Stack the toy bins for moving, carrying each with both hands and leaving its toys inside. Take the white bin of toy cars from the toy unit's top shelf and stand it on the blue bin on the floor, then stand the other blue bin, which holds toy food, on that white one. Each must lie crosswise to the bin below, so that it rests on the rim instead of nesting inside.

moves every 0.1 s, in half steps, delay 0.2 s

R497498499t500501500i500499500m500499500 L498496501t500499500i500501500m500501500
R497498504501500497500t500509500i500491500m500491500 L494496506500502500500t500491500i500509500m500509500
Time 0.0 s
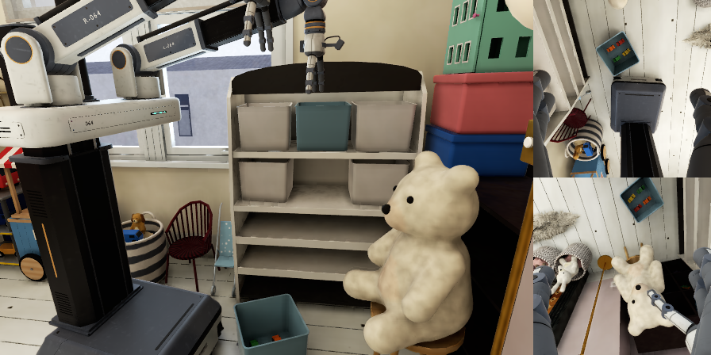C518 R496479468500600500533500594126t500425646i512574647m488574647e472428468 L536508490500600500467500406126t500575645i512426647m488426647e512453498

R498500508502500495500t500512500i500488500m500488500 L488494516499504498500t500488500i500512500m500512500
R499506519503500489500t500511500i500489500m500489500 L478488535500508496500t500489500i500511500m500511500
R500512530504500482500t500508499i500490499m500490499 L468482554502514495500t500491500i500511500m500511500
R502516542507498476500t500507500i500489500m500489500 L457476573502520495500t500493500i500511500m500511500
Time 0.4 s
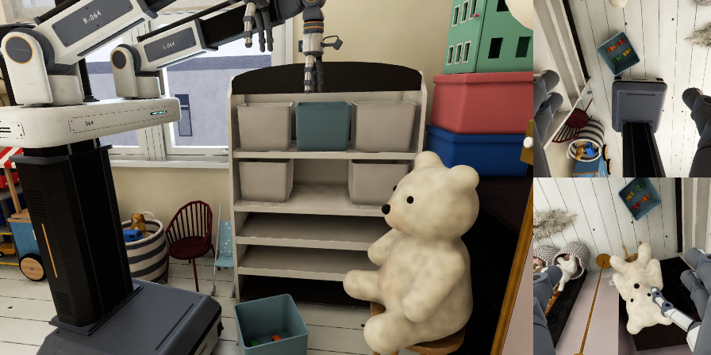C518 R496479469502600500533499594116t500433646i512566647m488566647e472429468 L535508491501600500466500406117t500568646i512434647m488434647e511452500

R505520552509498470500t500506500i500489500m500489500 L452472587502524492500t500494500i500511500m500511500
R507524560509498470500t500506500i500488500m500488500 L448468594502526492500t500494500i500511500m500511500
R507526564509496470500t500507500i500489500m500489500 L448466594504526491500t500494500i500511500m500511500
R510528565509496470500t500507500i500490500m500490500 L448466594507524492500t500493500i500511500m500511500
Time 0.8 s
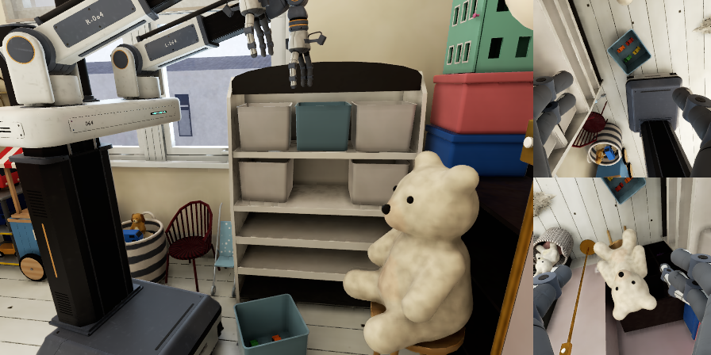C518 R498483478520598506531488594092t500443646i512552647m488552647e464433472 L526503507506600500452503412092t500557646i512448647m488448647e501450511

R512528569510496472500t500508500i500495500m500495500 L450466593508524494500t500492500i500511500m500511500
R514528572511494474500t500509500i500496500m500496500 L450466593509524495500t500491500i500512500m500512500
R516528573509494475500t500509500 L450464593511524494500t500491500i500512500m500512500
R517530575507494476500t500501500i500496500m500496500 L450462593511524494500t500491500i500505500m500505500
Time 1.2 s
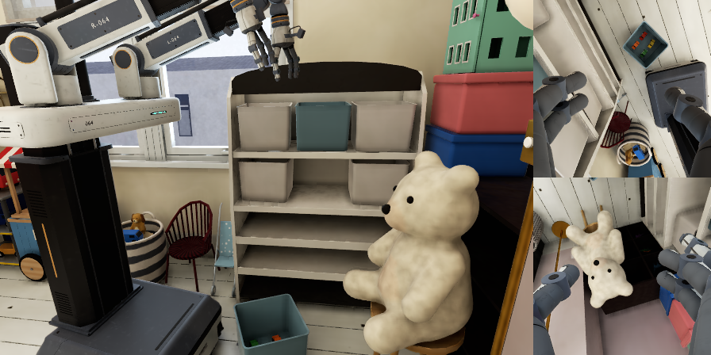C518 R501489492539591512525477594073t500451646i512542647m488542647e455442480 L516497527512599503437510423071t500549646i512461647m488461647e487445527

R517530579507494478500t500507499i500490499m500490499 L449462591511524494500t500491500i500506500m500506500
R519530583507494478500t500502500i500498500m500498500 L449462591513524495500t500489500
R520530584506492481500t500512498i500493499m500493499 L448462589514524497500t500499499i500502499m500502499
R520530584505492484500t500501500i500505500m500505500 L448460589515522499500t500493498i500507498m500507498
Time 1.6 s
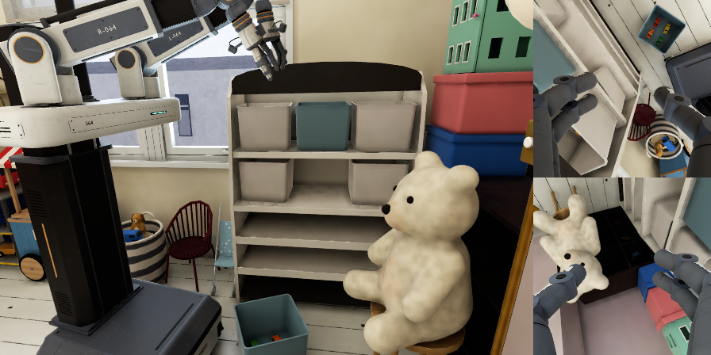C518 R506496509552583519516469594060t500458646i512536646m488536646e450451489 L506490546517598507426518435052t500538646i512469647m488469647e475441540

R520530589503492485500t500499500 L447460587515522499500t500495500i500501500m500501500
R520530592501492486500 L444462587516522500500t500492499i500504499m500504499
R519530594498492488500 L444462587516522500500t500485497i500509498m500509498
R516530598497494490500 L443462585516520500500t500498500i500501500m500501500
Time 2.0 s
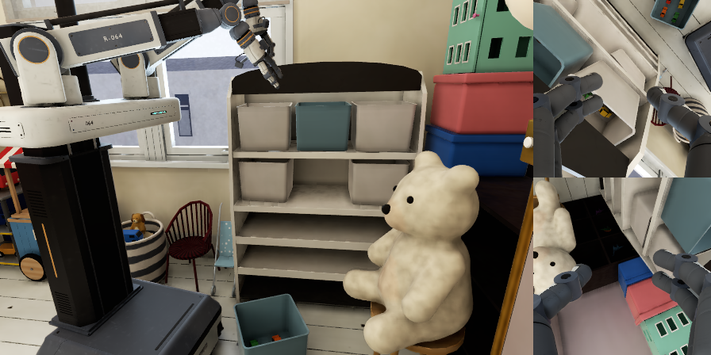C518 R510501525559577523509465593058t500462645i512537646m488537646e450460501 L497483562521597513418524449041t500532645i512474646m488474646e463436552

R514532602498494492500 L441462581515520503500t500503501i500496501m500496501
R512532603497494495500 L440464578515518503500
R509530602495494496500 L440466575515518503500t500504501
R507530603494494497500 L440468571515516503500
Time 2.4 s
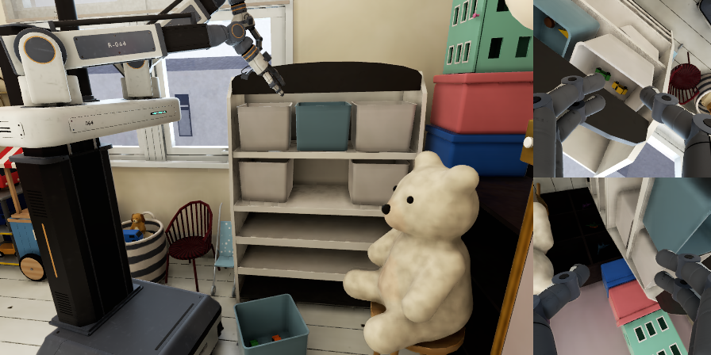C518 R515509548564573525501467594062t500460645i512539646m488539646e453467518 L484475582523595521410529466035t500527645i512475646m488475646e452432562

R503530603494494497500 L440468566514516506500
R500532602494494497500 L441470563514514506500
R498530601492496498500 L444472560513514507500
R496530598493496499500 L445476554512512505500
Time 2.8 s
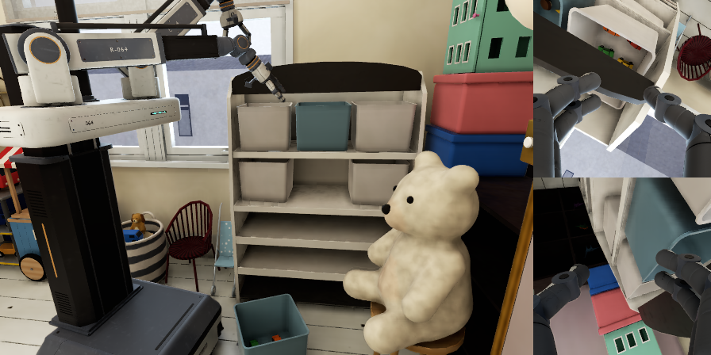C518 R516516569565572524496471596062t500460645i512539646m488539646e456473537 L472468597523593527406529480040t500529646i512472646m488472646e442428571

R493526592493498499500 L449478548512510505500
R491522577496498500500 L457480539509508504500
R493518563496498500500 L466484530506506503500
R496512543 L475488520506504503500
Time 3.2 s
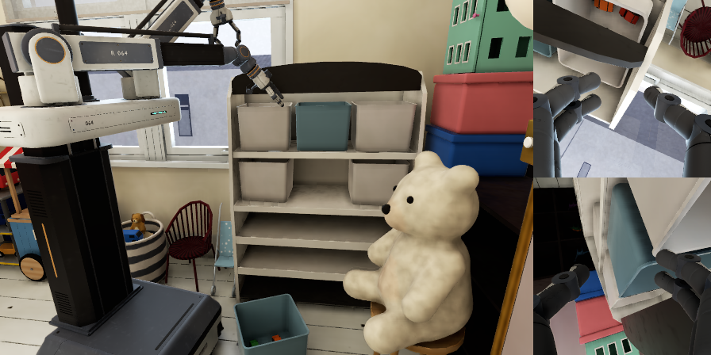C518 R515522590565573521494477597062t500460645i512539646m488539646e457478557 L461464609522592533404527490040t500530646i512472646m488472646e434425577

R495506528497498499500 L483492511
R497502511 L491494505
R497498506
hold
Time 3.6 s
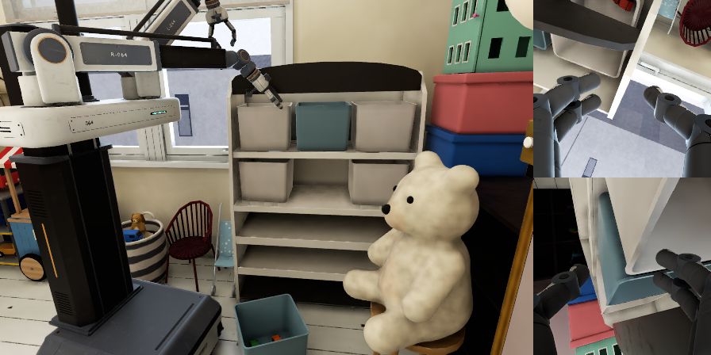C518 R515525598565574520493479598061t500460645i512539646m488537646e457481567 L457462613522591535403525494040t500530646i512472646m488472646e430424580

Rm500505500
hold
Rm500507500
hold
Rm500508500 L497496499
Rm500509500
Rm500509500
Rm500510500
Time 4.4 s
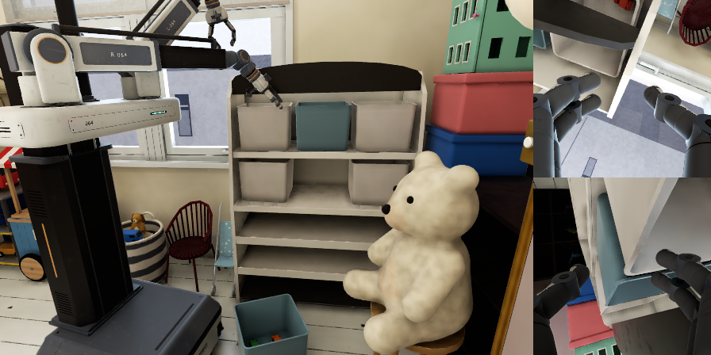C518 R515525598565574521493478597061t500460645i512539646m488536647e457481567 L457462613522591535403525494040t500530646i512472646m488472646e430424580

hold
R497498504 L497498499
R497504499m500510499
R496514497
R499532503498502501500
R502546508496504502500
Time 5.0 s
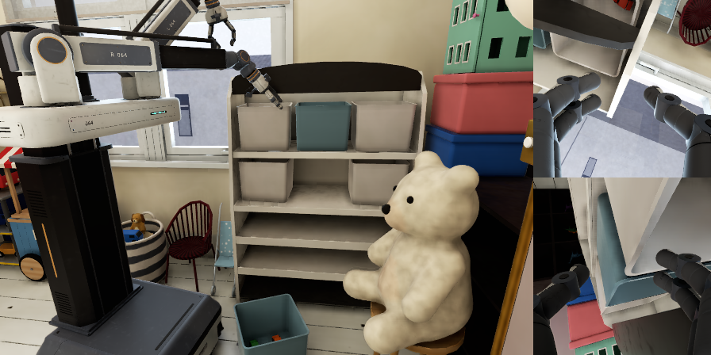C518 R515526598565573521493478597063t500460645i512539646m488539647e457481567 L457462613522591535403525494040t500530646i512472646m488472646e430424580

R503548510m500502500
R504540507496502500500m500497500
R501528502m500494500
R500516500m500493500
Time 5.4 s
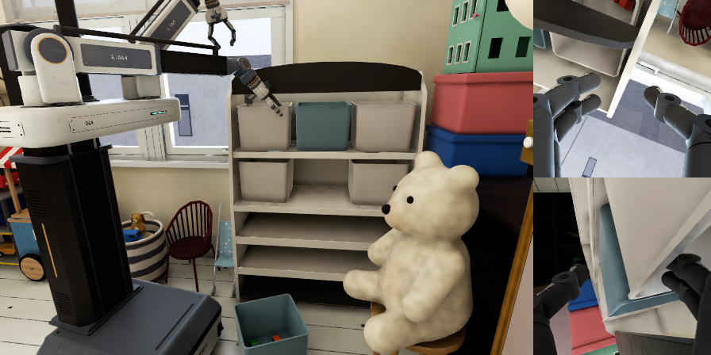C518 R515534599564574519495480598066t500460645i512539646m488547646e458488569 L457462613522591535403525494040t500530646i512472646m488472646e430424580

hold
hold
hold
hold
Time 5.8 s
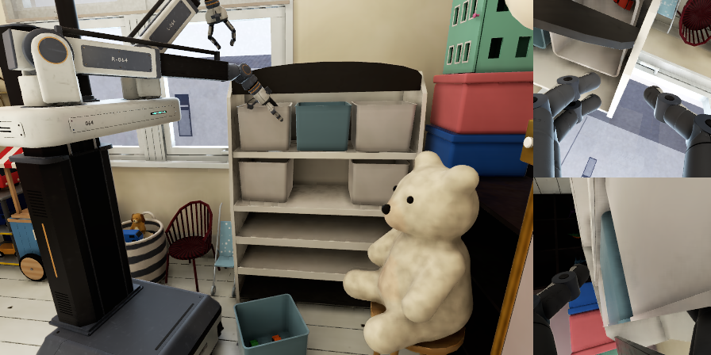C518 R516539600564574518495481598063t500460645i512539646m488541646e458492571 L457462613522591535403525494040t500530646i512472646m488472646e430424580

hold
R498496496
R497494495
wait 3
Rt500510500i500490500m500491500
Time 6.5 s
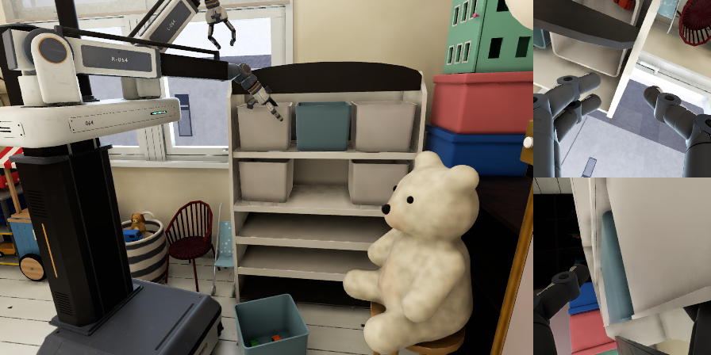C518 R515539599564574518495481598063t500460645i512539646m488540646e458492570 L457462613522591535403525494040t500530646i512472646m488472646e430424580

Rt500512502i500489501m500489501
Rt500521497i500489501m500489501
Rt500525491i500489500m500489500
Rt500525490i500491499m500490499
Rt500522489
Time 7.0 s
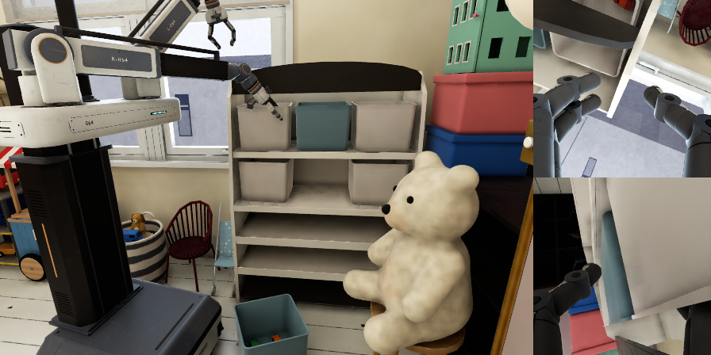C518 R515539599564574518495481598037t500475645i512529647m488530647e458492570 L457462613522591535403525494040t500530646i512472646m488472646e430424580

Rt500517492m500496500
Rt500515492
Rt500514492i500499500
Rt500513492
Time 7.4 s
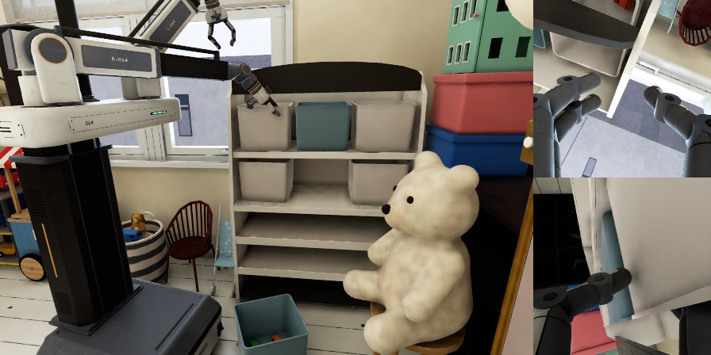C518 R515539599564574518495481598003t500501633i512522646m488521646e458492570 L457462613522591535403525494040t500530646i512472646m488472646e430424580

Rt500512494
Rt500511496i500497500
Rt500511494i500494500m500496499
Rt500515483i500490499m500492497
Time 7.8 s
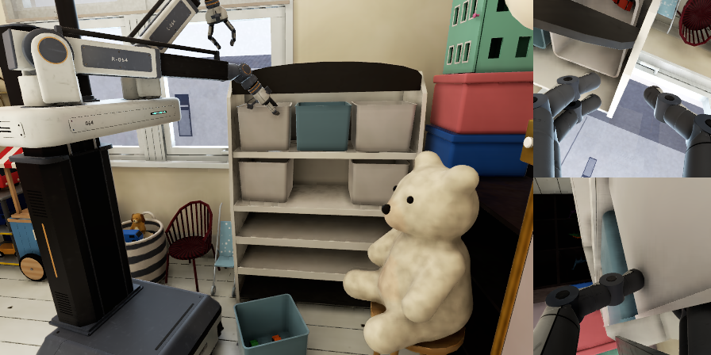C518 R515539599564574518495481598000t500511630i512525647m488524647e458492570 L457462613522591535403525494040t500530646i512472646m488472646e430424580

R497496495t500515486i500486497m500488496 L500502496498502501500
R497496486i500484496m500485496 L503508496497502504500
R494494467 L508524494496502505500
R492492443 L515542490493504508500
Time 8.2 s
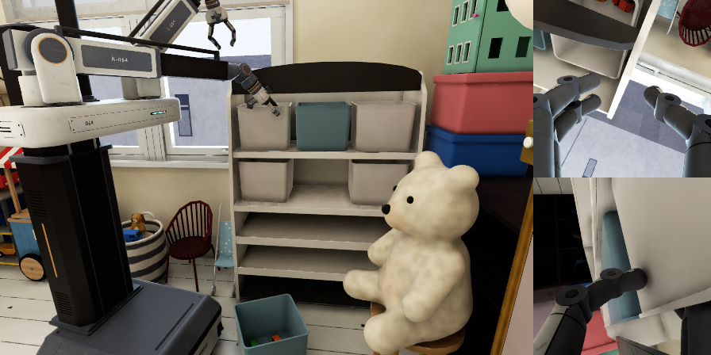C518 R515539599564575518496481598000t500513631i512527648m488527648e458492570 L457462613521592534403525494040t500530646i512472646m488472646e430424580

R491492423500500500500 L522560486489508513500
R490494410 L525574482486508517500
R488496406 L524582478485508519500
R487494405 L523586474484510520500
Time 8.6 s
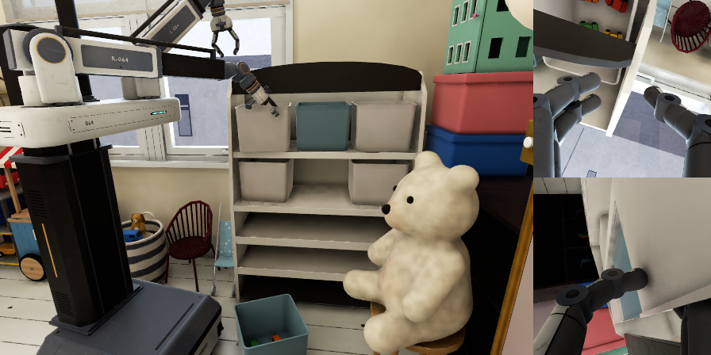C518 R514538587564575517496481598000t500513631i512527648m488527648e456491561 L461473611515595528402517496040t500530646i512472646m488472646e435429582

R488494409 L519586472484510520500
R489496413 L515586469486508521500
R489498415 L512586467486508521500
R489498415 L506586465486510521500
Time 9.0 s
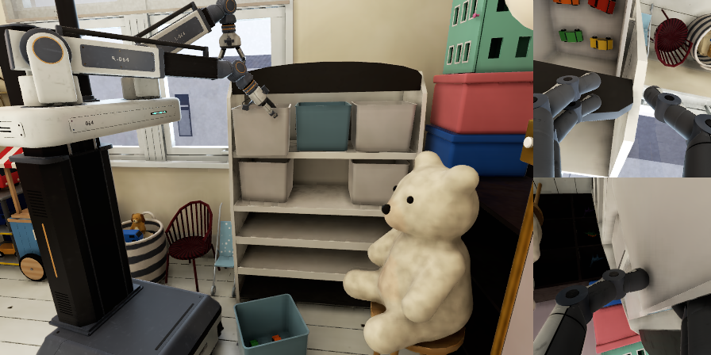C518 R512538568564575517496481598000t500514630i512528649m488528648e453491543 L465491606502599516400502502040t500530646i512472646m488472646e444441583

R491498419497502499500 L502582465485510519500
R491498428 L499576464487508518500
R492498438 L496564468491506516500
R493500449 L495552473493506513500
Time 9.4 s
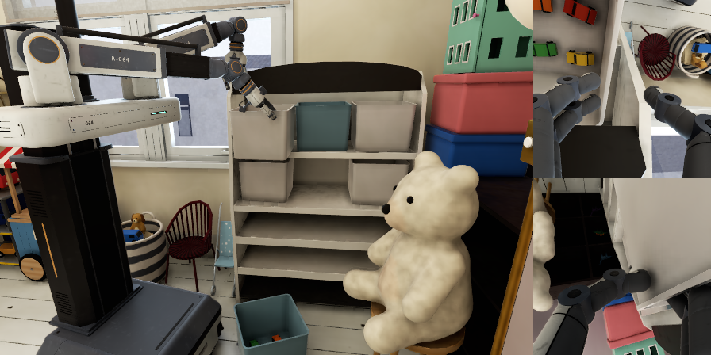C518 R510538552564575517496481598000t500515628i512530649m488528648e449491528 L466509599488599507401488508040t500530646i512472646m488472646e452455583

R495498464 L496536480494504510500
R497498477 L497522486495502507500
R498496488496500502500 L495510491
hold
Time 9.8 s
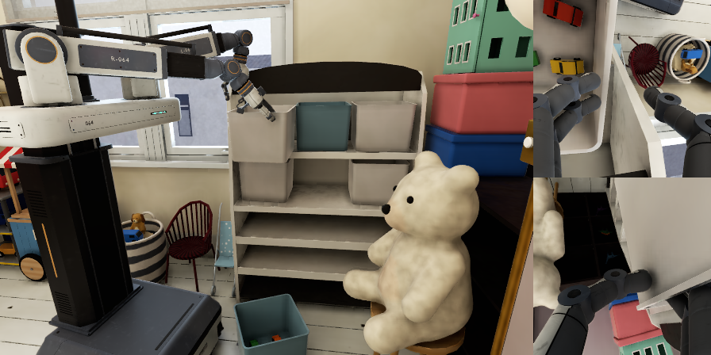C518 R509538543565575517496481598000t500516628i512531649m488528648e447491519 L466519594480598503403480513040t500530646i512472646m488472646e456465581

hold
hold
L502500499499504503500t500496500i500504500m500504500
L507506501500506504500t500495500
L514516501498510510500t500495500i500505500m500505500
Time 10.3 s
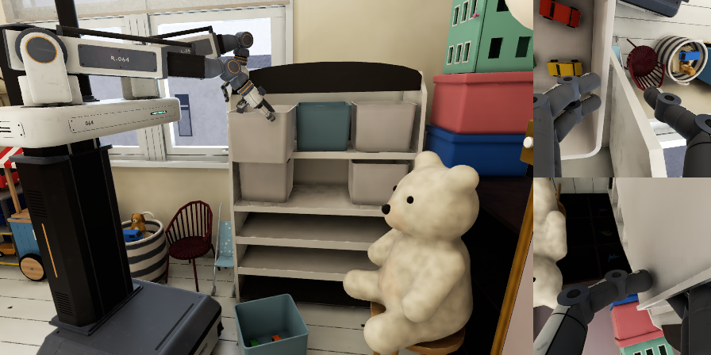C518 R509538542564575516497482598000t500516628i512531649m488528648e448490519 L465521593478598502403478513040t500530646i512472646m488472646e457466581

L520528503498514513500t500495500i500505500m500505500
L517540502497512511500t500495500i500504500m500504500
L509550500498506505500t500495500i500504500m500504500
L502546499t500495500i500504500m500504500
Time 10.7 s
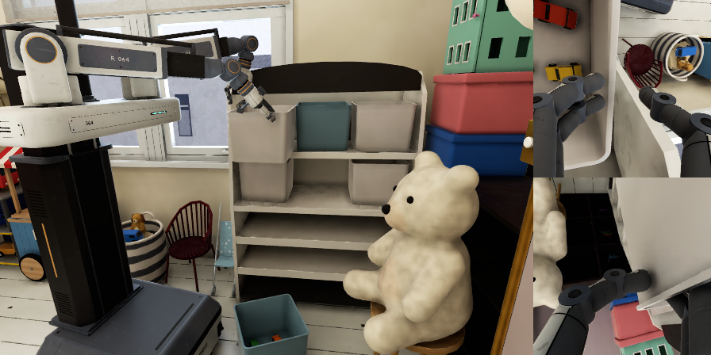C518 R509538542564575516497482598000t500516628i512531649m488528648e448490519 L468524594472596503406472520030t500524645i512477646m488477646e462469581

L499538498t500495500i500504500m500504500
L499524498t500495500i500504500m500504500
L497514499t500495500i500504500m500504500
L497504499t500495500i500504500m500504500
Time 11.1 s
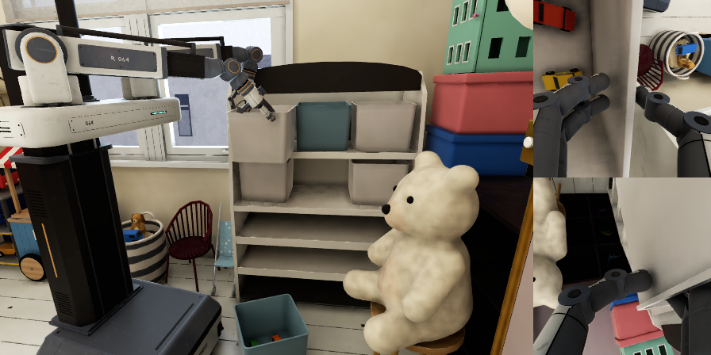C518 R509538542564575516497482598000t500516628i512531649m488528648e448490519 L469533594470595503407470523021t500519645i512481646m488481646e465477582

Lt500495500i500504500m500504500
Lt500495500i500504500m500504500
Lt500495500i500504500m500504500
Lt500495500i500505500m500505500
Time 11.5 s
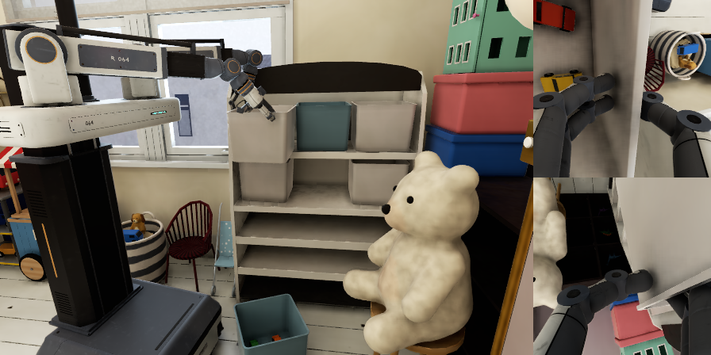C518 R509538542564575516497482598000t500516628i512531649m488528648e448490519 L469536594470595503407470523010t500512645i512486646m488486646e465479582

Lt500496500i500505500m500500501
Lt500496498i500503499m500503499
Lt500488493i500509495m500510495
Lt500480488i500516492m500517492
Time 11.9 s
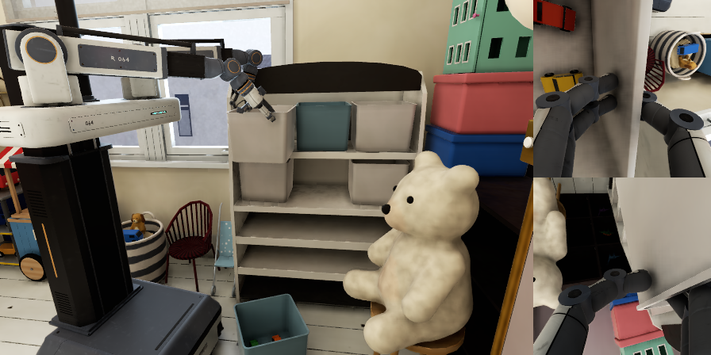C518 R509538542564575516497482598000t500516628i512531649m488528648e448490519 L469536594470595503407470523002t500508646i512489647m488488647e465479582

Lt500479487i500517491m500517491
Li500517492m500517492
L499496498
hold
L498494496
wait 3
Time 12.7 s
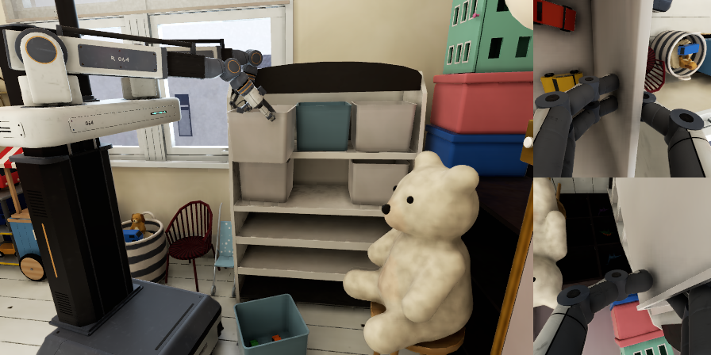C518 R509538542564575516497482598000t500516628i512531649m488528648e448490519 L469536594470595502407471523000t500506645i512490646m488490646e465479582

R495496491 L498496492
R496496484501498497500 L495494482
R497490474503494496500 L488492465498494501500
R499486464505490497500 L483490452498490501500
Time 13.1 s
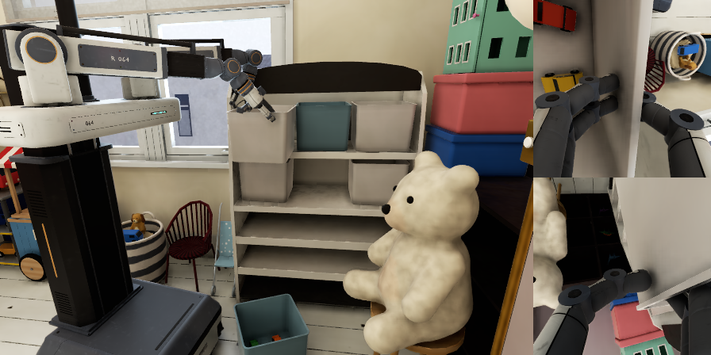C518 R509538541564575516497482598000t500516628i512531649m488528648e448490518 L469536593470595502407470522000t500506645i512490646m488490646e465479581

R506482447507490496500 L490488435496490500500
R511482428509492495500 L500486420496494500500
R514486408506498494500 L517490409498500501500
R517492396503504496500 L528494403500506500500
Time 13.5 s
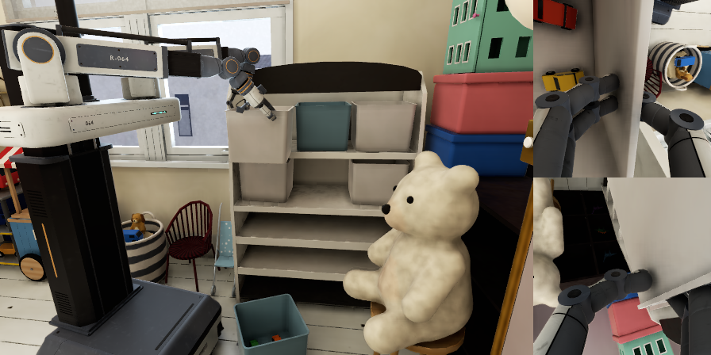C518 R510536532564573523491477597000t500516628i512530649m488528648e447490509 L467535583470595499406471518000t500506645i512490646m488490646e462478575

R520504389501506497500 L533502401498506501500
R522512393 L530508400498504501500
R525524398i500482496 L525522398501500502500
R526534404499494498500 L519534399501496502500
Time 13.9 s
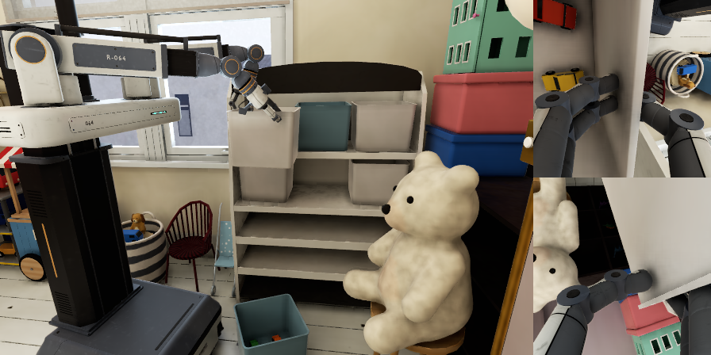C518 R514536512565572523494475597000t500516628i512529648m488528648e449490493 L473535563470595499407471521000t500506645i512490646m488490646e465478561

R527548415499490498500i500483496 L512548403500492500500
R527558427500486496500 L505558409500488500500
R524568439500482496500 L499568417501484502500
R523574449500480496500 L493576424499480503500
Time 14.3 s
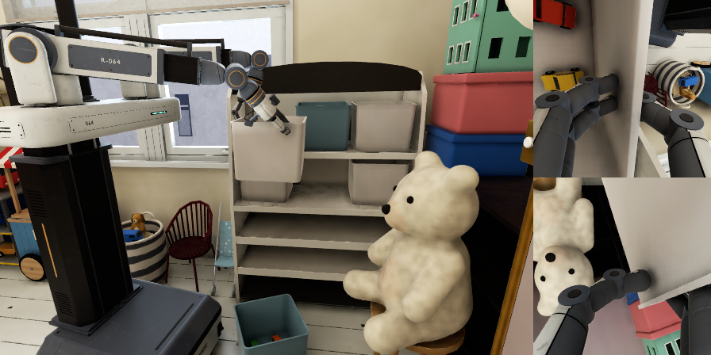C518 R520545493564572525490475596000t500515628i512529648m488527648e454495477 L476544543469595498406470518000t500506645i512490646m488490646e470484545

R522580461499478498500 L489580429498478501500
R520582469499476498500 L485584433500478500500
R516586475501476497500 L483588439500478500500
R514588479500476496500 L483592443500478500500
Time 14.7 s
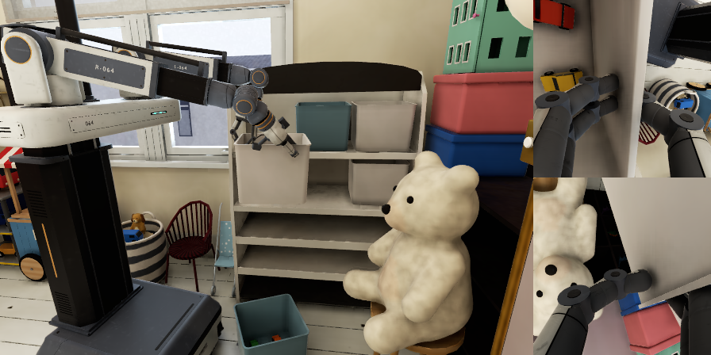C518 R524559484561572532479475595000t500516628i512529648m488528649e462509465 L475558529469595495405469506000t500506645i512490646m488490646e470496534

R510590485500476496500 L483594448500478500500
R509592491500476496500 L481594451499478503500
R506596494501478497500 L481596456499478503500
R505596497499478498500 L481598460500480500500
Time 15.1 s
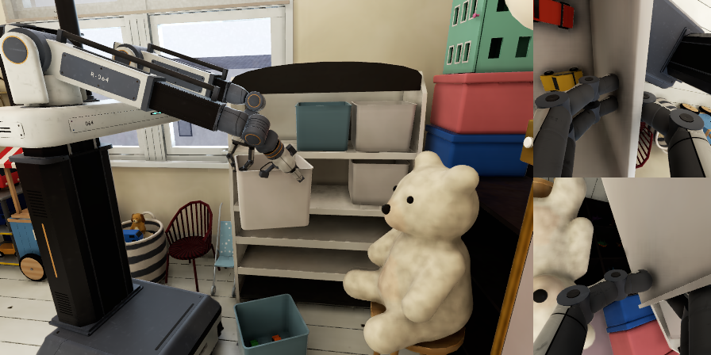C518 R527580480555572543463475589000t500516628i512529648m488528649e469525457 L472580515470595489406469490000t500506645i512490646m488490646e467511527

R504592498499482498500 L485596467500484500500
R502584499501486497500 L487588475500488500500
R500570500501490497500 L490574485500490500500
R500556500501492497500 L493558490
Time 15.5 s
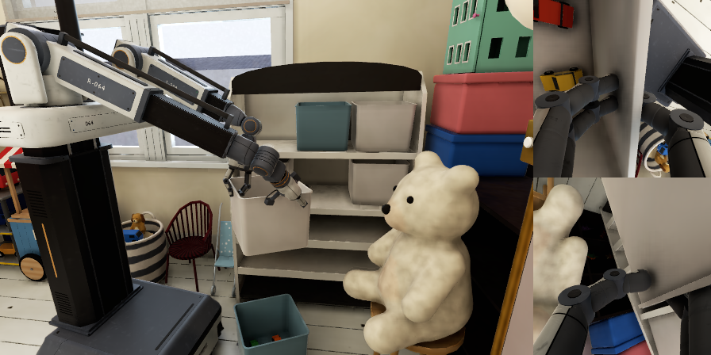C518 R529601479548572549452475584000t500515628i512529648m488528649e476543452 L469600507471594485408468478000t500506645i512490646m488490646e465527522

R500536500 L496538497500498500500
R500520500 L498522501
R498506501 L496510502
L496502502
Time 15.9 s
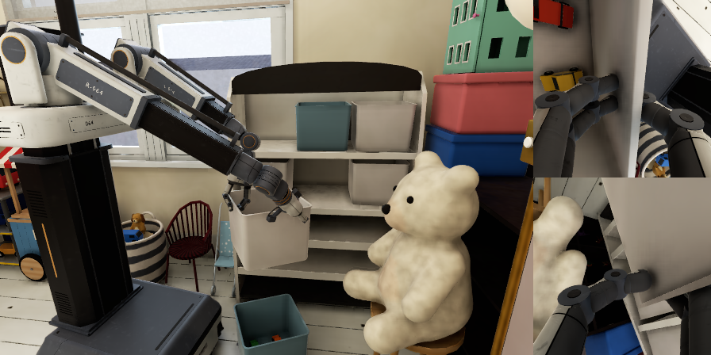C518 R529612479547572551449475582000t500516628i512529648m488528649e478554451 L468611505472595484409468474000t500506645i512490646m488490646e465538520

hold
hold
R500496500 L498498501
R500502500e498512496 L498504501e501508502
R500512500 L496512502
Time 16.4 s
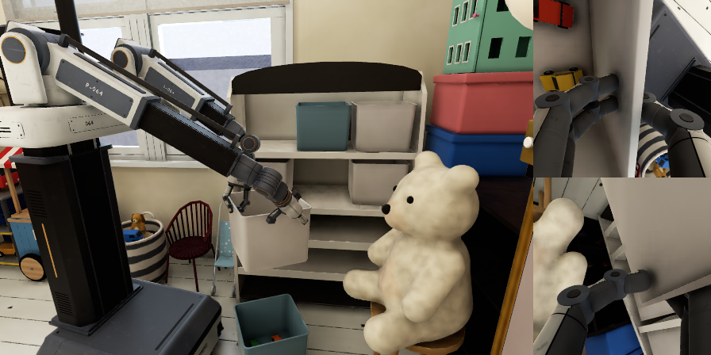C518 R529613480547572551449475582000t500516628i512529648m488528649e478556451 L468612505472595484409468474000t500506645i512490646m488490646e465540520

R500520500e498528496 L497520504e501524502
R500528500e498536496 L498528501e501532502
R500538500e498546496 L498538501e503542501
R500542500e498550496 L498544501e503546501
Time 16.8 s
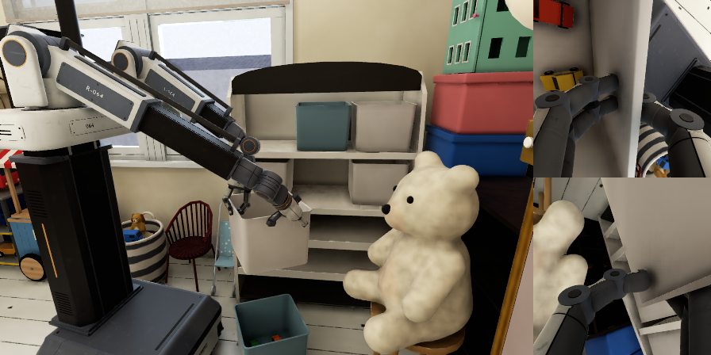C518 R529616480547572551449475582000t500516628i512529648m488528649e478558451 L468615505472595484409468474000t500506645i512490646m488490646e465543520

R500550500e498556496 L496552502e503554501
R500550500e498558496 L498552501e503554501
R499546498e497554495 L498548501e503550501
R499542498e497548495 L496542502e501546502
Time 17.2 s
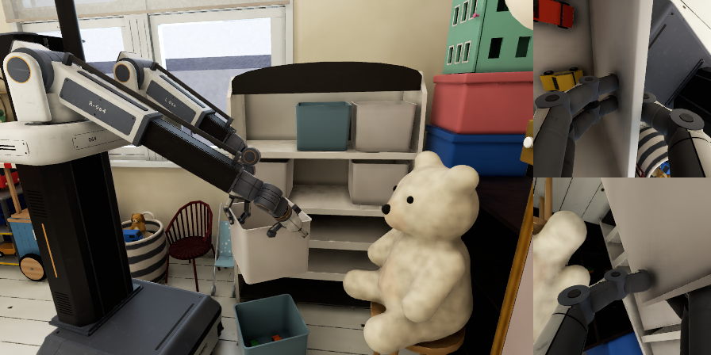C518 R529626480547572551449475582000t500516628i512529648m488528649e478568451 L468625505472595484409468474000t500506645i512490646m488490646e465553520

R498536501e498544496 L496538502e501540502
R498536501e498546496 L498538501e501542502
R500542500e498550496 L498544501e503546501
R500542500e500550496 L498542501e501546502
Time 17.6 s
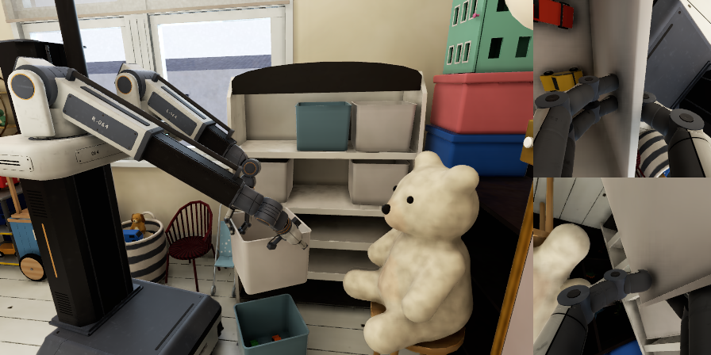C518 R529636480547572551449475582000t500516628i512529648m488528649e478578451 L468635505472595484409468474000t500506645i512490646m488490646e465562520

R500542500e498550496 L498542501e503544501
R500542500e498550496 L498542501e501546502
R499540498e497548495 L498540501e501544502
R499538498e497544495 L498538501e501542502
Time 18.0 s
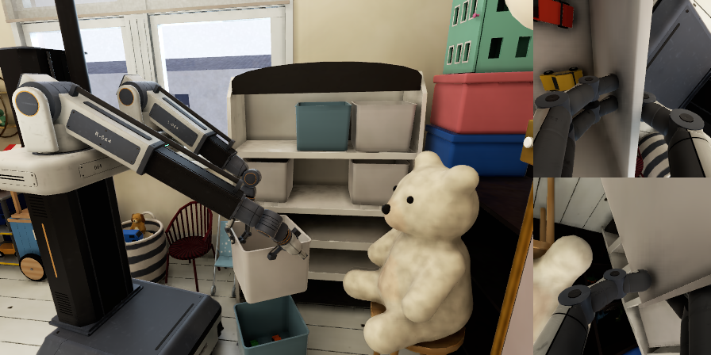C518 R529645480547572551449475582000t500516628i512529648m488528649e478588451 L468644505472595484409468474000t500506645i512490646m488490646e465572520

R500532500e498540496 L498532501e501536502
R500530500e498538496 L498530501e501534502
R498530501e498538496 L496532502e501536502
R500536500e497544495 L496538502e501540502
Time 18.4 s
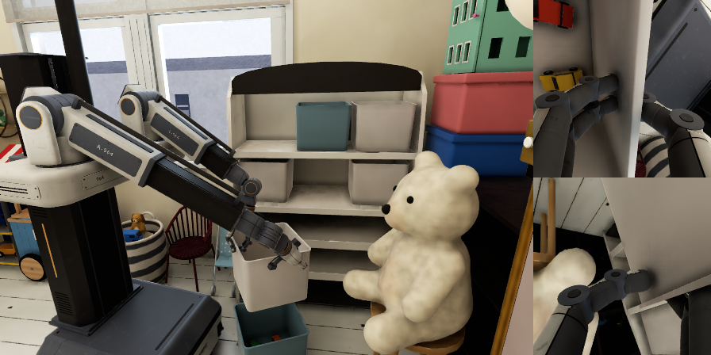C518 R529654479547572551449475582000t500516628i512529648m488528649e478596451 L468653505472595484409468474000t500506645i512490646m488490646e466581520

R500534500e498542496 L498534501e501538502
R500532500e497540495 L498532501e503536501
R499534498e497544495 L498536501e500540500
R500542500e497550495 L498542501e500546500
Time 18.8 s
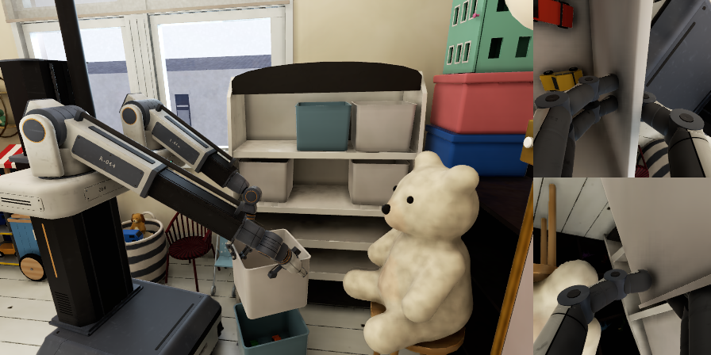C518 R529662480547572551449475582000t500516628i512529648m488528649e478604451 L468661505472595484409468474000t500506645i512490646m488490646e465588520

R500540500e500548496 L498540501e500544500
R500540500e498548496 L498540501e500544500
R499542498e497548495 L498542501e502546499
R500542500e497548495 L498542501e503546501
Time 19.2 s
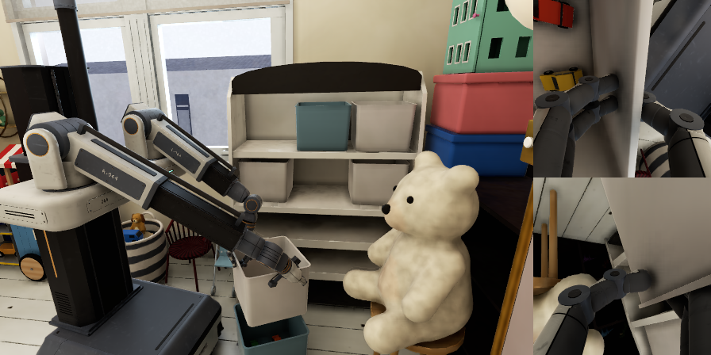C518 R529669480547572551449475582000t500515628i512529648m488528649e478613451 L468668505472595484409468474000t500506645i512490646m488490646e465597520

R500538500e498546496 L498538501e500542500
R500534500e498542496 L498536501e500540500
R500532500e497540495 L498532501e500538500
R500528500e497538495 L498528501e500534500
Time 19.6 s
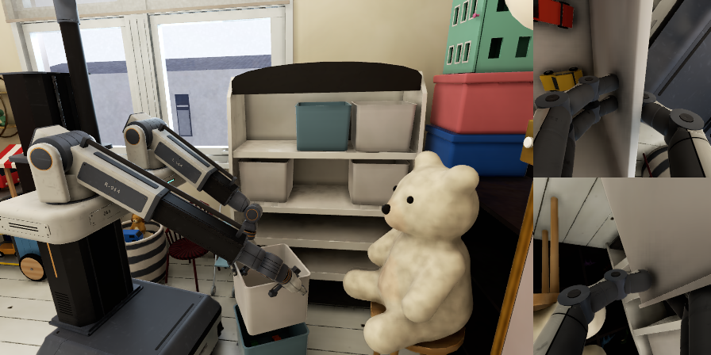C518 R529680480547572551449475582000t500516628i512529648m488528649e478622451 L468679505472595484409468474000t500506645i512490646m488490646e465606520

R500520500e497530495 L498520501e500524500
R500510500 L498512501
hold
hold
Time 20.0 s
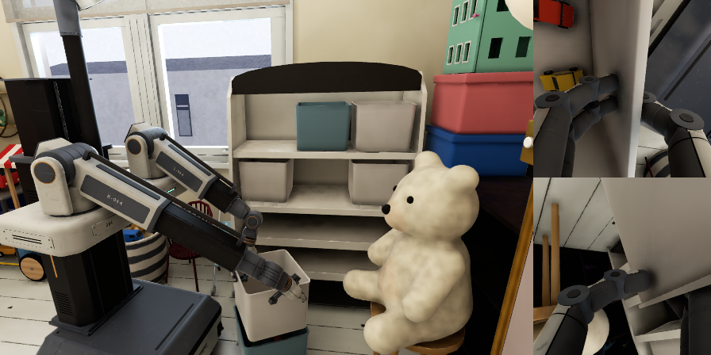C518 R529686480547572551449475582000t500515628i512529648m488528649e478629451 L468686505472595484409468474000t500506645i512490646m488490646e465613520

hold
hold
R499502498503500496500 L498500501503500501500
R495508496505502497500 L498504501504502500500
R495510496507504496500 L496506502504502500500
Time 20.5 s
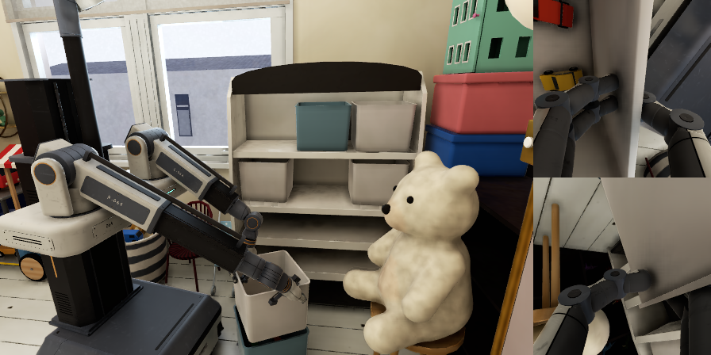C518 R529687480547572551449475582000t500516628i512529648m488528649e478630451 L468686505472595484409468474000t500506645i512490646m488490646e465614520

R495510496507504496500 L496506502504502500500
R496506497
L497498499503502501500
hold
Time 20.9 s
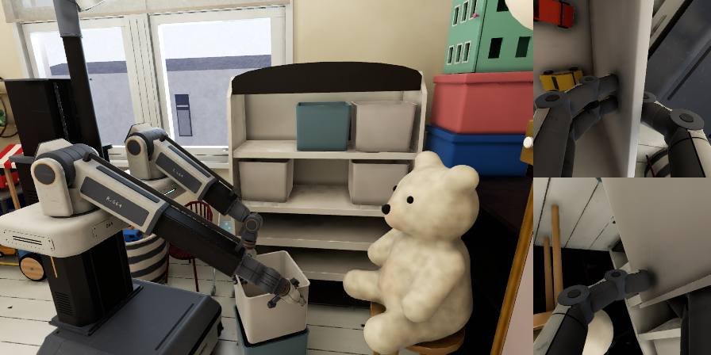C518 R528689479548571552451473583000t500516628i512529648m488528649e477633450 L468688505472595487408469474000t500506645i512490646m488490646e465615519

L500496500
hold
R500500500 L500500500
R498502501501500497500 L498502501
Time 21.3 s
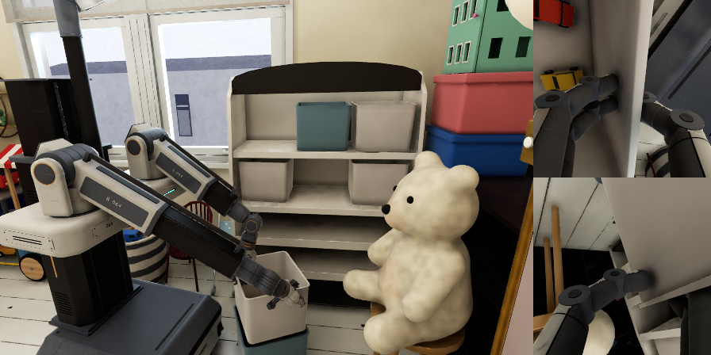C518 R528690479549570552451473583000t500515628i512528648m488528649e476633450 L468688505472595488408470475000t500506645i512490646m488490646e465615518

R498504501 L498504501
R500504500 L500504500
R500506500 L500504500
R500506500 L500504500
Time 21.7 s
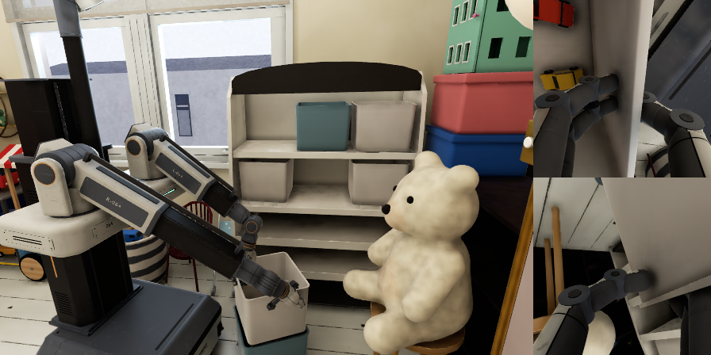C518 R528691479549570552451473583000t500516628i512529648m488528649e476634450 L467689505472595488408470475000t500506645i512490646m488490646e465616518

R498504501503502496500 L500504500
R500504500 L500504500
R498506501503500496500 L500504500
R498506501 L500504500
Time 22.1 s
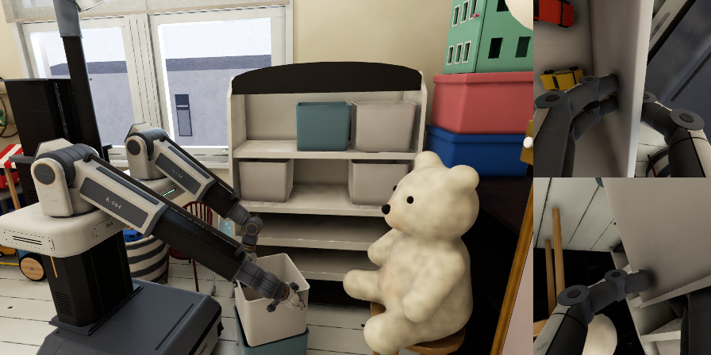C518 R528693479550570552452473583000t500516628i512529648m488528649e476636450 L468691505472595488408470475000t500506645i512490646m488490646e466618518

R498506501503500496500 L497504499
R500496500501500497500 L500494500
L500494500
hold
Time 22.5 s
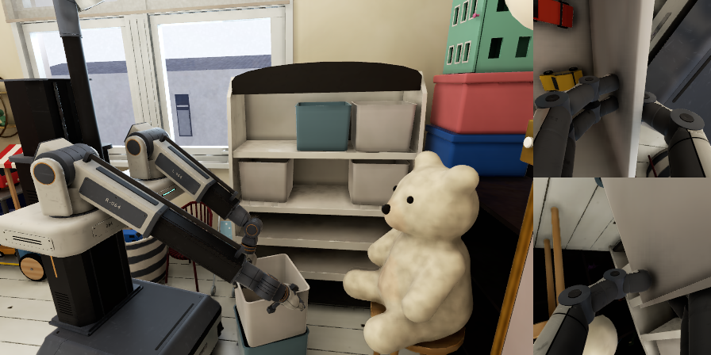C518 R528694479550569553452472583000t500516628i512528648m488528649e476637450 L468692505472595488408470475000t500506645i512490645m488490646e466619518

hold
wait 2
R498498501503500496500 L497498499
R498500501 L498500501
hold
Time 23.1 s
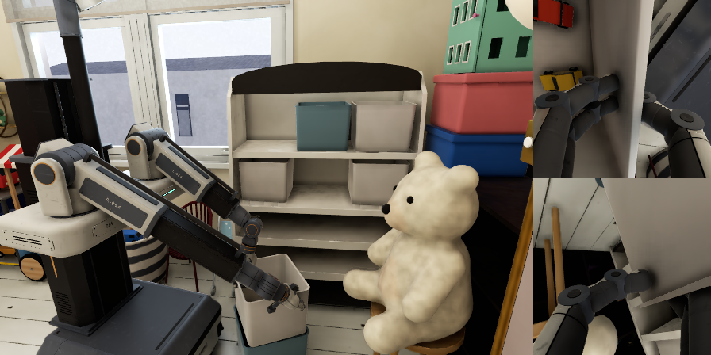C518 R528693479550569552451472583000t500516628i512529648m488528649e476637450 L468692505472595488408470475000t500506645i512490645m488490646e466619518

L500500500
hold
hold
Lt500511500i500493499m500493499
Lt500508498
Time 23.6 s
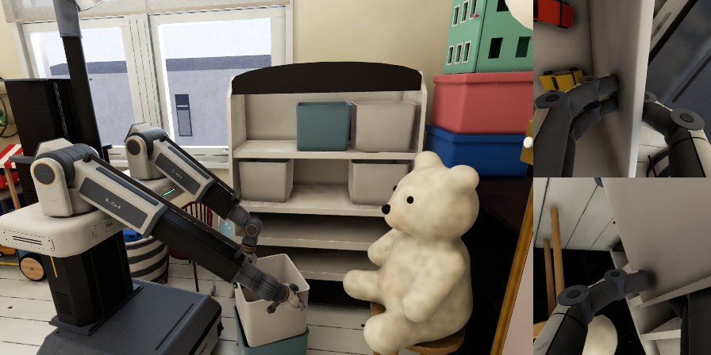C518 R528694479550569553451472583000t500516628i512528648m488528649e476637450 L468692505472595488408470475000t500507645i512490645m488490646e466619518

Li500493499m500493499
Lt500511499i500492499m500492499
Lt500513501i500489501m500489501
Lt500511502i500491502m500491502
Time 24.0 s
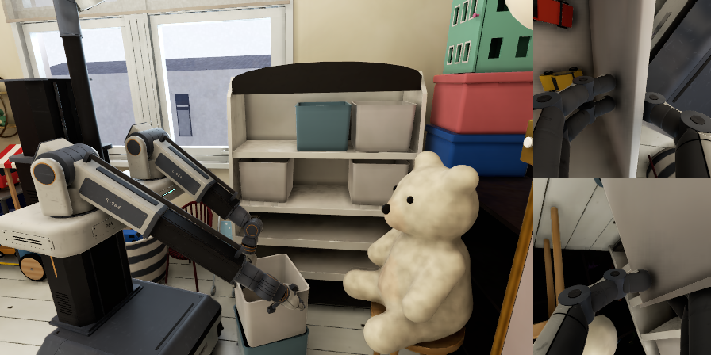C518 R528694479550569553451472583000t500516628i512528648m488528649e476637450 L468692505472595488408470475011t500514643i512485644m488485645e466619518

Lt500505502i500495502m500495502
Li500498502
Lt500500501i500500501
hold
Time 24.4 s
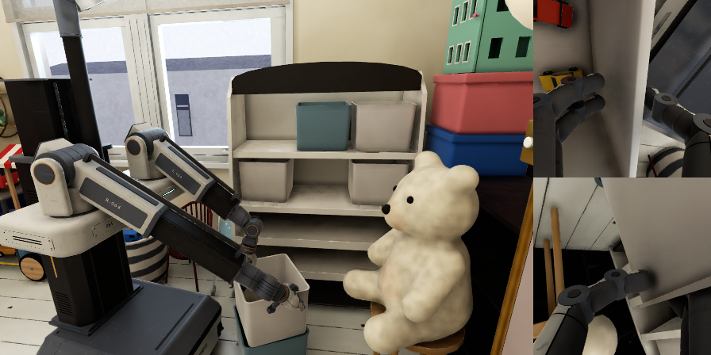C518 R528694479550569553451472583000t500516628i512528648m488528649e476637450 L468692505471595488408469475033t500525645i512475646m488476646e466619518

hold
hold
hold
L498500501
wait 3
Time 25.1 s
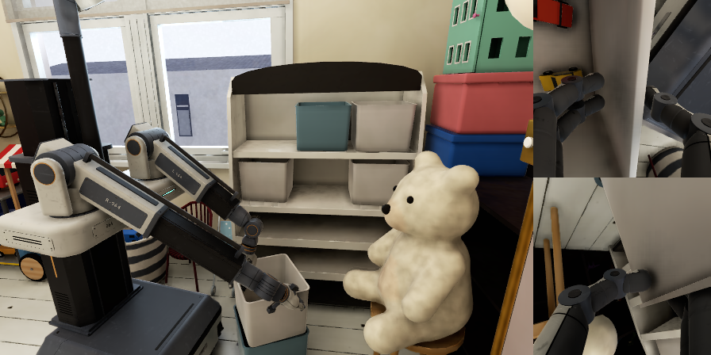C518 R528694479550569553451472583000t500516628i512528648m488528649e476637450 L468693505471595488408469475033t500526645i512475647m488476646e466619518

Rt500483514i500515500m500515500
Rt500479516i500517501m500517501
Ri500517501
R500500500500500500500t500482508i500516499m500513498
R500498500t500486503i500507498m500504498 L500498500
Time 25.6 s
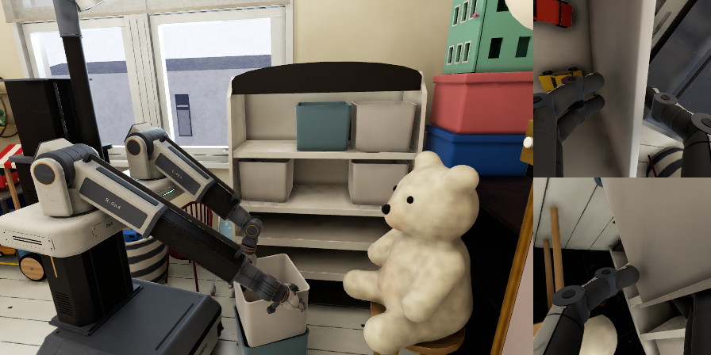C518 R528694479550568553451472583020t500502641i512540649m488539649e476637450 L467693505471595488408469475033t500526645i512475647m488476646e466619518

Rt500490500i500500498m500500498
Rt500491500i500496499
Rt500493500i500496499
Rm500499499
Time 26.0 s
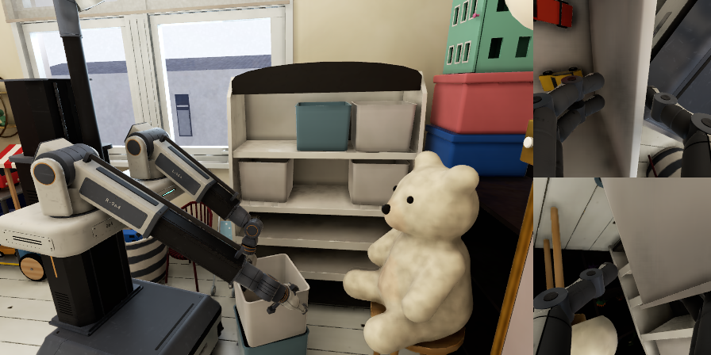C518 R528694479550569553451472583043t500486645i512548647m488545648e476638450 L468693505471595488408469475033t500526645i512475647m488476646e466619518

hold
Rt500499500
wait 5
R499498503
hold
hold
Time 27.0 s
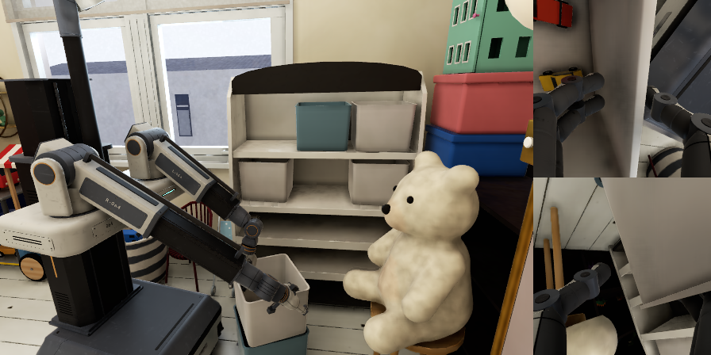C518 R528694479550569553451472583046t500480646i512544647m488544647e476638450 L468693505471595488408469475033t500526645i512475647m488476646e466619518

hold
R500496500 L500496500
R500488500e500492500 L498490501e500492500
R500480500e500482500 L498480501e500482500
R499470498e500472500 L500470500e500472500
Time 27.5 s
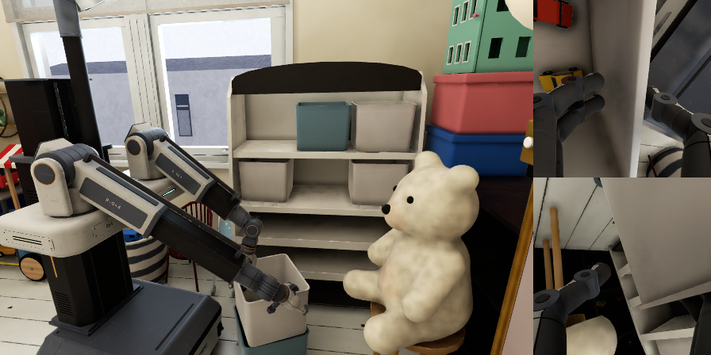C518 R528694479550569553451472583046t500480646i512544647m488544647e476638450 L468693505471595488408469475033t500526645i512475647m488476646e466619518

R499462498e500464500 L500462500e502464499
R500456500e500458500 L500456500e500458500
R498448501e498450501 L498448501e498452501
R498438501e498442501 L500440500e498444501
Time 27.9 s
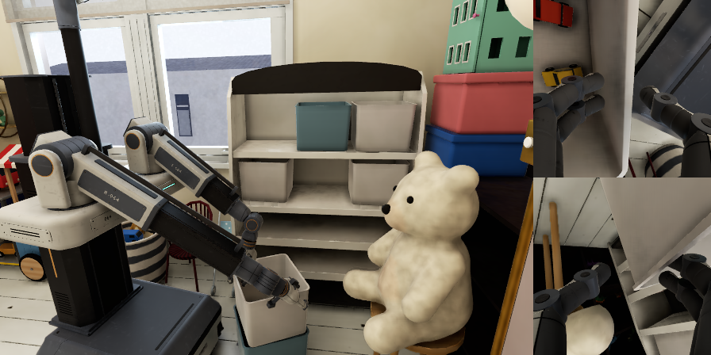C518 R528688479550569553451472583046t500480646i512544647m488544647e476632450 L468687505471595488408469475033t500526645i512475647m488476646e466614518

R500442500e498444501 L500444500e500446500
R500446500e500450500 L500448500e500450500
R500448500e500450500 L500448500e500450500
R498448501e500452500 L498448501e498450501
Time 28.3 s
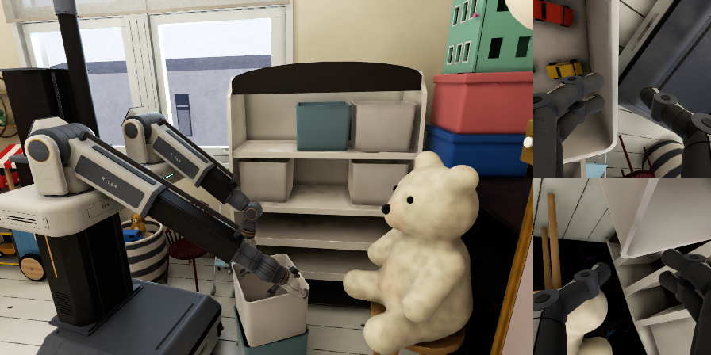C518 R528676479550569553451472583046t500480646i512544647m488544647e476621450 L468675505471595488408469475033t500526645i512475647m488476646e466603518

R500452500e500454500 L498450501e500454500
R500462500e500464500 L500462500e500464500
R499460498e500462500 L499460498e502462499
R497456499e498458501 L499458498e500460500
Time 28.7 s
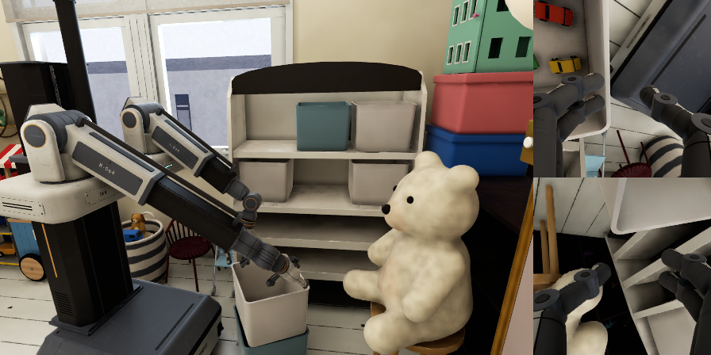C518 R528666479550569553451472583046t500480646i512544647m488544647e476611450 L468665505471595488408469475033t500526645i512475647m488476646e466593519

R498452501e498454501 L498454501e500456500
R500452500e501454502 L500452500e500454500
R500452500e500454500 L500450500e500452500
R498448501e500450500 L500448500e500450500
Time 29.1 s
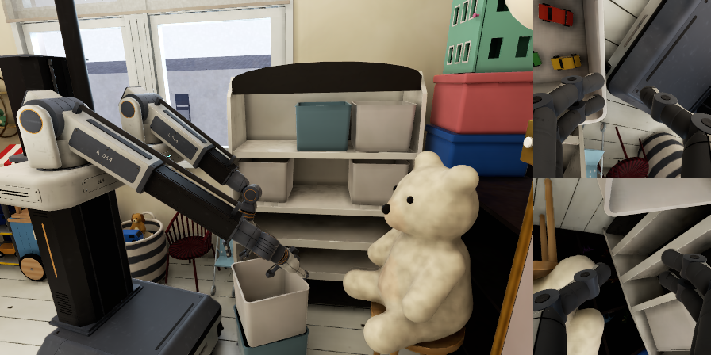C518 R528658479550569553451472583046t500480646i512544647m488544647e476603450 L468657505471595488408469475033t500526645i512475647m488476646e466585518

R498448501e498450501 L498448501e498452501
R500450500e500452500 L498450501e498454501
R499450498e500452500 L498452501e500454500
R497450499e500452500 L500452500e500454500
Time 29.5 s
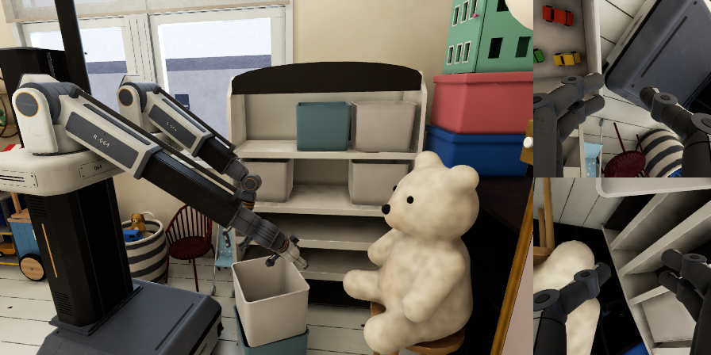C518 R528648479550569553451472583046t500480646i512544647m488544647e476593450 L468646505471595488408469475033t500526645i512475647m488476646e466575518

R498448501e498450501 L499448498e500452500
R500450500e501452502 L499448498e500452500
R500452500e500454500 L498452501e500454500
R500452500e500454500 L498454501e500456500
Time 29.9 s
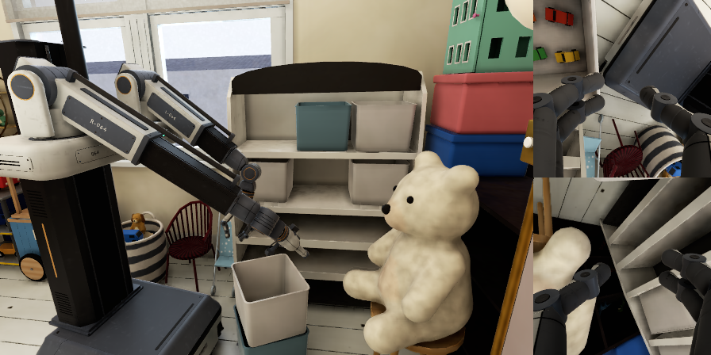C518 R528639479550569553451472583046t500480646i512544647m488544647e476583450 L468638505471595488408469475033t500526645i512475647m488476646e466565518

R498456501e500456500 L498456501e500458500
R498462501e500464500 L500462500e503462501
R498472501e500474500 L500472500e502474499
R500480500e500482500 L498482501e500484500
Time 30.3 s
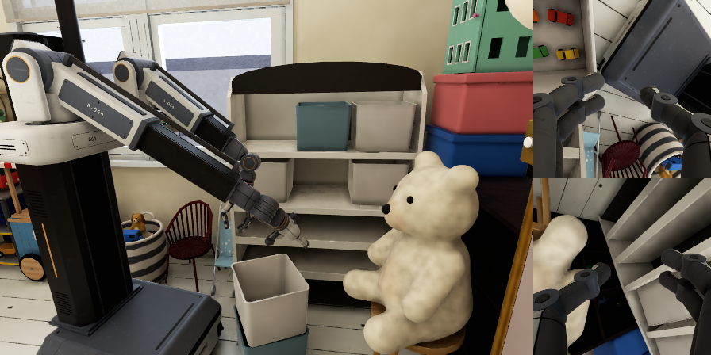C518 R528630479550569553451472583046t500480646i512544647m488544647e476573450 L468629505471595488408469475033t500526645i512475647m488476646e466555518

L497490499
hold
hold
hold
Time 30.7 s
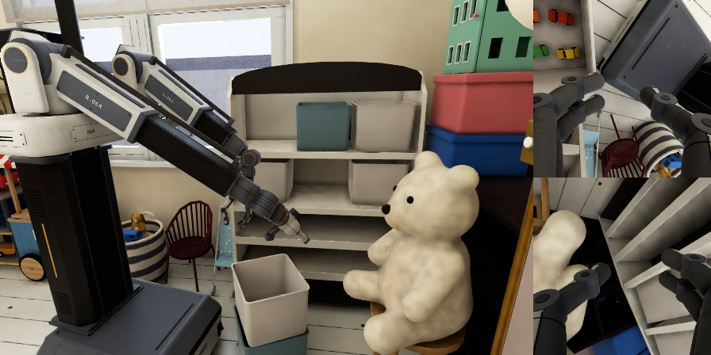C518 R528626479550569553451472583046t500480646i512544647m488544647e476570450 L468625505471595488408469475033t500526645i512475647m488476646e466551518

hold
R498488505t500485500i500491500m500492500 L504490507502496499500t500505500i500496500m500495500
R499478512502498504500t500479500i500495500m500496500 L511480517503494496500i500495500
R502460521502496508500 L523462531508490494500
R504444529503496510500 L533448541511486492500
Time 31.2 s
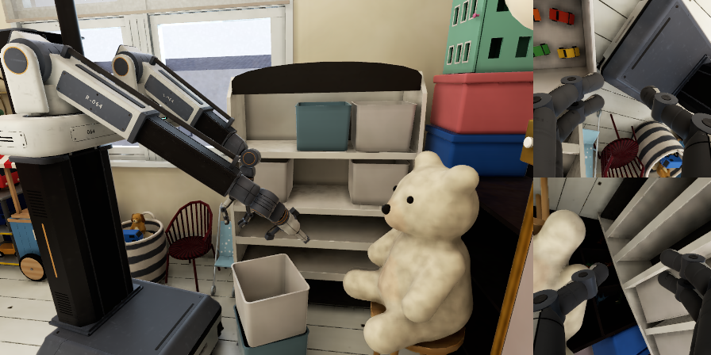C518 R528625480550569553451472583050t500474646i512541647m488541647e476569450 L468624506472595489409470473036t500528645i512474647m488474646e466551519

R507430539502496512500 L543432550514480488500
R508422544503498514500 L548424556516478487500
R506418545501498515500 L549418558516478487500
R506418545499500514500 L551416557516478487500
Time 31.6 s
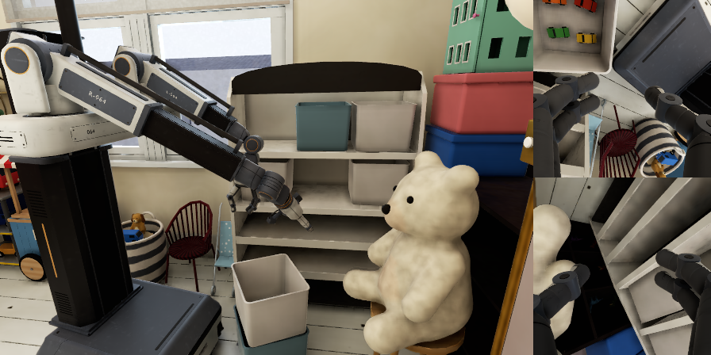C518 R529614487543571555452466581062t500460645i512539647m488540647e480560454 L476613515480598493411479461043t500530645i512471647m488471646e467542523

R506420545497502515500 L550414555516478487500
R506420545496502514500 L550414555516478487500
R508420544497504511500 L550416555514478488500
R508418544497504511500 L549416553514478488500
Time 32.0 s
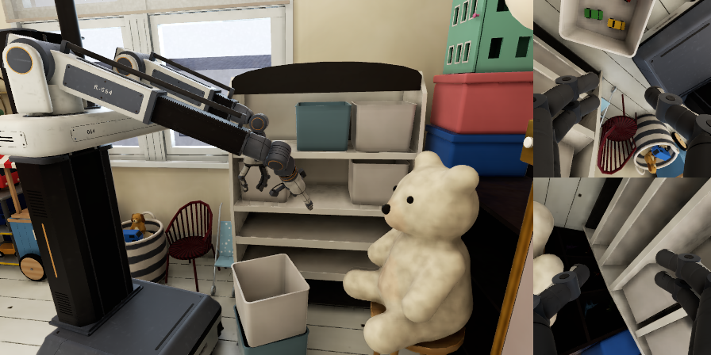C518 R530598496535576554456462582062t500460645i512539647m488540647e484543462 L487596527489599502417491445043t500530645i512471647m488471646e470527529

R506420545494506510500 L547414554514478488500
R505420543492508511500 L549414553514480488500
R504422546493508508500 L549414553514480488500
R506422545493510508500 L549414553514478488500
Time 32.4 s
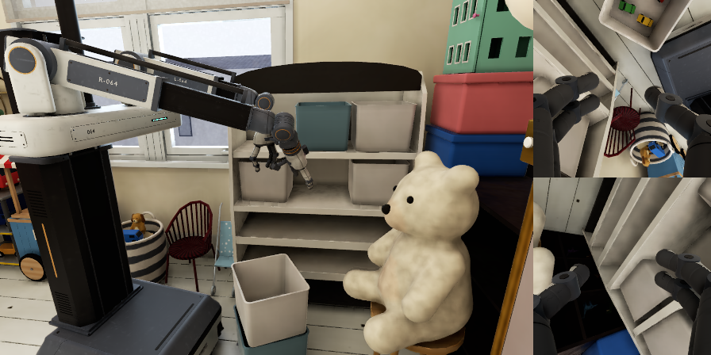C518 R532582505531581550462462585063t500460645i512539647m488540647e488527472 L497579538496599510426504433043t500530645i512471647m488471646e475513534

R505422543492510506500 L547416554513478486500
R505420543492512506500 L548416556513478486500
R506422545493514504500 L549418558514478488500
R504422546493514504500 L552420558514478488500
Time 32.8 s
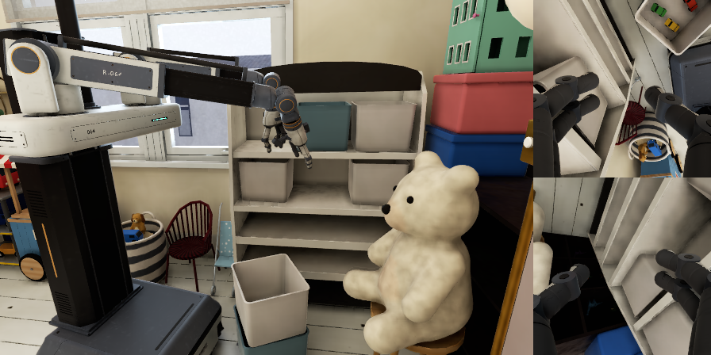C518 R533566514530585543471465589063t500460645i512539647m488540647e490512483 L508562550503598518438516423043t500530645i512471647m488471646e480500539

R504422546493514504500 L553422560513478486500
R506422545492516502500 L552422563513476486500
R505422547492516502500 L551426566511476487500
R504422546494516501500 L552430567511478487500
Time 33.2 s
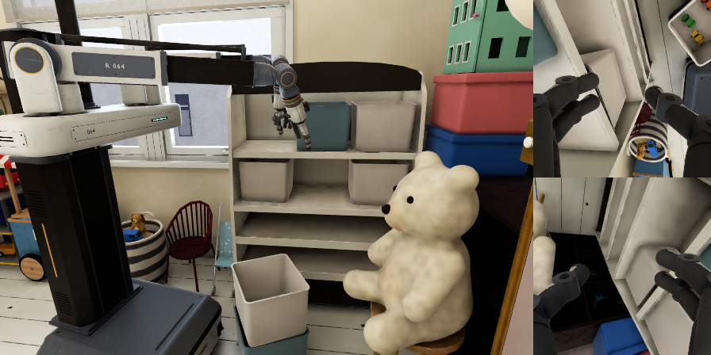C518 R534553522531588536480469593063t500460645i512539647m488540647e490497494 L518548561507596527451527417043t500530645i512471647m488471646e488489544

R504422546493518499500 L554436571513478486500
R504424546493520499500 L555440573513476486500
R502430546495518498500 L552446572511478487500
R504436541496516497500 L548454568509480488500
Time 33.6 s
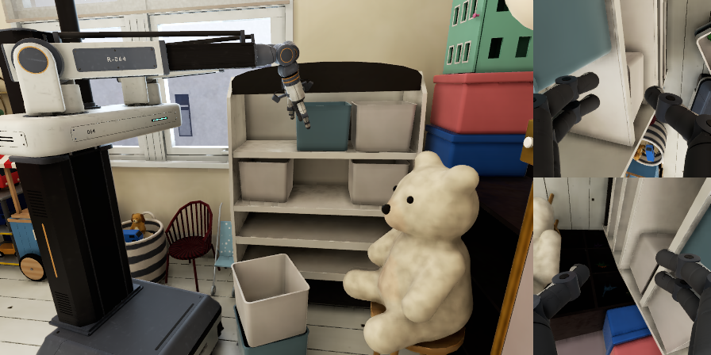C518 R536535532535590526493475596063t500460645i512539647m488540647e490483507 L530532577511592537471539412043t500530645i512471647m488471646e497479552

R502448533496514497500 L537466557509484488500
R500458525498512496500 L529474546508488489500
R500472516499508498500 L519484531505492493500
R498482510499504498500 L512490518503494496500
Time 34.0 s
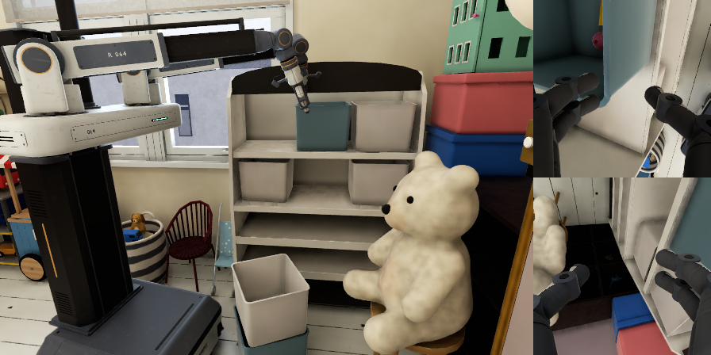C518 R537524540538590519504478597063t500460645i512539647m488540647e490472518 L540524591512589544486546412043t500530645i512471647m488471646e507473560

L505494509
R497494499
hold
L496496497
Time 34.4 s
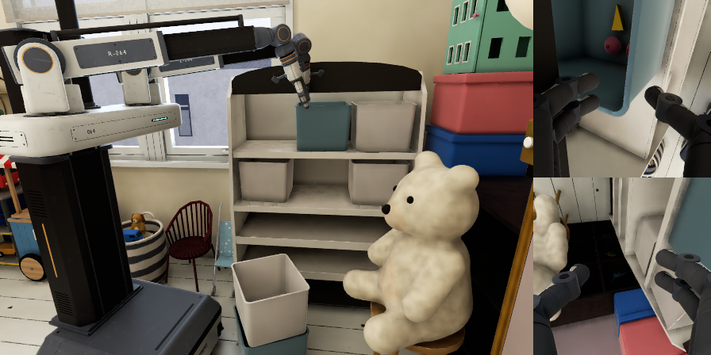C518 R537521542540590518507478597063t500460645i512539647m488540647e489469522 L543523595513588546490547412043t500531645i512471647m488471646e510472563

hold
hold
L496496497
R496496497 L495496496
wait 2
L497496499
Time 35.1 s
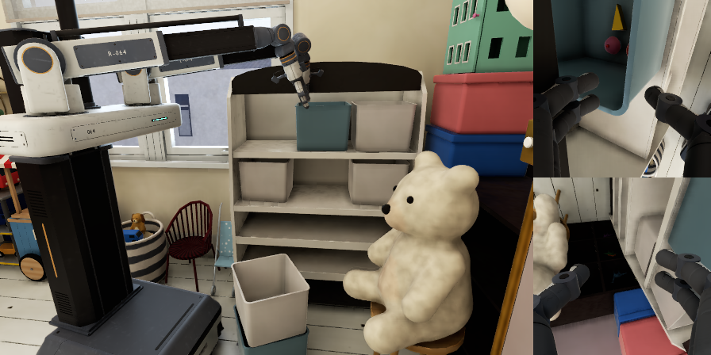C518 R537521542540590518507478597063t500460645i512539647m488540647e489469522 L542523594513588546490547413043t500531645i512471647m488471646e510472562

hold
L498500501t500495500i500505500m500504500
L498508501
L498522505t500495500i500505500
L500538509t500495500i500505500m500504500
L500546509t500495500i500505500m500504500
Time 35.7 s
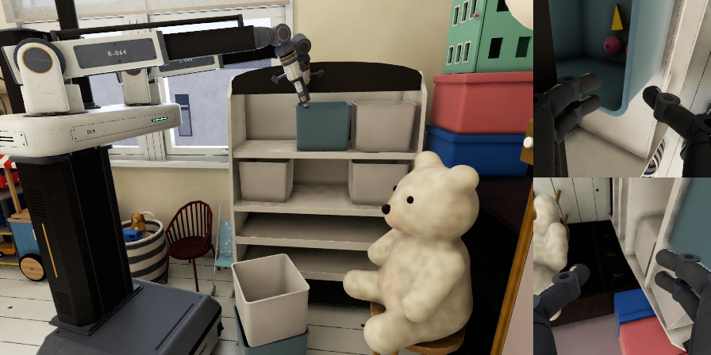C518 R537520542540590518507478597063t500460645i512539647m488540647e489469521 L542523594513588546490547412037t500527645i512473647m488473646e510473563

L500546504t500495500i500505500m500504500
L498534501t500495500i500505500m500504500
L497522499t500495500i500505500m500504500
L497510499t500495500i500505500m500504500
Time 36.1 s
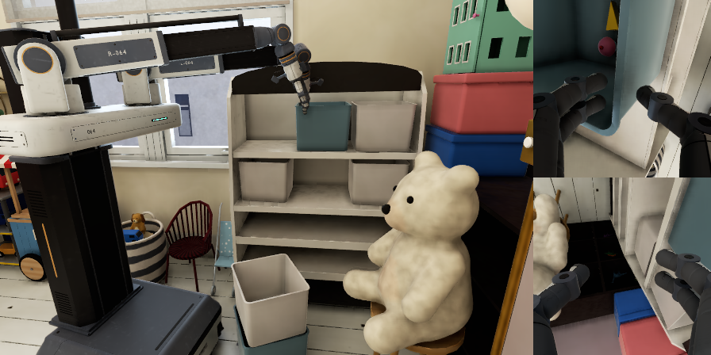C518 R537520542540590518507478597063t500460645i512539647m488540647e489469521 L543531596513588546490547413028t500522645i512478647m488477646e510480564

Lt500495500i500505500m500504500
Lt500495500i500505500m500504500
Lt500495500i500505500m500504500
Lt500495500i500505500m500504500
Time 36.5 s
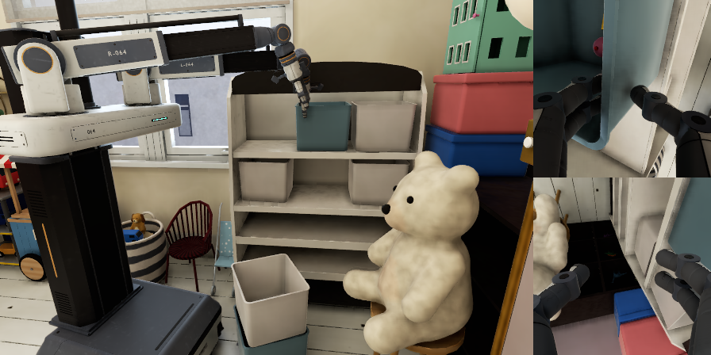C518 R537520542540590518507478597063t500460645i512539647m488540647e489469521 L543536596513588546490547413016t500516645i512484647m488482646e510483564

Lt500495500i500505500m500504500
Lt500499500i500505500m500504501
Lt500501500i500505500m500504501
Li500501499m500504500
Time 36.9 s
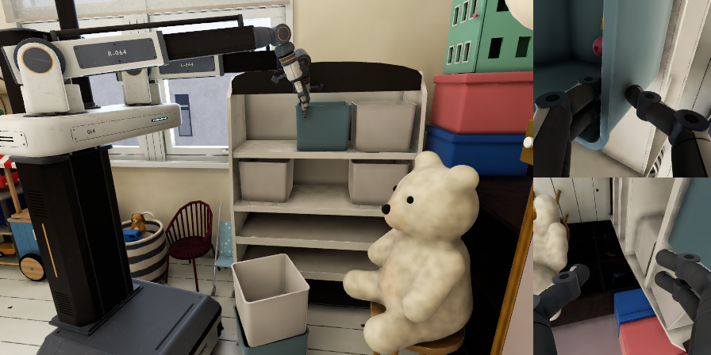C518 R537520542540590518507478597063t500460645i512539647m488540647e489469521 L543536596513588546490547412006t500511646i512490647m488486646e510483564

Lm500506500
Li500499499m500506499
Lm500506500
Lt500493497i500505498m500504498
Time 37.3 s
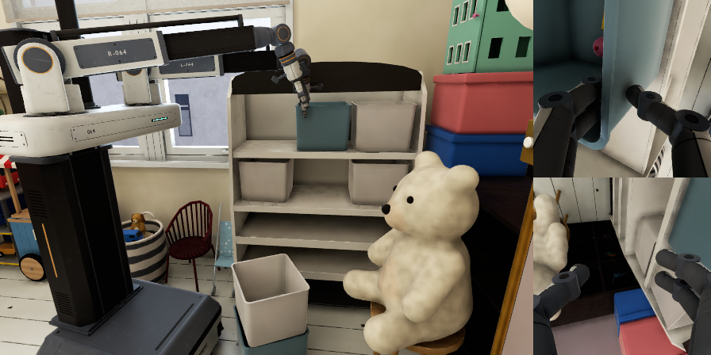C518 R537520542540590518507478597063t500460645i512539647m488540647e489469521 L543536596513588546490547412004t500512646i512491647m488490647e510483564

Lt500486493i500510496m500509495
Lt500481491i500514494m500513493
L495496496m500513493
L492494493t500484492
L492494493
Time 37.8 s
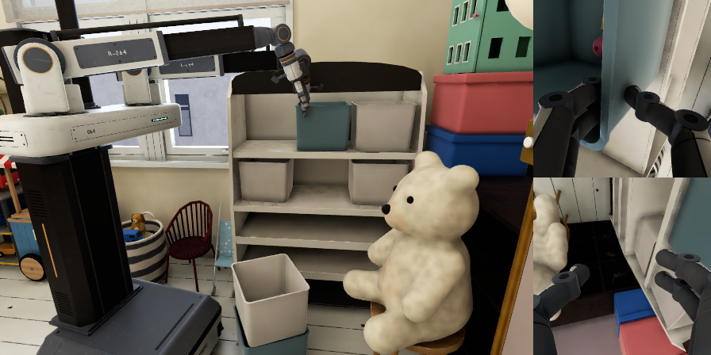C518 R537521542540590518507478597063t500460645i512539647m488540647e489469521 L543536596513588546490547412000t500509645i512492646m488493647e510483564

L493494495i500513494
hold
hold
hold
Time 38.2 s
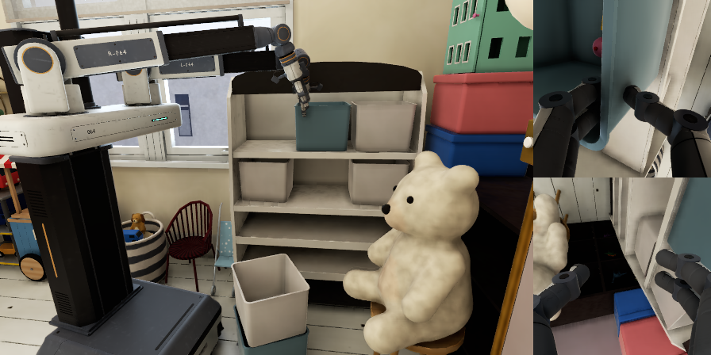C518 R537521542540590518507478597063t500460645i512539647m488540647e489469521 L542537596513588546490547412000t500509644i512492646m488493646e509483564

hold
hold
L497492499
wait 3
L490494494498500501500
R496498497 L479492486496500500500
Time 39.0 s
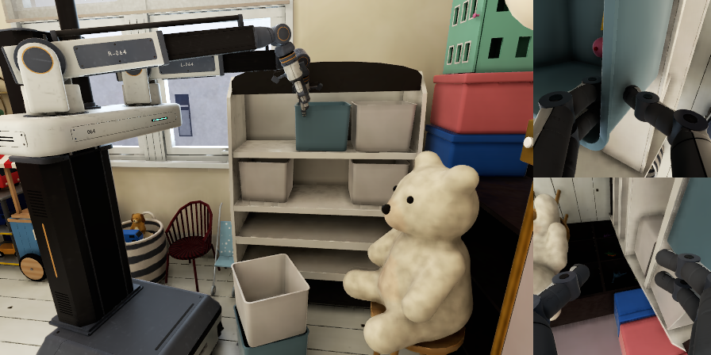C518 R537521542540590518507478597063t500460645i512539647m488540647e489469521 L542536596513588546490547412000t500509644i512492646m488493646e509483564

L460490476489502501500
L444488464483502502500
L430490454475502504500
L423490446471502504500
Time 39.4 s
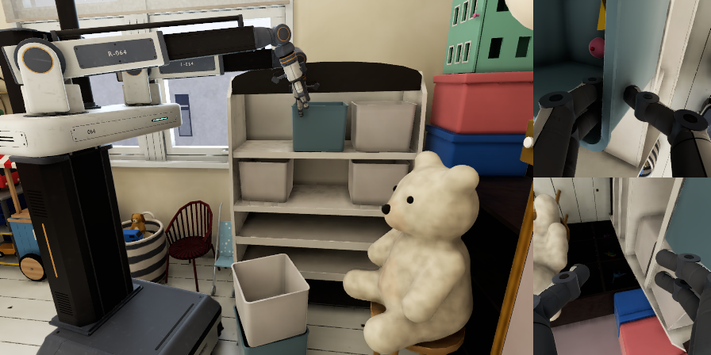C518 R537521542540590518507478597063t500460645i512539647m488540647e489469521 L537536592512590541489542410000t500509644i512493646m488493646e506482563

R496498497 L423492441469502505500
L425492440469502505500
R498498496 L427494437467502506500
R499498498 L429494436466502505500
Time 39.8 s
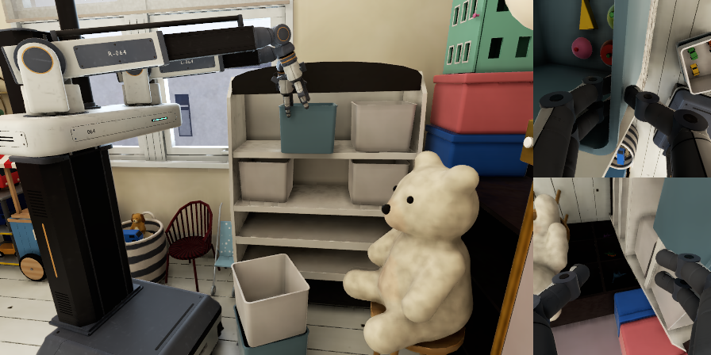C518 R537521542540590518507478597063t500460645i512539647m488540647e489469521 L522535581510597522486523404000t500509645i512493645m488493646e493478563

R499498498501502502500 L435494433466502505500
R496498497 L441496432465502507500
R496498497500500500500 L449496434467502506500
L457496441469502505500
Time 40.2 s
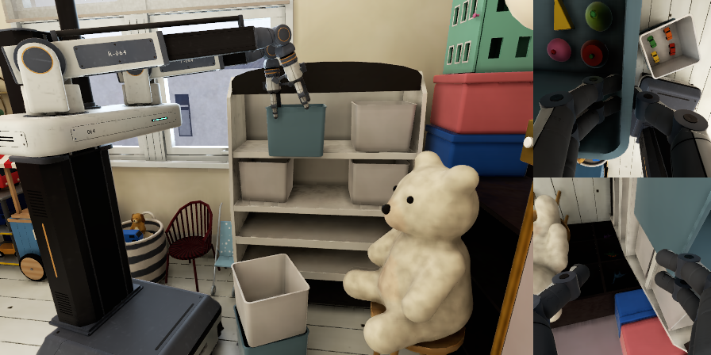C518 R537521542539590518508478597063t500460645i512539647m488540647e489469521 L508535567507600498485499401000t500509645i512494645m488494645e481477563

R497498499 L466496450475502504500
L476496460480502504500
L485496472486500503500
R498498496 L491496482492500502500
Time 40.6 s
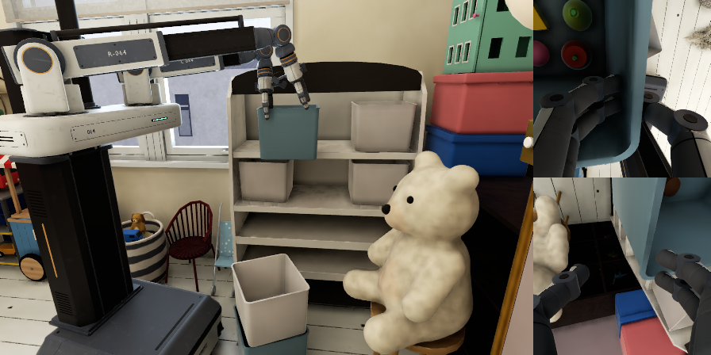C518 R537521542539590518507478597063t500460645i512539647m488540647e489470521 L500535555503598479484479404000t500510645i512494645m488494645e474478563

L493496490496500500500
hold
hold
hold
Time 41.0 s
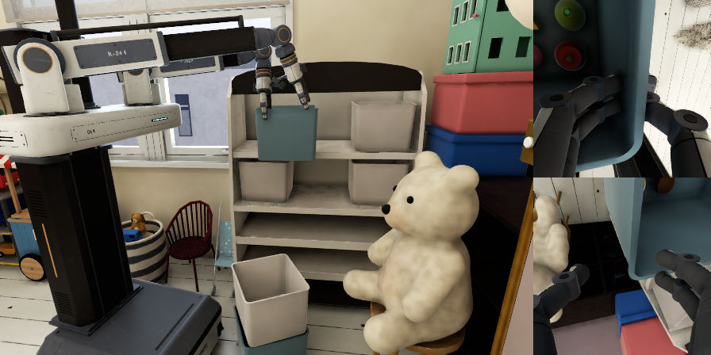C518 R537522541539590518507478597063t500460645i512539647m488540647e489470521 L499535552502596473484474405000t500510645i512494645m488495645e473479563

hold
Li500510496m500510496
L499498498
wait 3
R496506502
R498518505497498499500
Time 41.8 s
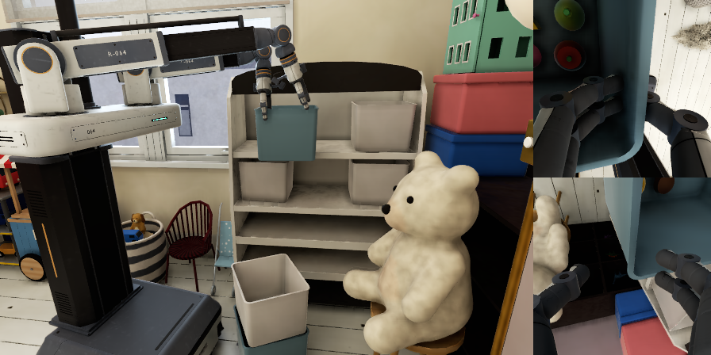C518 R537522541539590518507478597063t500460645i512539647m488540647e489470521 L499535552502596473484474405000t500510645i512494645m488495645e473479563

R499536507495496498500
R499552507495496498500
R497566504
R498568501498498501500
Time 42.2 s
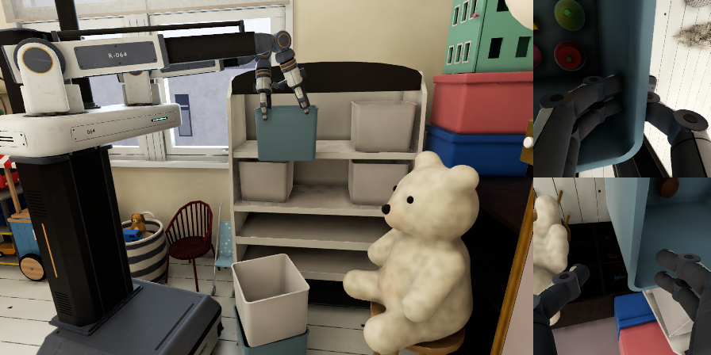C518 R537527542540590516505480598063t500460645i512539647m488540647e490473522 L499535552502596473484474405000t500510645i512494645m488495645e473479563

R497556499497500504500
R497538499496500509500
R497520499496500509500
R499508498497500506500
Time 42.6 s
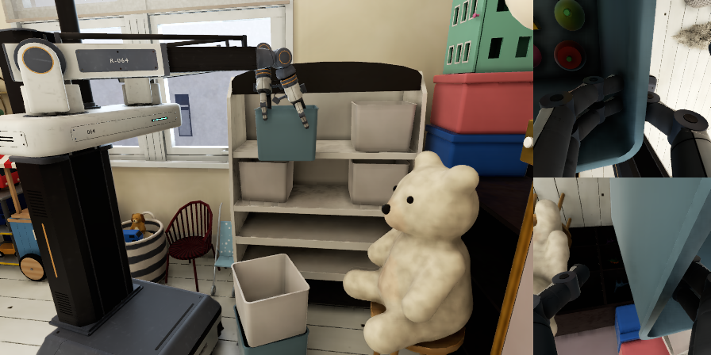C518 R537540543538591514505482598063t500460645i512539647m488540647e490484524 L499535552502596473484474405000t500510645i512494645m488495645e473479563

Lt500482490m500509496
hold
hold
R497496499
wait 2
R498496501
hold
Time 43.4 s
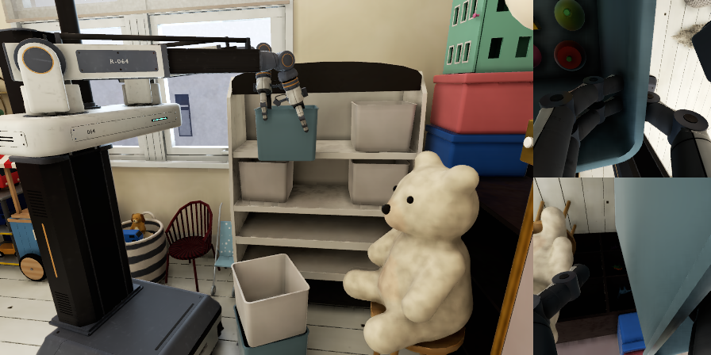C518 R537543543534593513506484599063t500460645i512539647m488540647e493486525 L499535552502596473484474405000t500510645i512494645m488495645e473479563

hold
hold
Rt500516500i500488500m500488500
hold
Rt500525493i500488500m500488500 Li500509497
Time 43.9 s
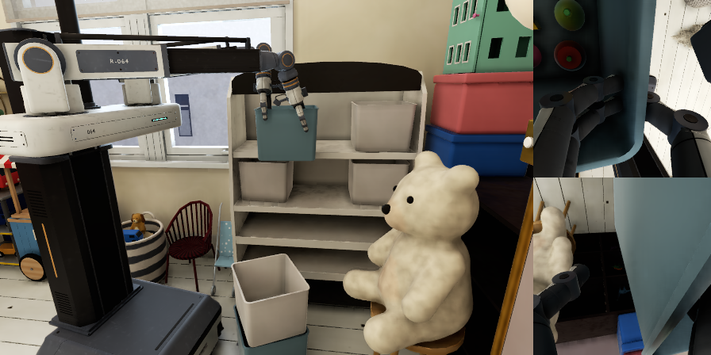C518 R537543543534593513506484599062t500460645i512539647m488539647e493486525 L499535552502596473484474405000t500510645i512494645m488495645e473479563

Rt500525491i500489500m500489500
Rt500524489
Rt500519491
Rt500516492
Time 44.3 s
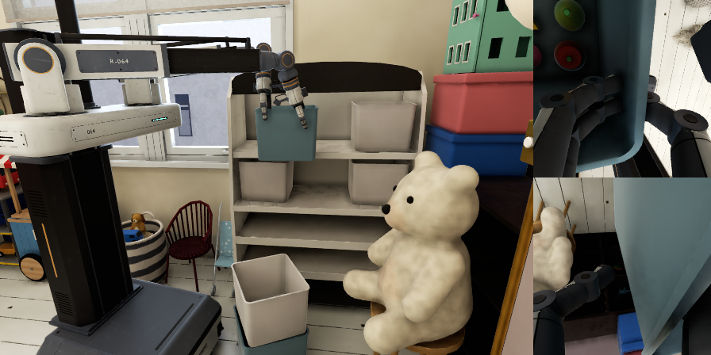C518 R537543543534593513506484599020t500488639i512525647m488525647e493486525 L499535552502596473484474405000t500510645i512494645m488495645e473479563

Rt500514492
Rt500513493
Rt500512494
Rt500511495i500498499m500498499
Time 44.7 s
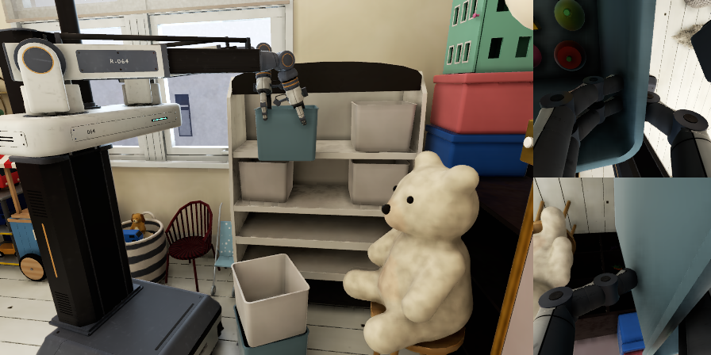C518 R537543543534593513506485599000t500506631i512522647m488522647e493486525 L499535552503596473484474405000t500510645i512494645m488495645e473479563

Rt500511495i500496499m500496499
R497496499t500513490i500493498m500493498 Lt500481490m500508497
R496496493t500516485i500489497m500489497 L495496491
R496494484503502501500t500516487i500486496m500486496 L495496482500502500500
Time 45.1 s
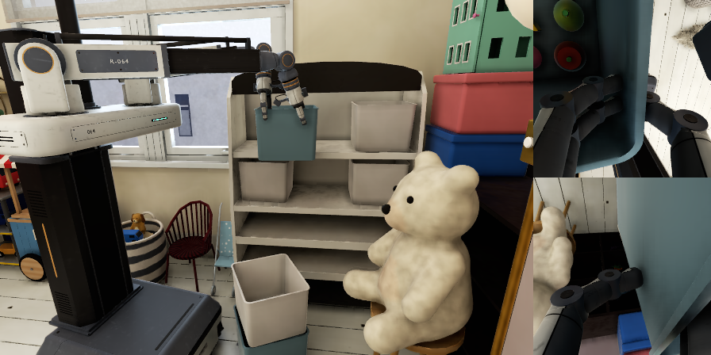C518 R537543543534593513506484599000t500510633i512525647m488525647e493486525 L499535552503596473484474405000t500510645i512494645m488495645e473479563

R493494465506504499500t500515487i500484495m500484496 L492494468500504500500
R490492448512506498500 L492494455503506501500
R485492426512508498500 L487494434503506501500
R487492412512506498500i500493499m500492498 L486492419503506501500
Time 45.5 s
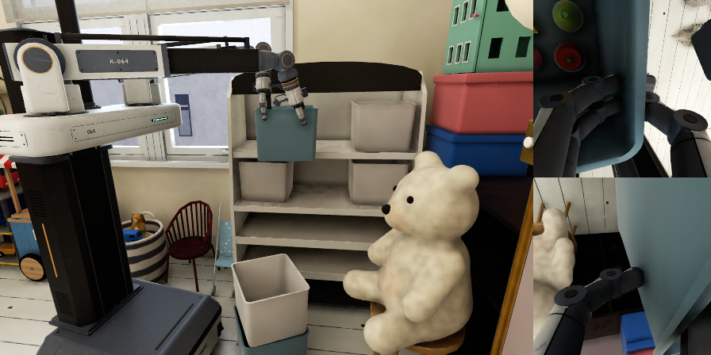C518 R537543538534593514507482598000t500511633i512525647m488526648e492486522 L498535548502596474483474405000t500510645i512494645m488495645e473479560

R494494399i500490498m500488496 L494494404
R503496392505502497500i500487497m500485495 L503496396500504500500
R507500387504506498500i500486497 L509500398497508499500
R503506387502514499500i500485496m500484495 L506506406494514501500
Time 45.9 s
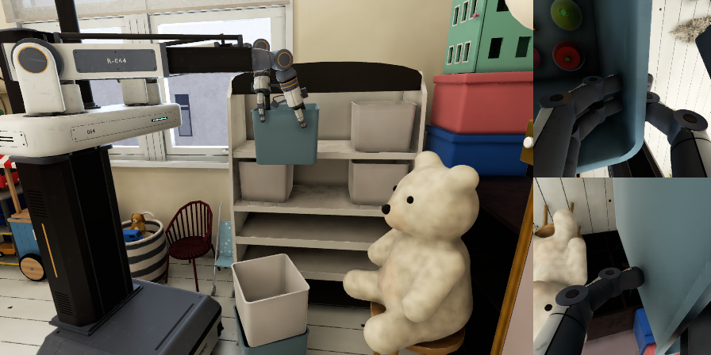C518 R535542520536592518511477597000t500511634i512525647m488526648e488487505 L497535531501597476480476405000t500510645i512494645m488495645e471478547

R488514393503522501500i500484495 L498514424492524502500
R470522402504530500500 L487520441490532503500
R454526418504536498500 L474526464490536503500
R441530436504538498500 L467530481490538503500
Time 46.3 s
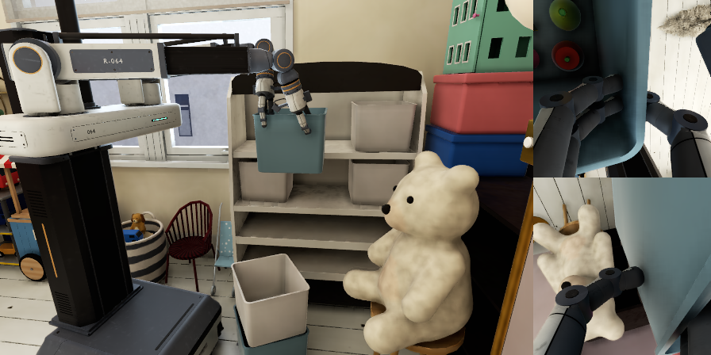C518 R535545498537592513522478595000t500511634i512525647m488526648e487488488 L498538513497596473468473409000t500510645i512494645m488495645e475480533

R433532452504536498500 L461532496490540503500
R427534462504536498500 L459534504490540503500
R421536472504536498500 L458536511491540505500
R418538478504536498500 L457538516492540506500
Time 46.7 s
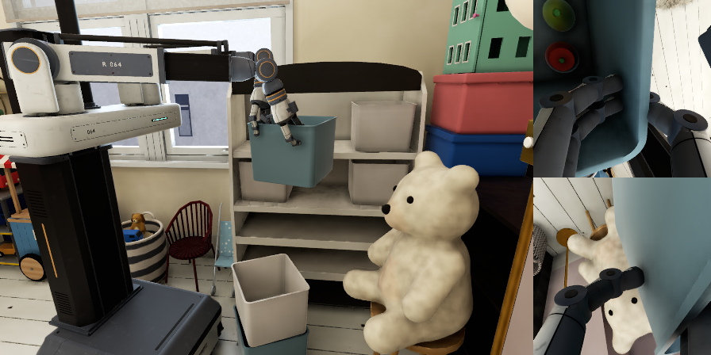C518 R523552485540592503547477586000t500511634i512525647m488526648e475494480 L492545509488594469446467422000t500511646i512494645m488495645e474486531

R413540486504536498500 L453540518492538506500
R408544488503536496500 L450544520492538506500
R403546493503536496500 L448548521493538508500
R402550496503536496500 L448550521493538508500m500507497
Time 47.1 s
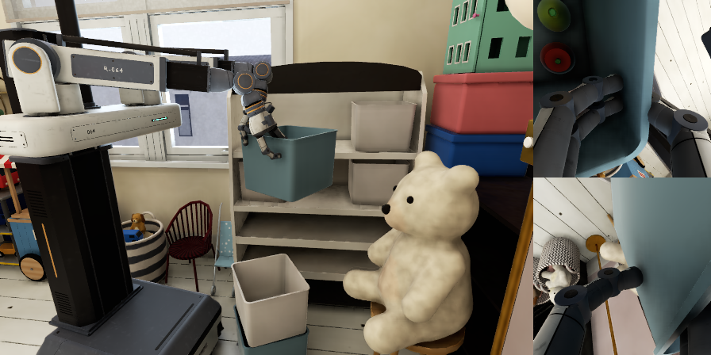C518 R506561481539592492568478570000t500510634i512524647m488525647e459500481 L483554512476592469429462441000t500511646i512494645m488495645e473494533

R402554498503534496500 L445552520495536507500
R404556499503530496500 L444556519495534507500
R411556500504526495500 L449556514497530506500
R425554499504520495500 L454554511498524505500
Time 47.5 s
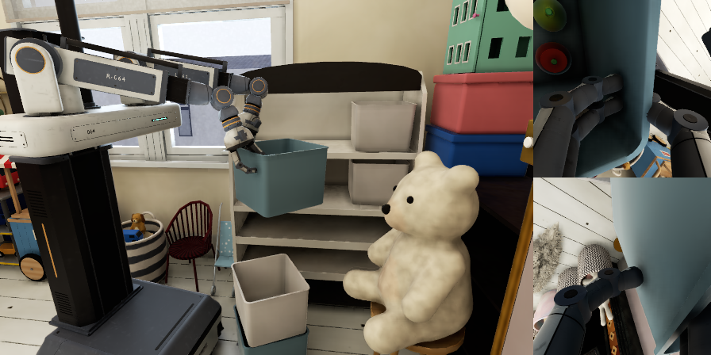C518 R486572480535592481584479550000t500510634i512524647m488525647e442509485 L472565516465590474418457463000t500511646i512493645m488494646e469504535

R443550499502514495500 L464548508500518504500
R462546500502510495500 L472542506500512504500
R478534498i500496500m500495499 L484532504
R489520497i500493500m500492498 L492520502499504503500
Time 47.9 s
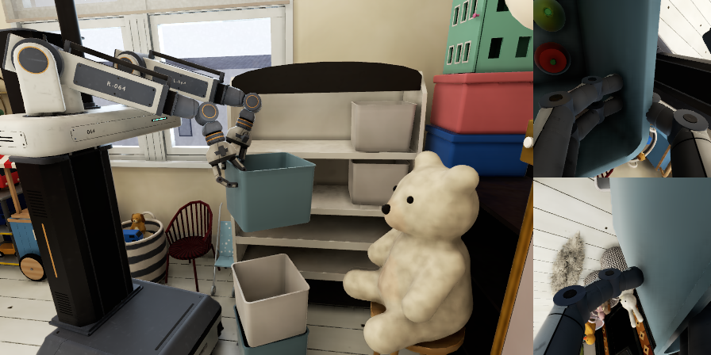C518 R472584480531592476590479537000t500510634i512524647m488525647e431517487 L463577518460589479414455476001t500511646i512493645m488494646e464513534

R495508496i500490499m500488497
Ri500488499m500485496 Lt500480488
Ri500487498m500484496 L501496502
Ri500486497m500484495
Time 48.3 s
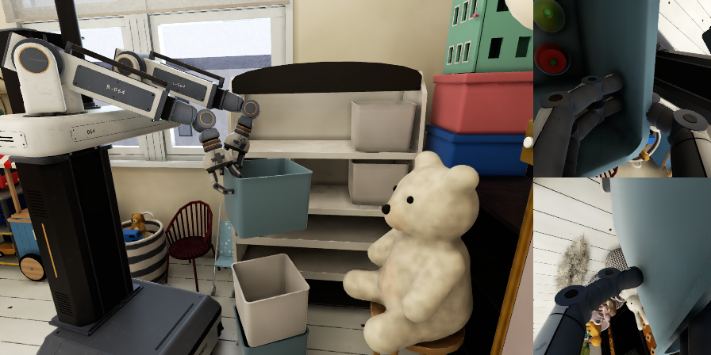C518 R469588480530592476591479535000t500510634i512525647m488525648e429521487 L461581518459589479413455478001t500511646i512493646m488494646e463517534

hold
R503502496e489506492 L501500502e508506502
R503512496e489516492 L501510502e508516502
R501524497e489528492 L499520503e507526501
R501534497e487538493 L499530503e505538502
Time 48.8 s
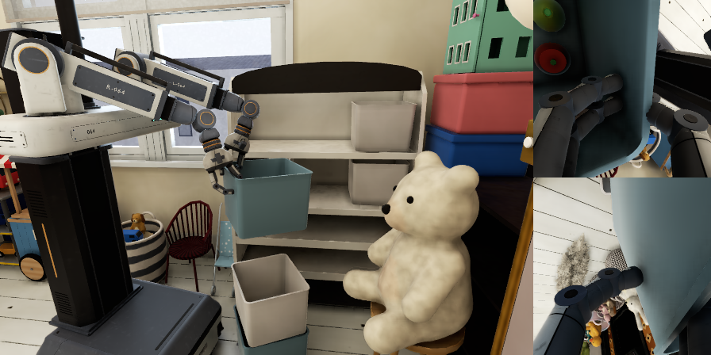C518 R469588480530592476591479535000t500510635i512524647m488525648e429522487 L461581518459589480413455478001t500511646i512493645m488494646e463518533

R501542497e490546494 L499540503e507544501
R503550496e490552494 L501548502e510552502
R503548496e490550494 L501546502e510550502
R503538496e490542494 L501536502e510540502
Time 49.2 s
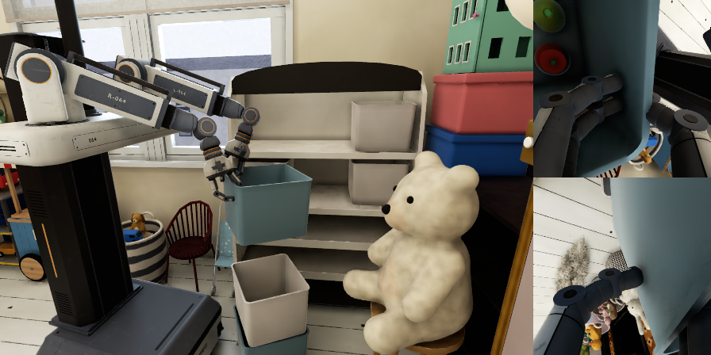C518 R469596480530592476591479535000t500510634i512524647m488525648e429529487 L461588518459589480413455478001t500511646i512493646m488494646e463525533

R501534497e487540493 L501532502e507538501
R501532497e487536493 L499530503m500507498e508538502
R501534497e489540492 L499532503e505538502
R501540497e489544492 L501536502e507542501
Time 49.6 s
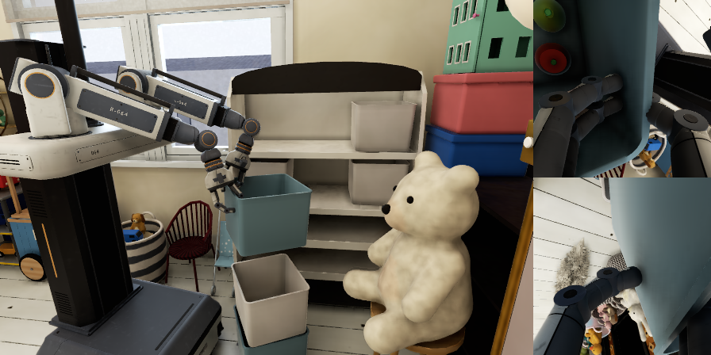C518 R470604480530592476591479535000t500509634i512524647m488524648e429538487 L461597518459589480413455478000t500511646i512493645m488494646e463534533

R501536497e490540494 L501534502e507540501
R501536497e490540494 L501536502e507540501
R501534497e490538494 L501532502e508538502
R503538496e490542494 L501534502e507540501
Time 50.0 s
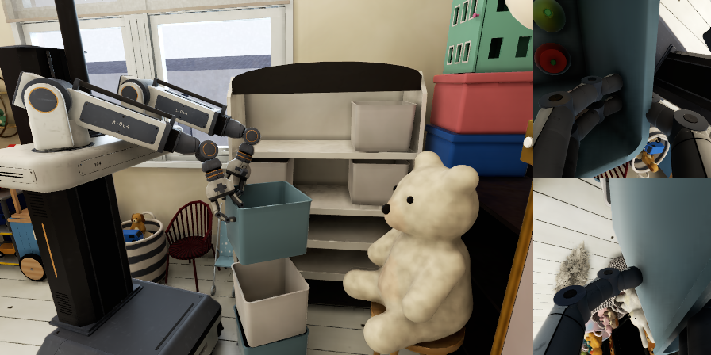C518 R470613480530592476591479535000t500509634i512524647m488524648e429546487 L461606518459589480413455478001t500511646i512493646m488494646e463542533

R501536497e490542494 L501534502e505540502
R501538497e489544492 L499538503e505542502
R501536497e490542494 L499534503e505540502
R503540496e490544494 L501536502e507542501
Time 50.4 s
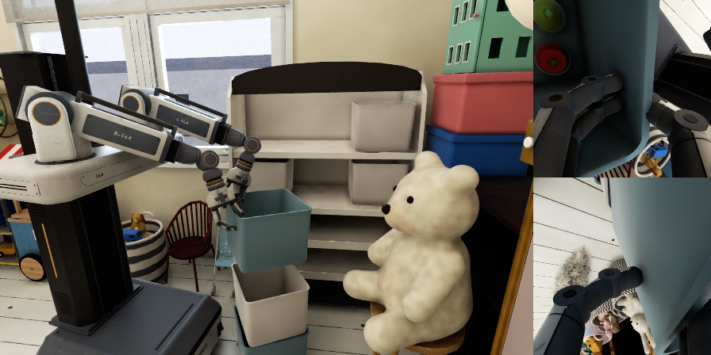C518 R470621480530592476591479535000t500510634i512524647m488524648e429554487 L461614518459589480413455478001t500511646i512493646m488494646e463551533

R503540496e490544494 L501536502e507542501
R501536497e490540494 L501536502e507540501
R501534497e490538494 L501532502e505538502
R501530497e490536494 L501528502e505534502
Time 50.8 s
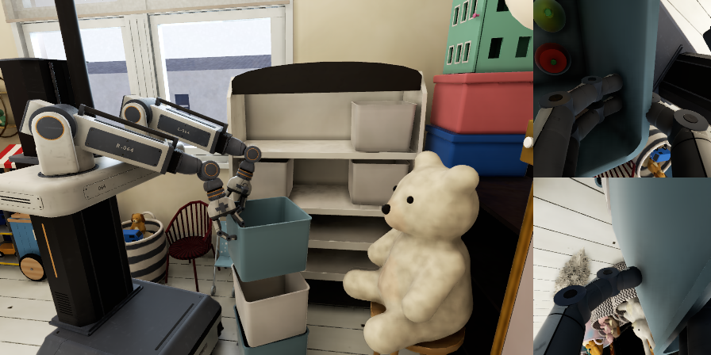C518 R470629480530592476591479535000t500509635i512524647m488524648e429563487 L461622518459589480413455478001t500511646i512493646m488494646e463559533

R501534497e490540494 L501532502e505538502
R501536497e488542495 L501532502e505540502
R503530496e489536492 L501526502e505536502
R503516496 L501514502
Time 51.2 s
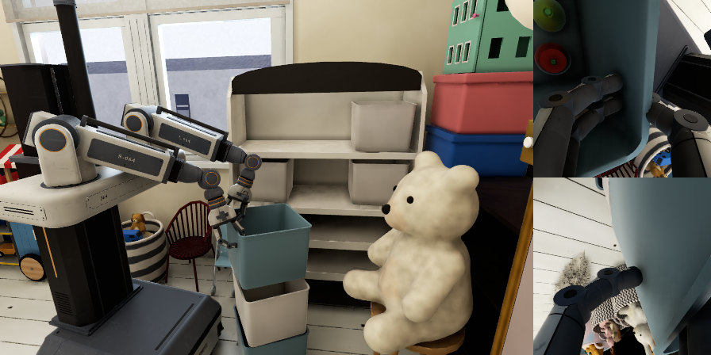C518 R470636480530592476591479535000t500509635i512524647m488524648e429571487 L461629518459589480413455478001t500511646i512493646m488494646e463567533

R501506497e488510495 L499504503e505512502
hold
hold
L501494502
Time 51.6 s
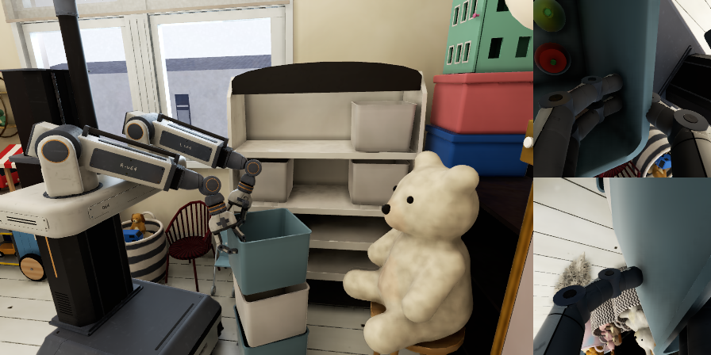C518 R469642480530592476591479535000t500510634i512524647m488524648e429575487 L461635518459589480413455478001t500511646i512493646m488494646e463572533

hold
hold
R504500498502498492500 L501498502501500502500
R504504498 L503500501502500499500
R506506499504500491500 L503502501504500495500t500479488
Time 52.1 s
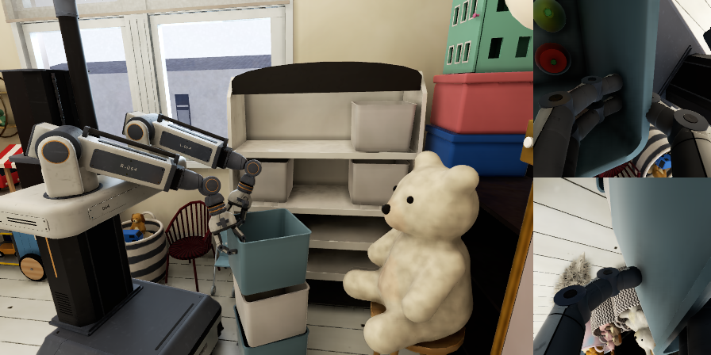C518 R469642480530592476591479535000t500509635i512524647m488524648e429576487 L461635518459589480413455478000t500511646i512493646m488494646e463572533

R506508499504500491500 L502504499505498493500
R504508500504500491500 L504504498504498495500
R504506500 L504504500503500496500
R502504499 L504502500
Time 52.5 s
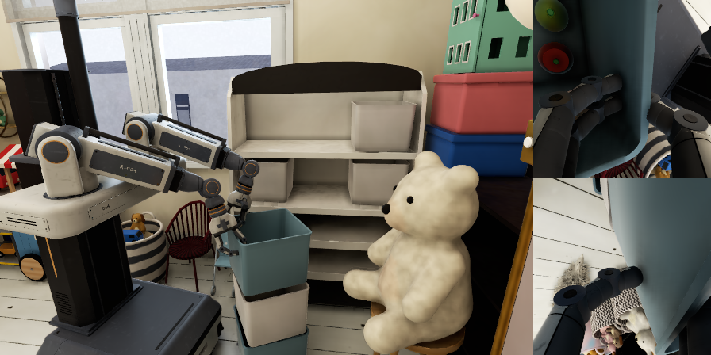C518 R470644480532592477591477534000t500510635i512524647m488524648e429577487 L462636518463591482412459477000t500510645i512493646m488494646e461572532

hold
hold
R500496500
hold
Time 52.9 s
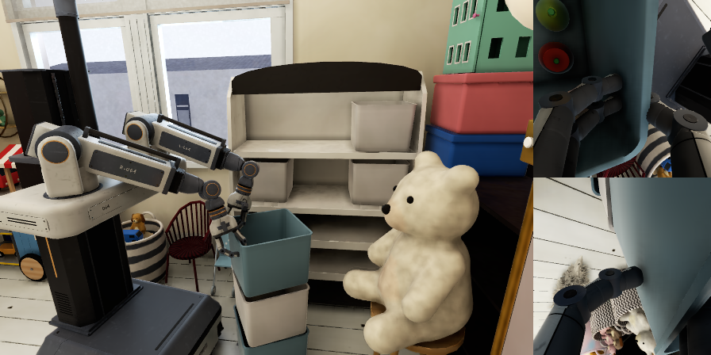C518 R471645480532592478591476534000t500510635i512524647m488525648e429578487 L462638518465592483411462476000t500510645i512493646m488494646e461572532

R500498500501500493500 L500496500501500502500
R498500501 L497498499503500501500
R498500501501502493500 L496500500
R497500499 L496500500502500504500
R498502501 L496502502502500504500
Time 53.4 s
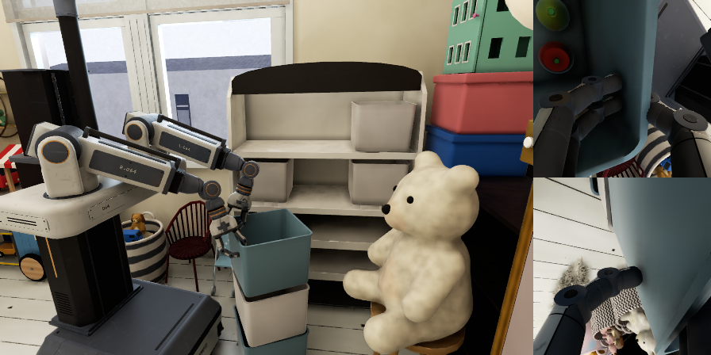C518 R471646480533592477591476533000t500509635i512524647m488525648e429579487 L462638518465592484411462476000t500510645i512493646m488494646e461572531

R498504501 L498504501
R500506500 L498504501
R499506498 L500504500
R499506498 L500506500
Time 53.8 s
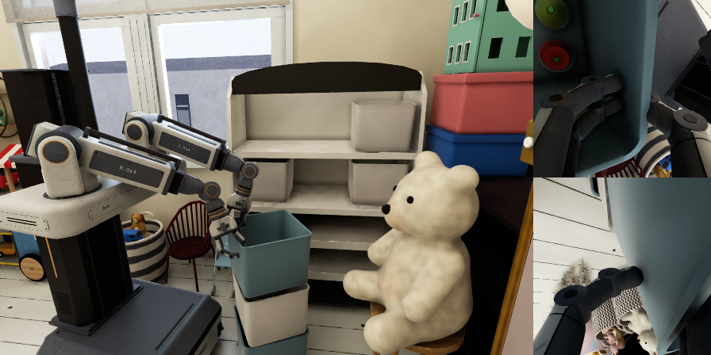C518 R470647481533592477591475532000t500510635i512524647m488525648e428579487 L462639518464592485411462475000t500510645i512493646m488494646e460573531

R499506498502500495500 L498506501
R499506498 L498504501
R499506498 L498504501
R500498500500500500500 L500496500
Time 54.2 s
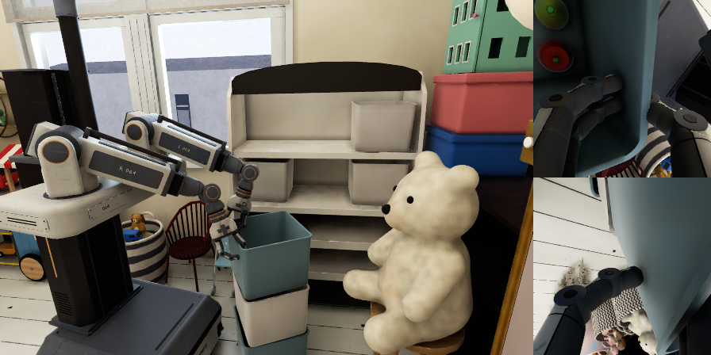C518 R470649481533592477591475532000t500510635i512524647m488525648e429581487 L462641518465592485411462475000t500510645i512493646m488494646e461574531

R500498500501500497500
hold
hold
hold
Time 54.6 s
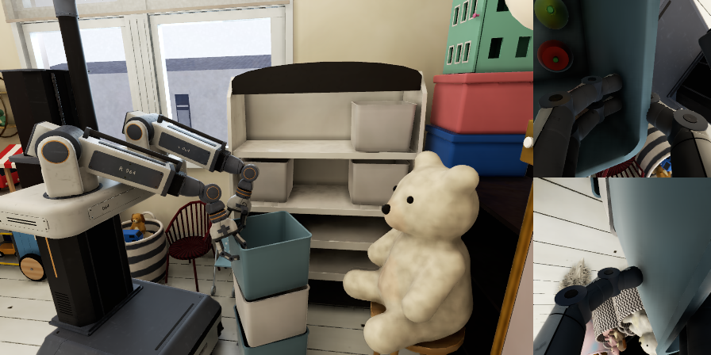C518 R471649481533592477592475532000t500510635i512524647m488525648e429581487 L462641518465592485411462475000t500510645i512493646m488493646e461575531

hold
R499498498500498496500 L498496501t500498497i500494499m500494499
Lt500506498
hold
Lt500506498i500494499m500494499
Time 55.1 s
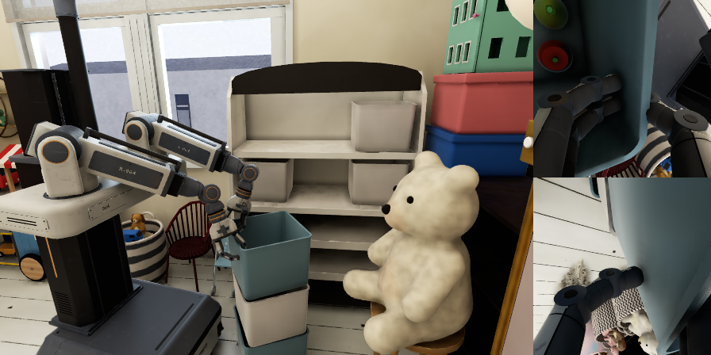C518 R470649481533592477591475532000t500511634i512524648m488525648e428581487 L462641518464592485411462475002t500511645i512491645m488491646e460575531

R500498500 L500500500500500500500t500509499i500493500m500492500
Lt500511501i500491501m500491501
Lt500508502i500491502m500490502
Lt500504502
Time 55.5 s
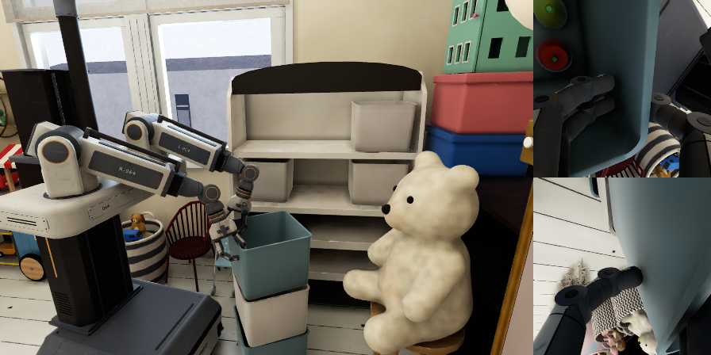C518 R470649481533592478591475532000t500510635i512524648m488525648e428581487 L462641518464592485411461475015t500517643i512485644m488486645e461575531

hold
Li500498501
hold
hold
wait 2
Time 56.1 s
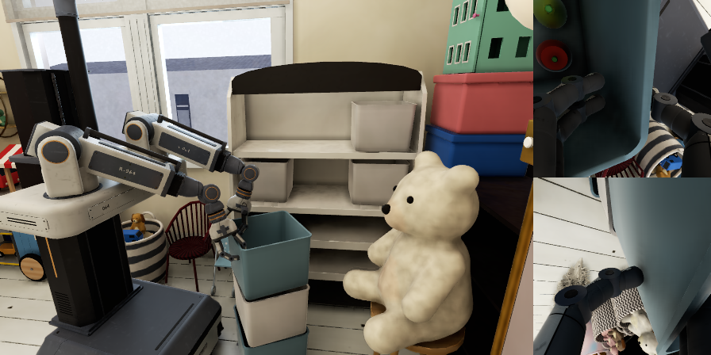C518 R470649481533592478591475532000t500510635i512524648m488525648e428581487 L462641518464592485411461475033t500525645i512475647m488476647e461575531

L500498500
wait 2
Rt500482511i500514501m500514501 L500498500
Rt500481510i500516501m500516501
Rt500486507i500516501m500516501
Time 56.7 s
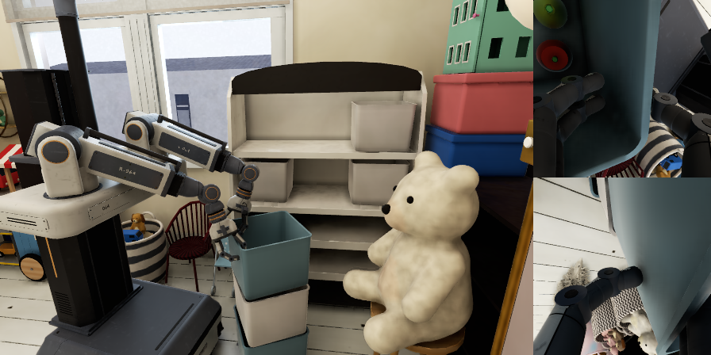C518 R470649481533592478591475532000t500510635i512524648m488525648e428581487 L462641518464592485411461475033t500525645i512475647m488476647e461575531

Rt500488503i500516500m500513499
Rt500489502i500513499m500508499
Rt500487503i500506499m500504499
Rt500487503i500500499m500501499
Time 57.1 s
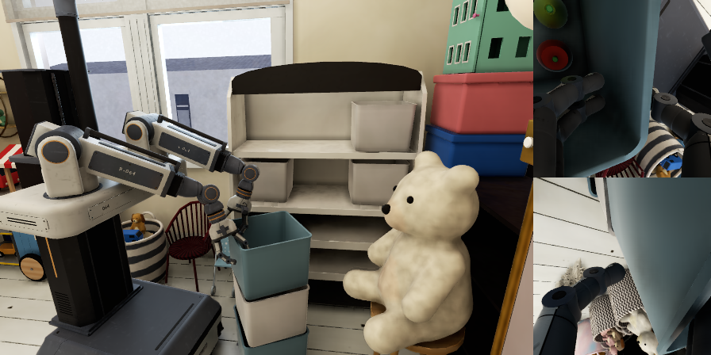C518 R470649481535591478591473532033t500492644i512542649m488542649e428581487 L462641518464592485411461475033t500525645i512475647m488476647e461575531

Rt500493501i500497499
Rt500498500i500498499m500500499
Rt500501499
hold
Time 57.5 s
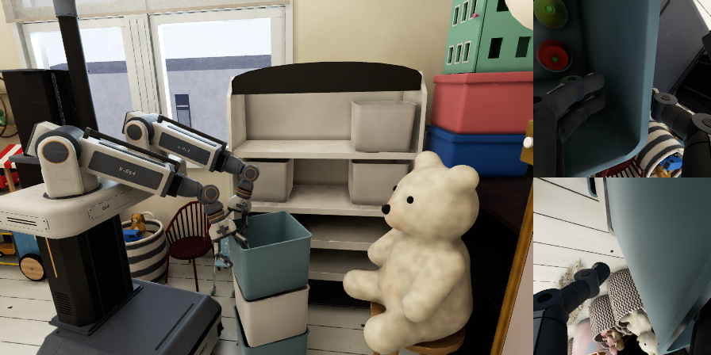C518 R470649481535591478591473532048t500479647i512545648m488544648e428581487 L462641518464592485411461475033t500525645i512475647m488476647e461575531

Rt500501499
hold
hold
hold
R500500500
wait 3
R499494498 L500496500
R499486498e499488498 L500486500e500488500
R500472500e500474500 L500472500e500474500
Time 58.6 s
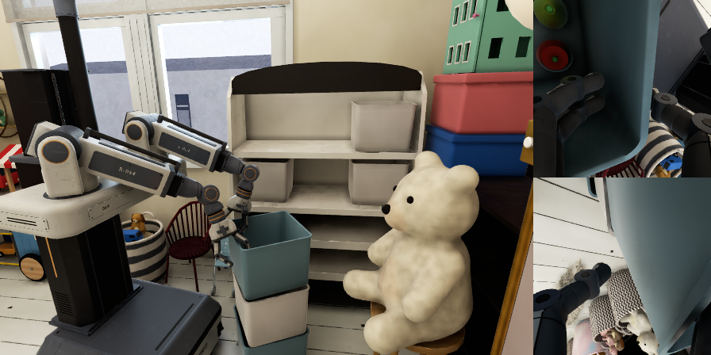C518 R471649481535591478591473532046t500481646i512544647m488544647e428582487 L462641518464592485411461475033t500525645i512475647m488476647e461575531

R498460501e498462501 L497460499e499460498
R498450501e498452501 L497450499e497452499
R500440500e497444499 L500440500e497444499
R500436500e497440499 L500434500e500440500
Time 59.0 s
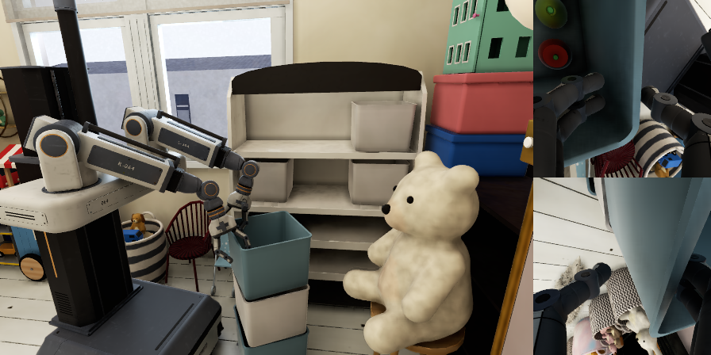C518 R471645480535591478591473532046t500481646i512544647m488544647e428577487 L462637518464592485411461475033t500525645i512475647m488476647e461570531

R500442500e497446499 L500442500e500446500
R499448498e497450499 L498448501e499450498
R499452498e500454500 L500454500e500454500
R498452501e498454501 L500452500e500454500
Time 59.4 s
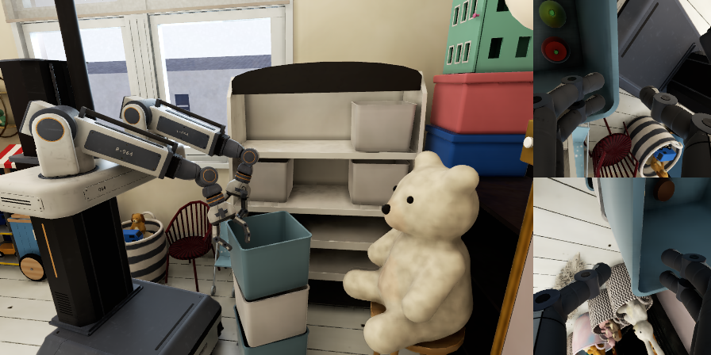C518 R471632481535591478591473532046t500481646i512544647m488544647e428565487 L462624518464592485411461475033t500525645i512475647m488476647e461558531

R498452501e498454501 L499450498e499452498
R500450500e498454501 L497448499e497452499
R499454498e499456498 L498454501e499456498
R500454500e500456500 L500456500e500456500
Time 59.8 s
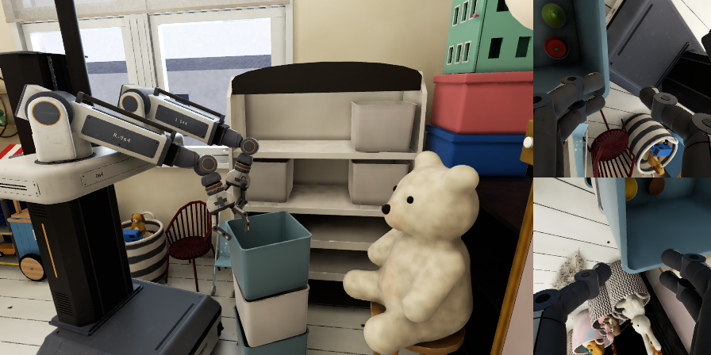C518 R471622481535591478591473532046t500481646i512544647m488544647e427555487 L462614518464592485411461475033t500525645i512475647m488476647e461548531

R500458500e500460500 L500458500e502458499
R500468500e500468500 L499468498e502468499
R497482499 L498482501
hold
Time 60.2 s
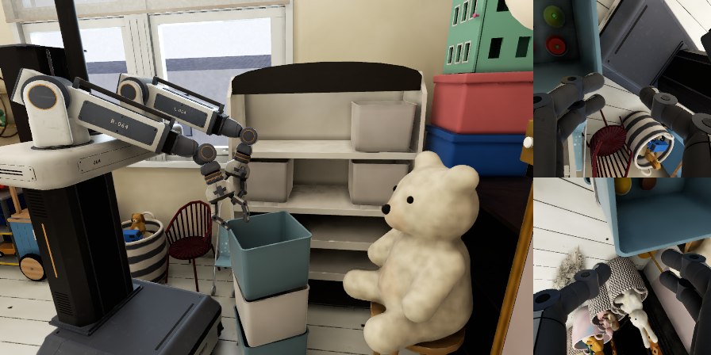C518 R471614481535591478591473532046t500481646i512544647m488544647e428546487 L462606518464592485411461475033t500525645i512475647m488476647e461539531

hold
R500496500
hold
hold
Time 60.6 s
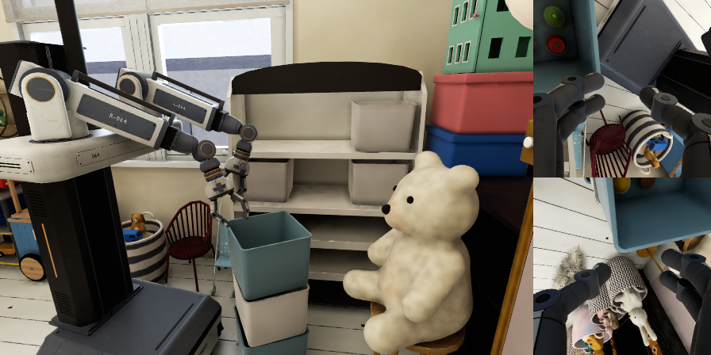C518 R470611480535591478591473532046t500481646i512544647m488544647e428544487 L462603518464592485411461475033t500525645i512475647m488476647e461537531

L499498498
hold
hold
hold
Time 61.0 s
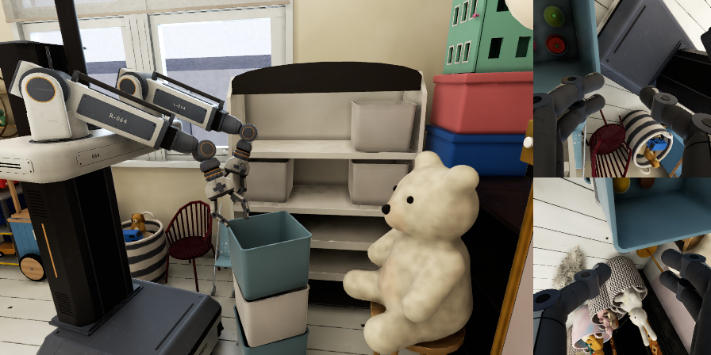C518 R471611480535591478591473532046t500481646i512544647m488544647e428544487 L462603518464592485411461475033t500525645i512475647m488476647e461537531

hold
hold
hold
hold
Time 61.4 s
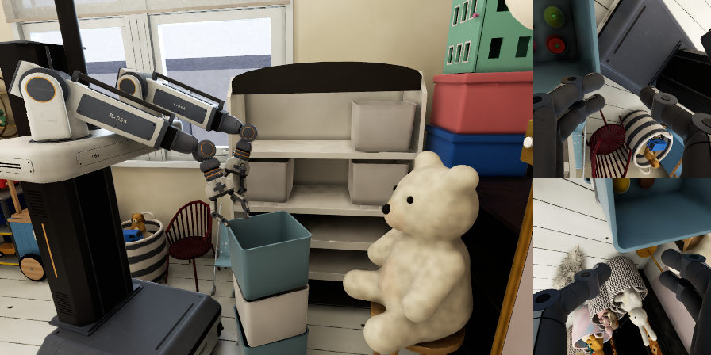C518 R471611480535591478591473532046t500481646i512544647m488544647e428544487 L462603518464592485411461475033t500525645i512475647m488476647e461537531

done
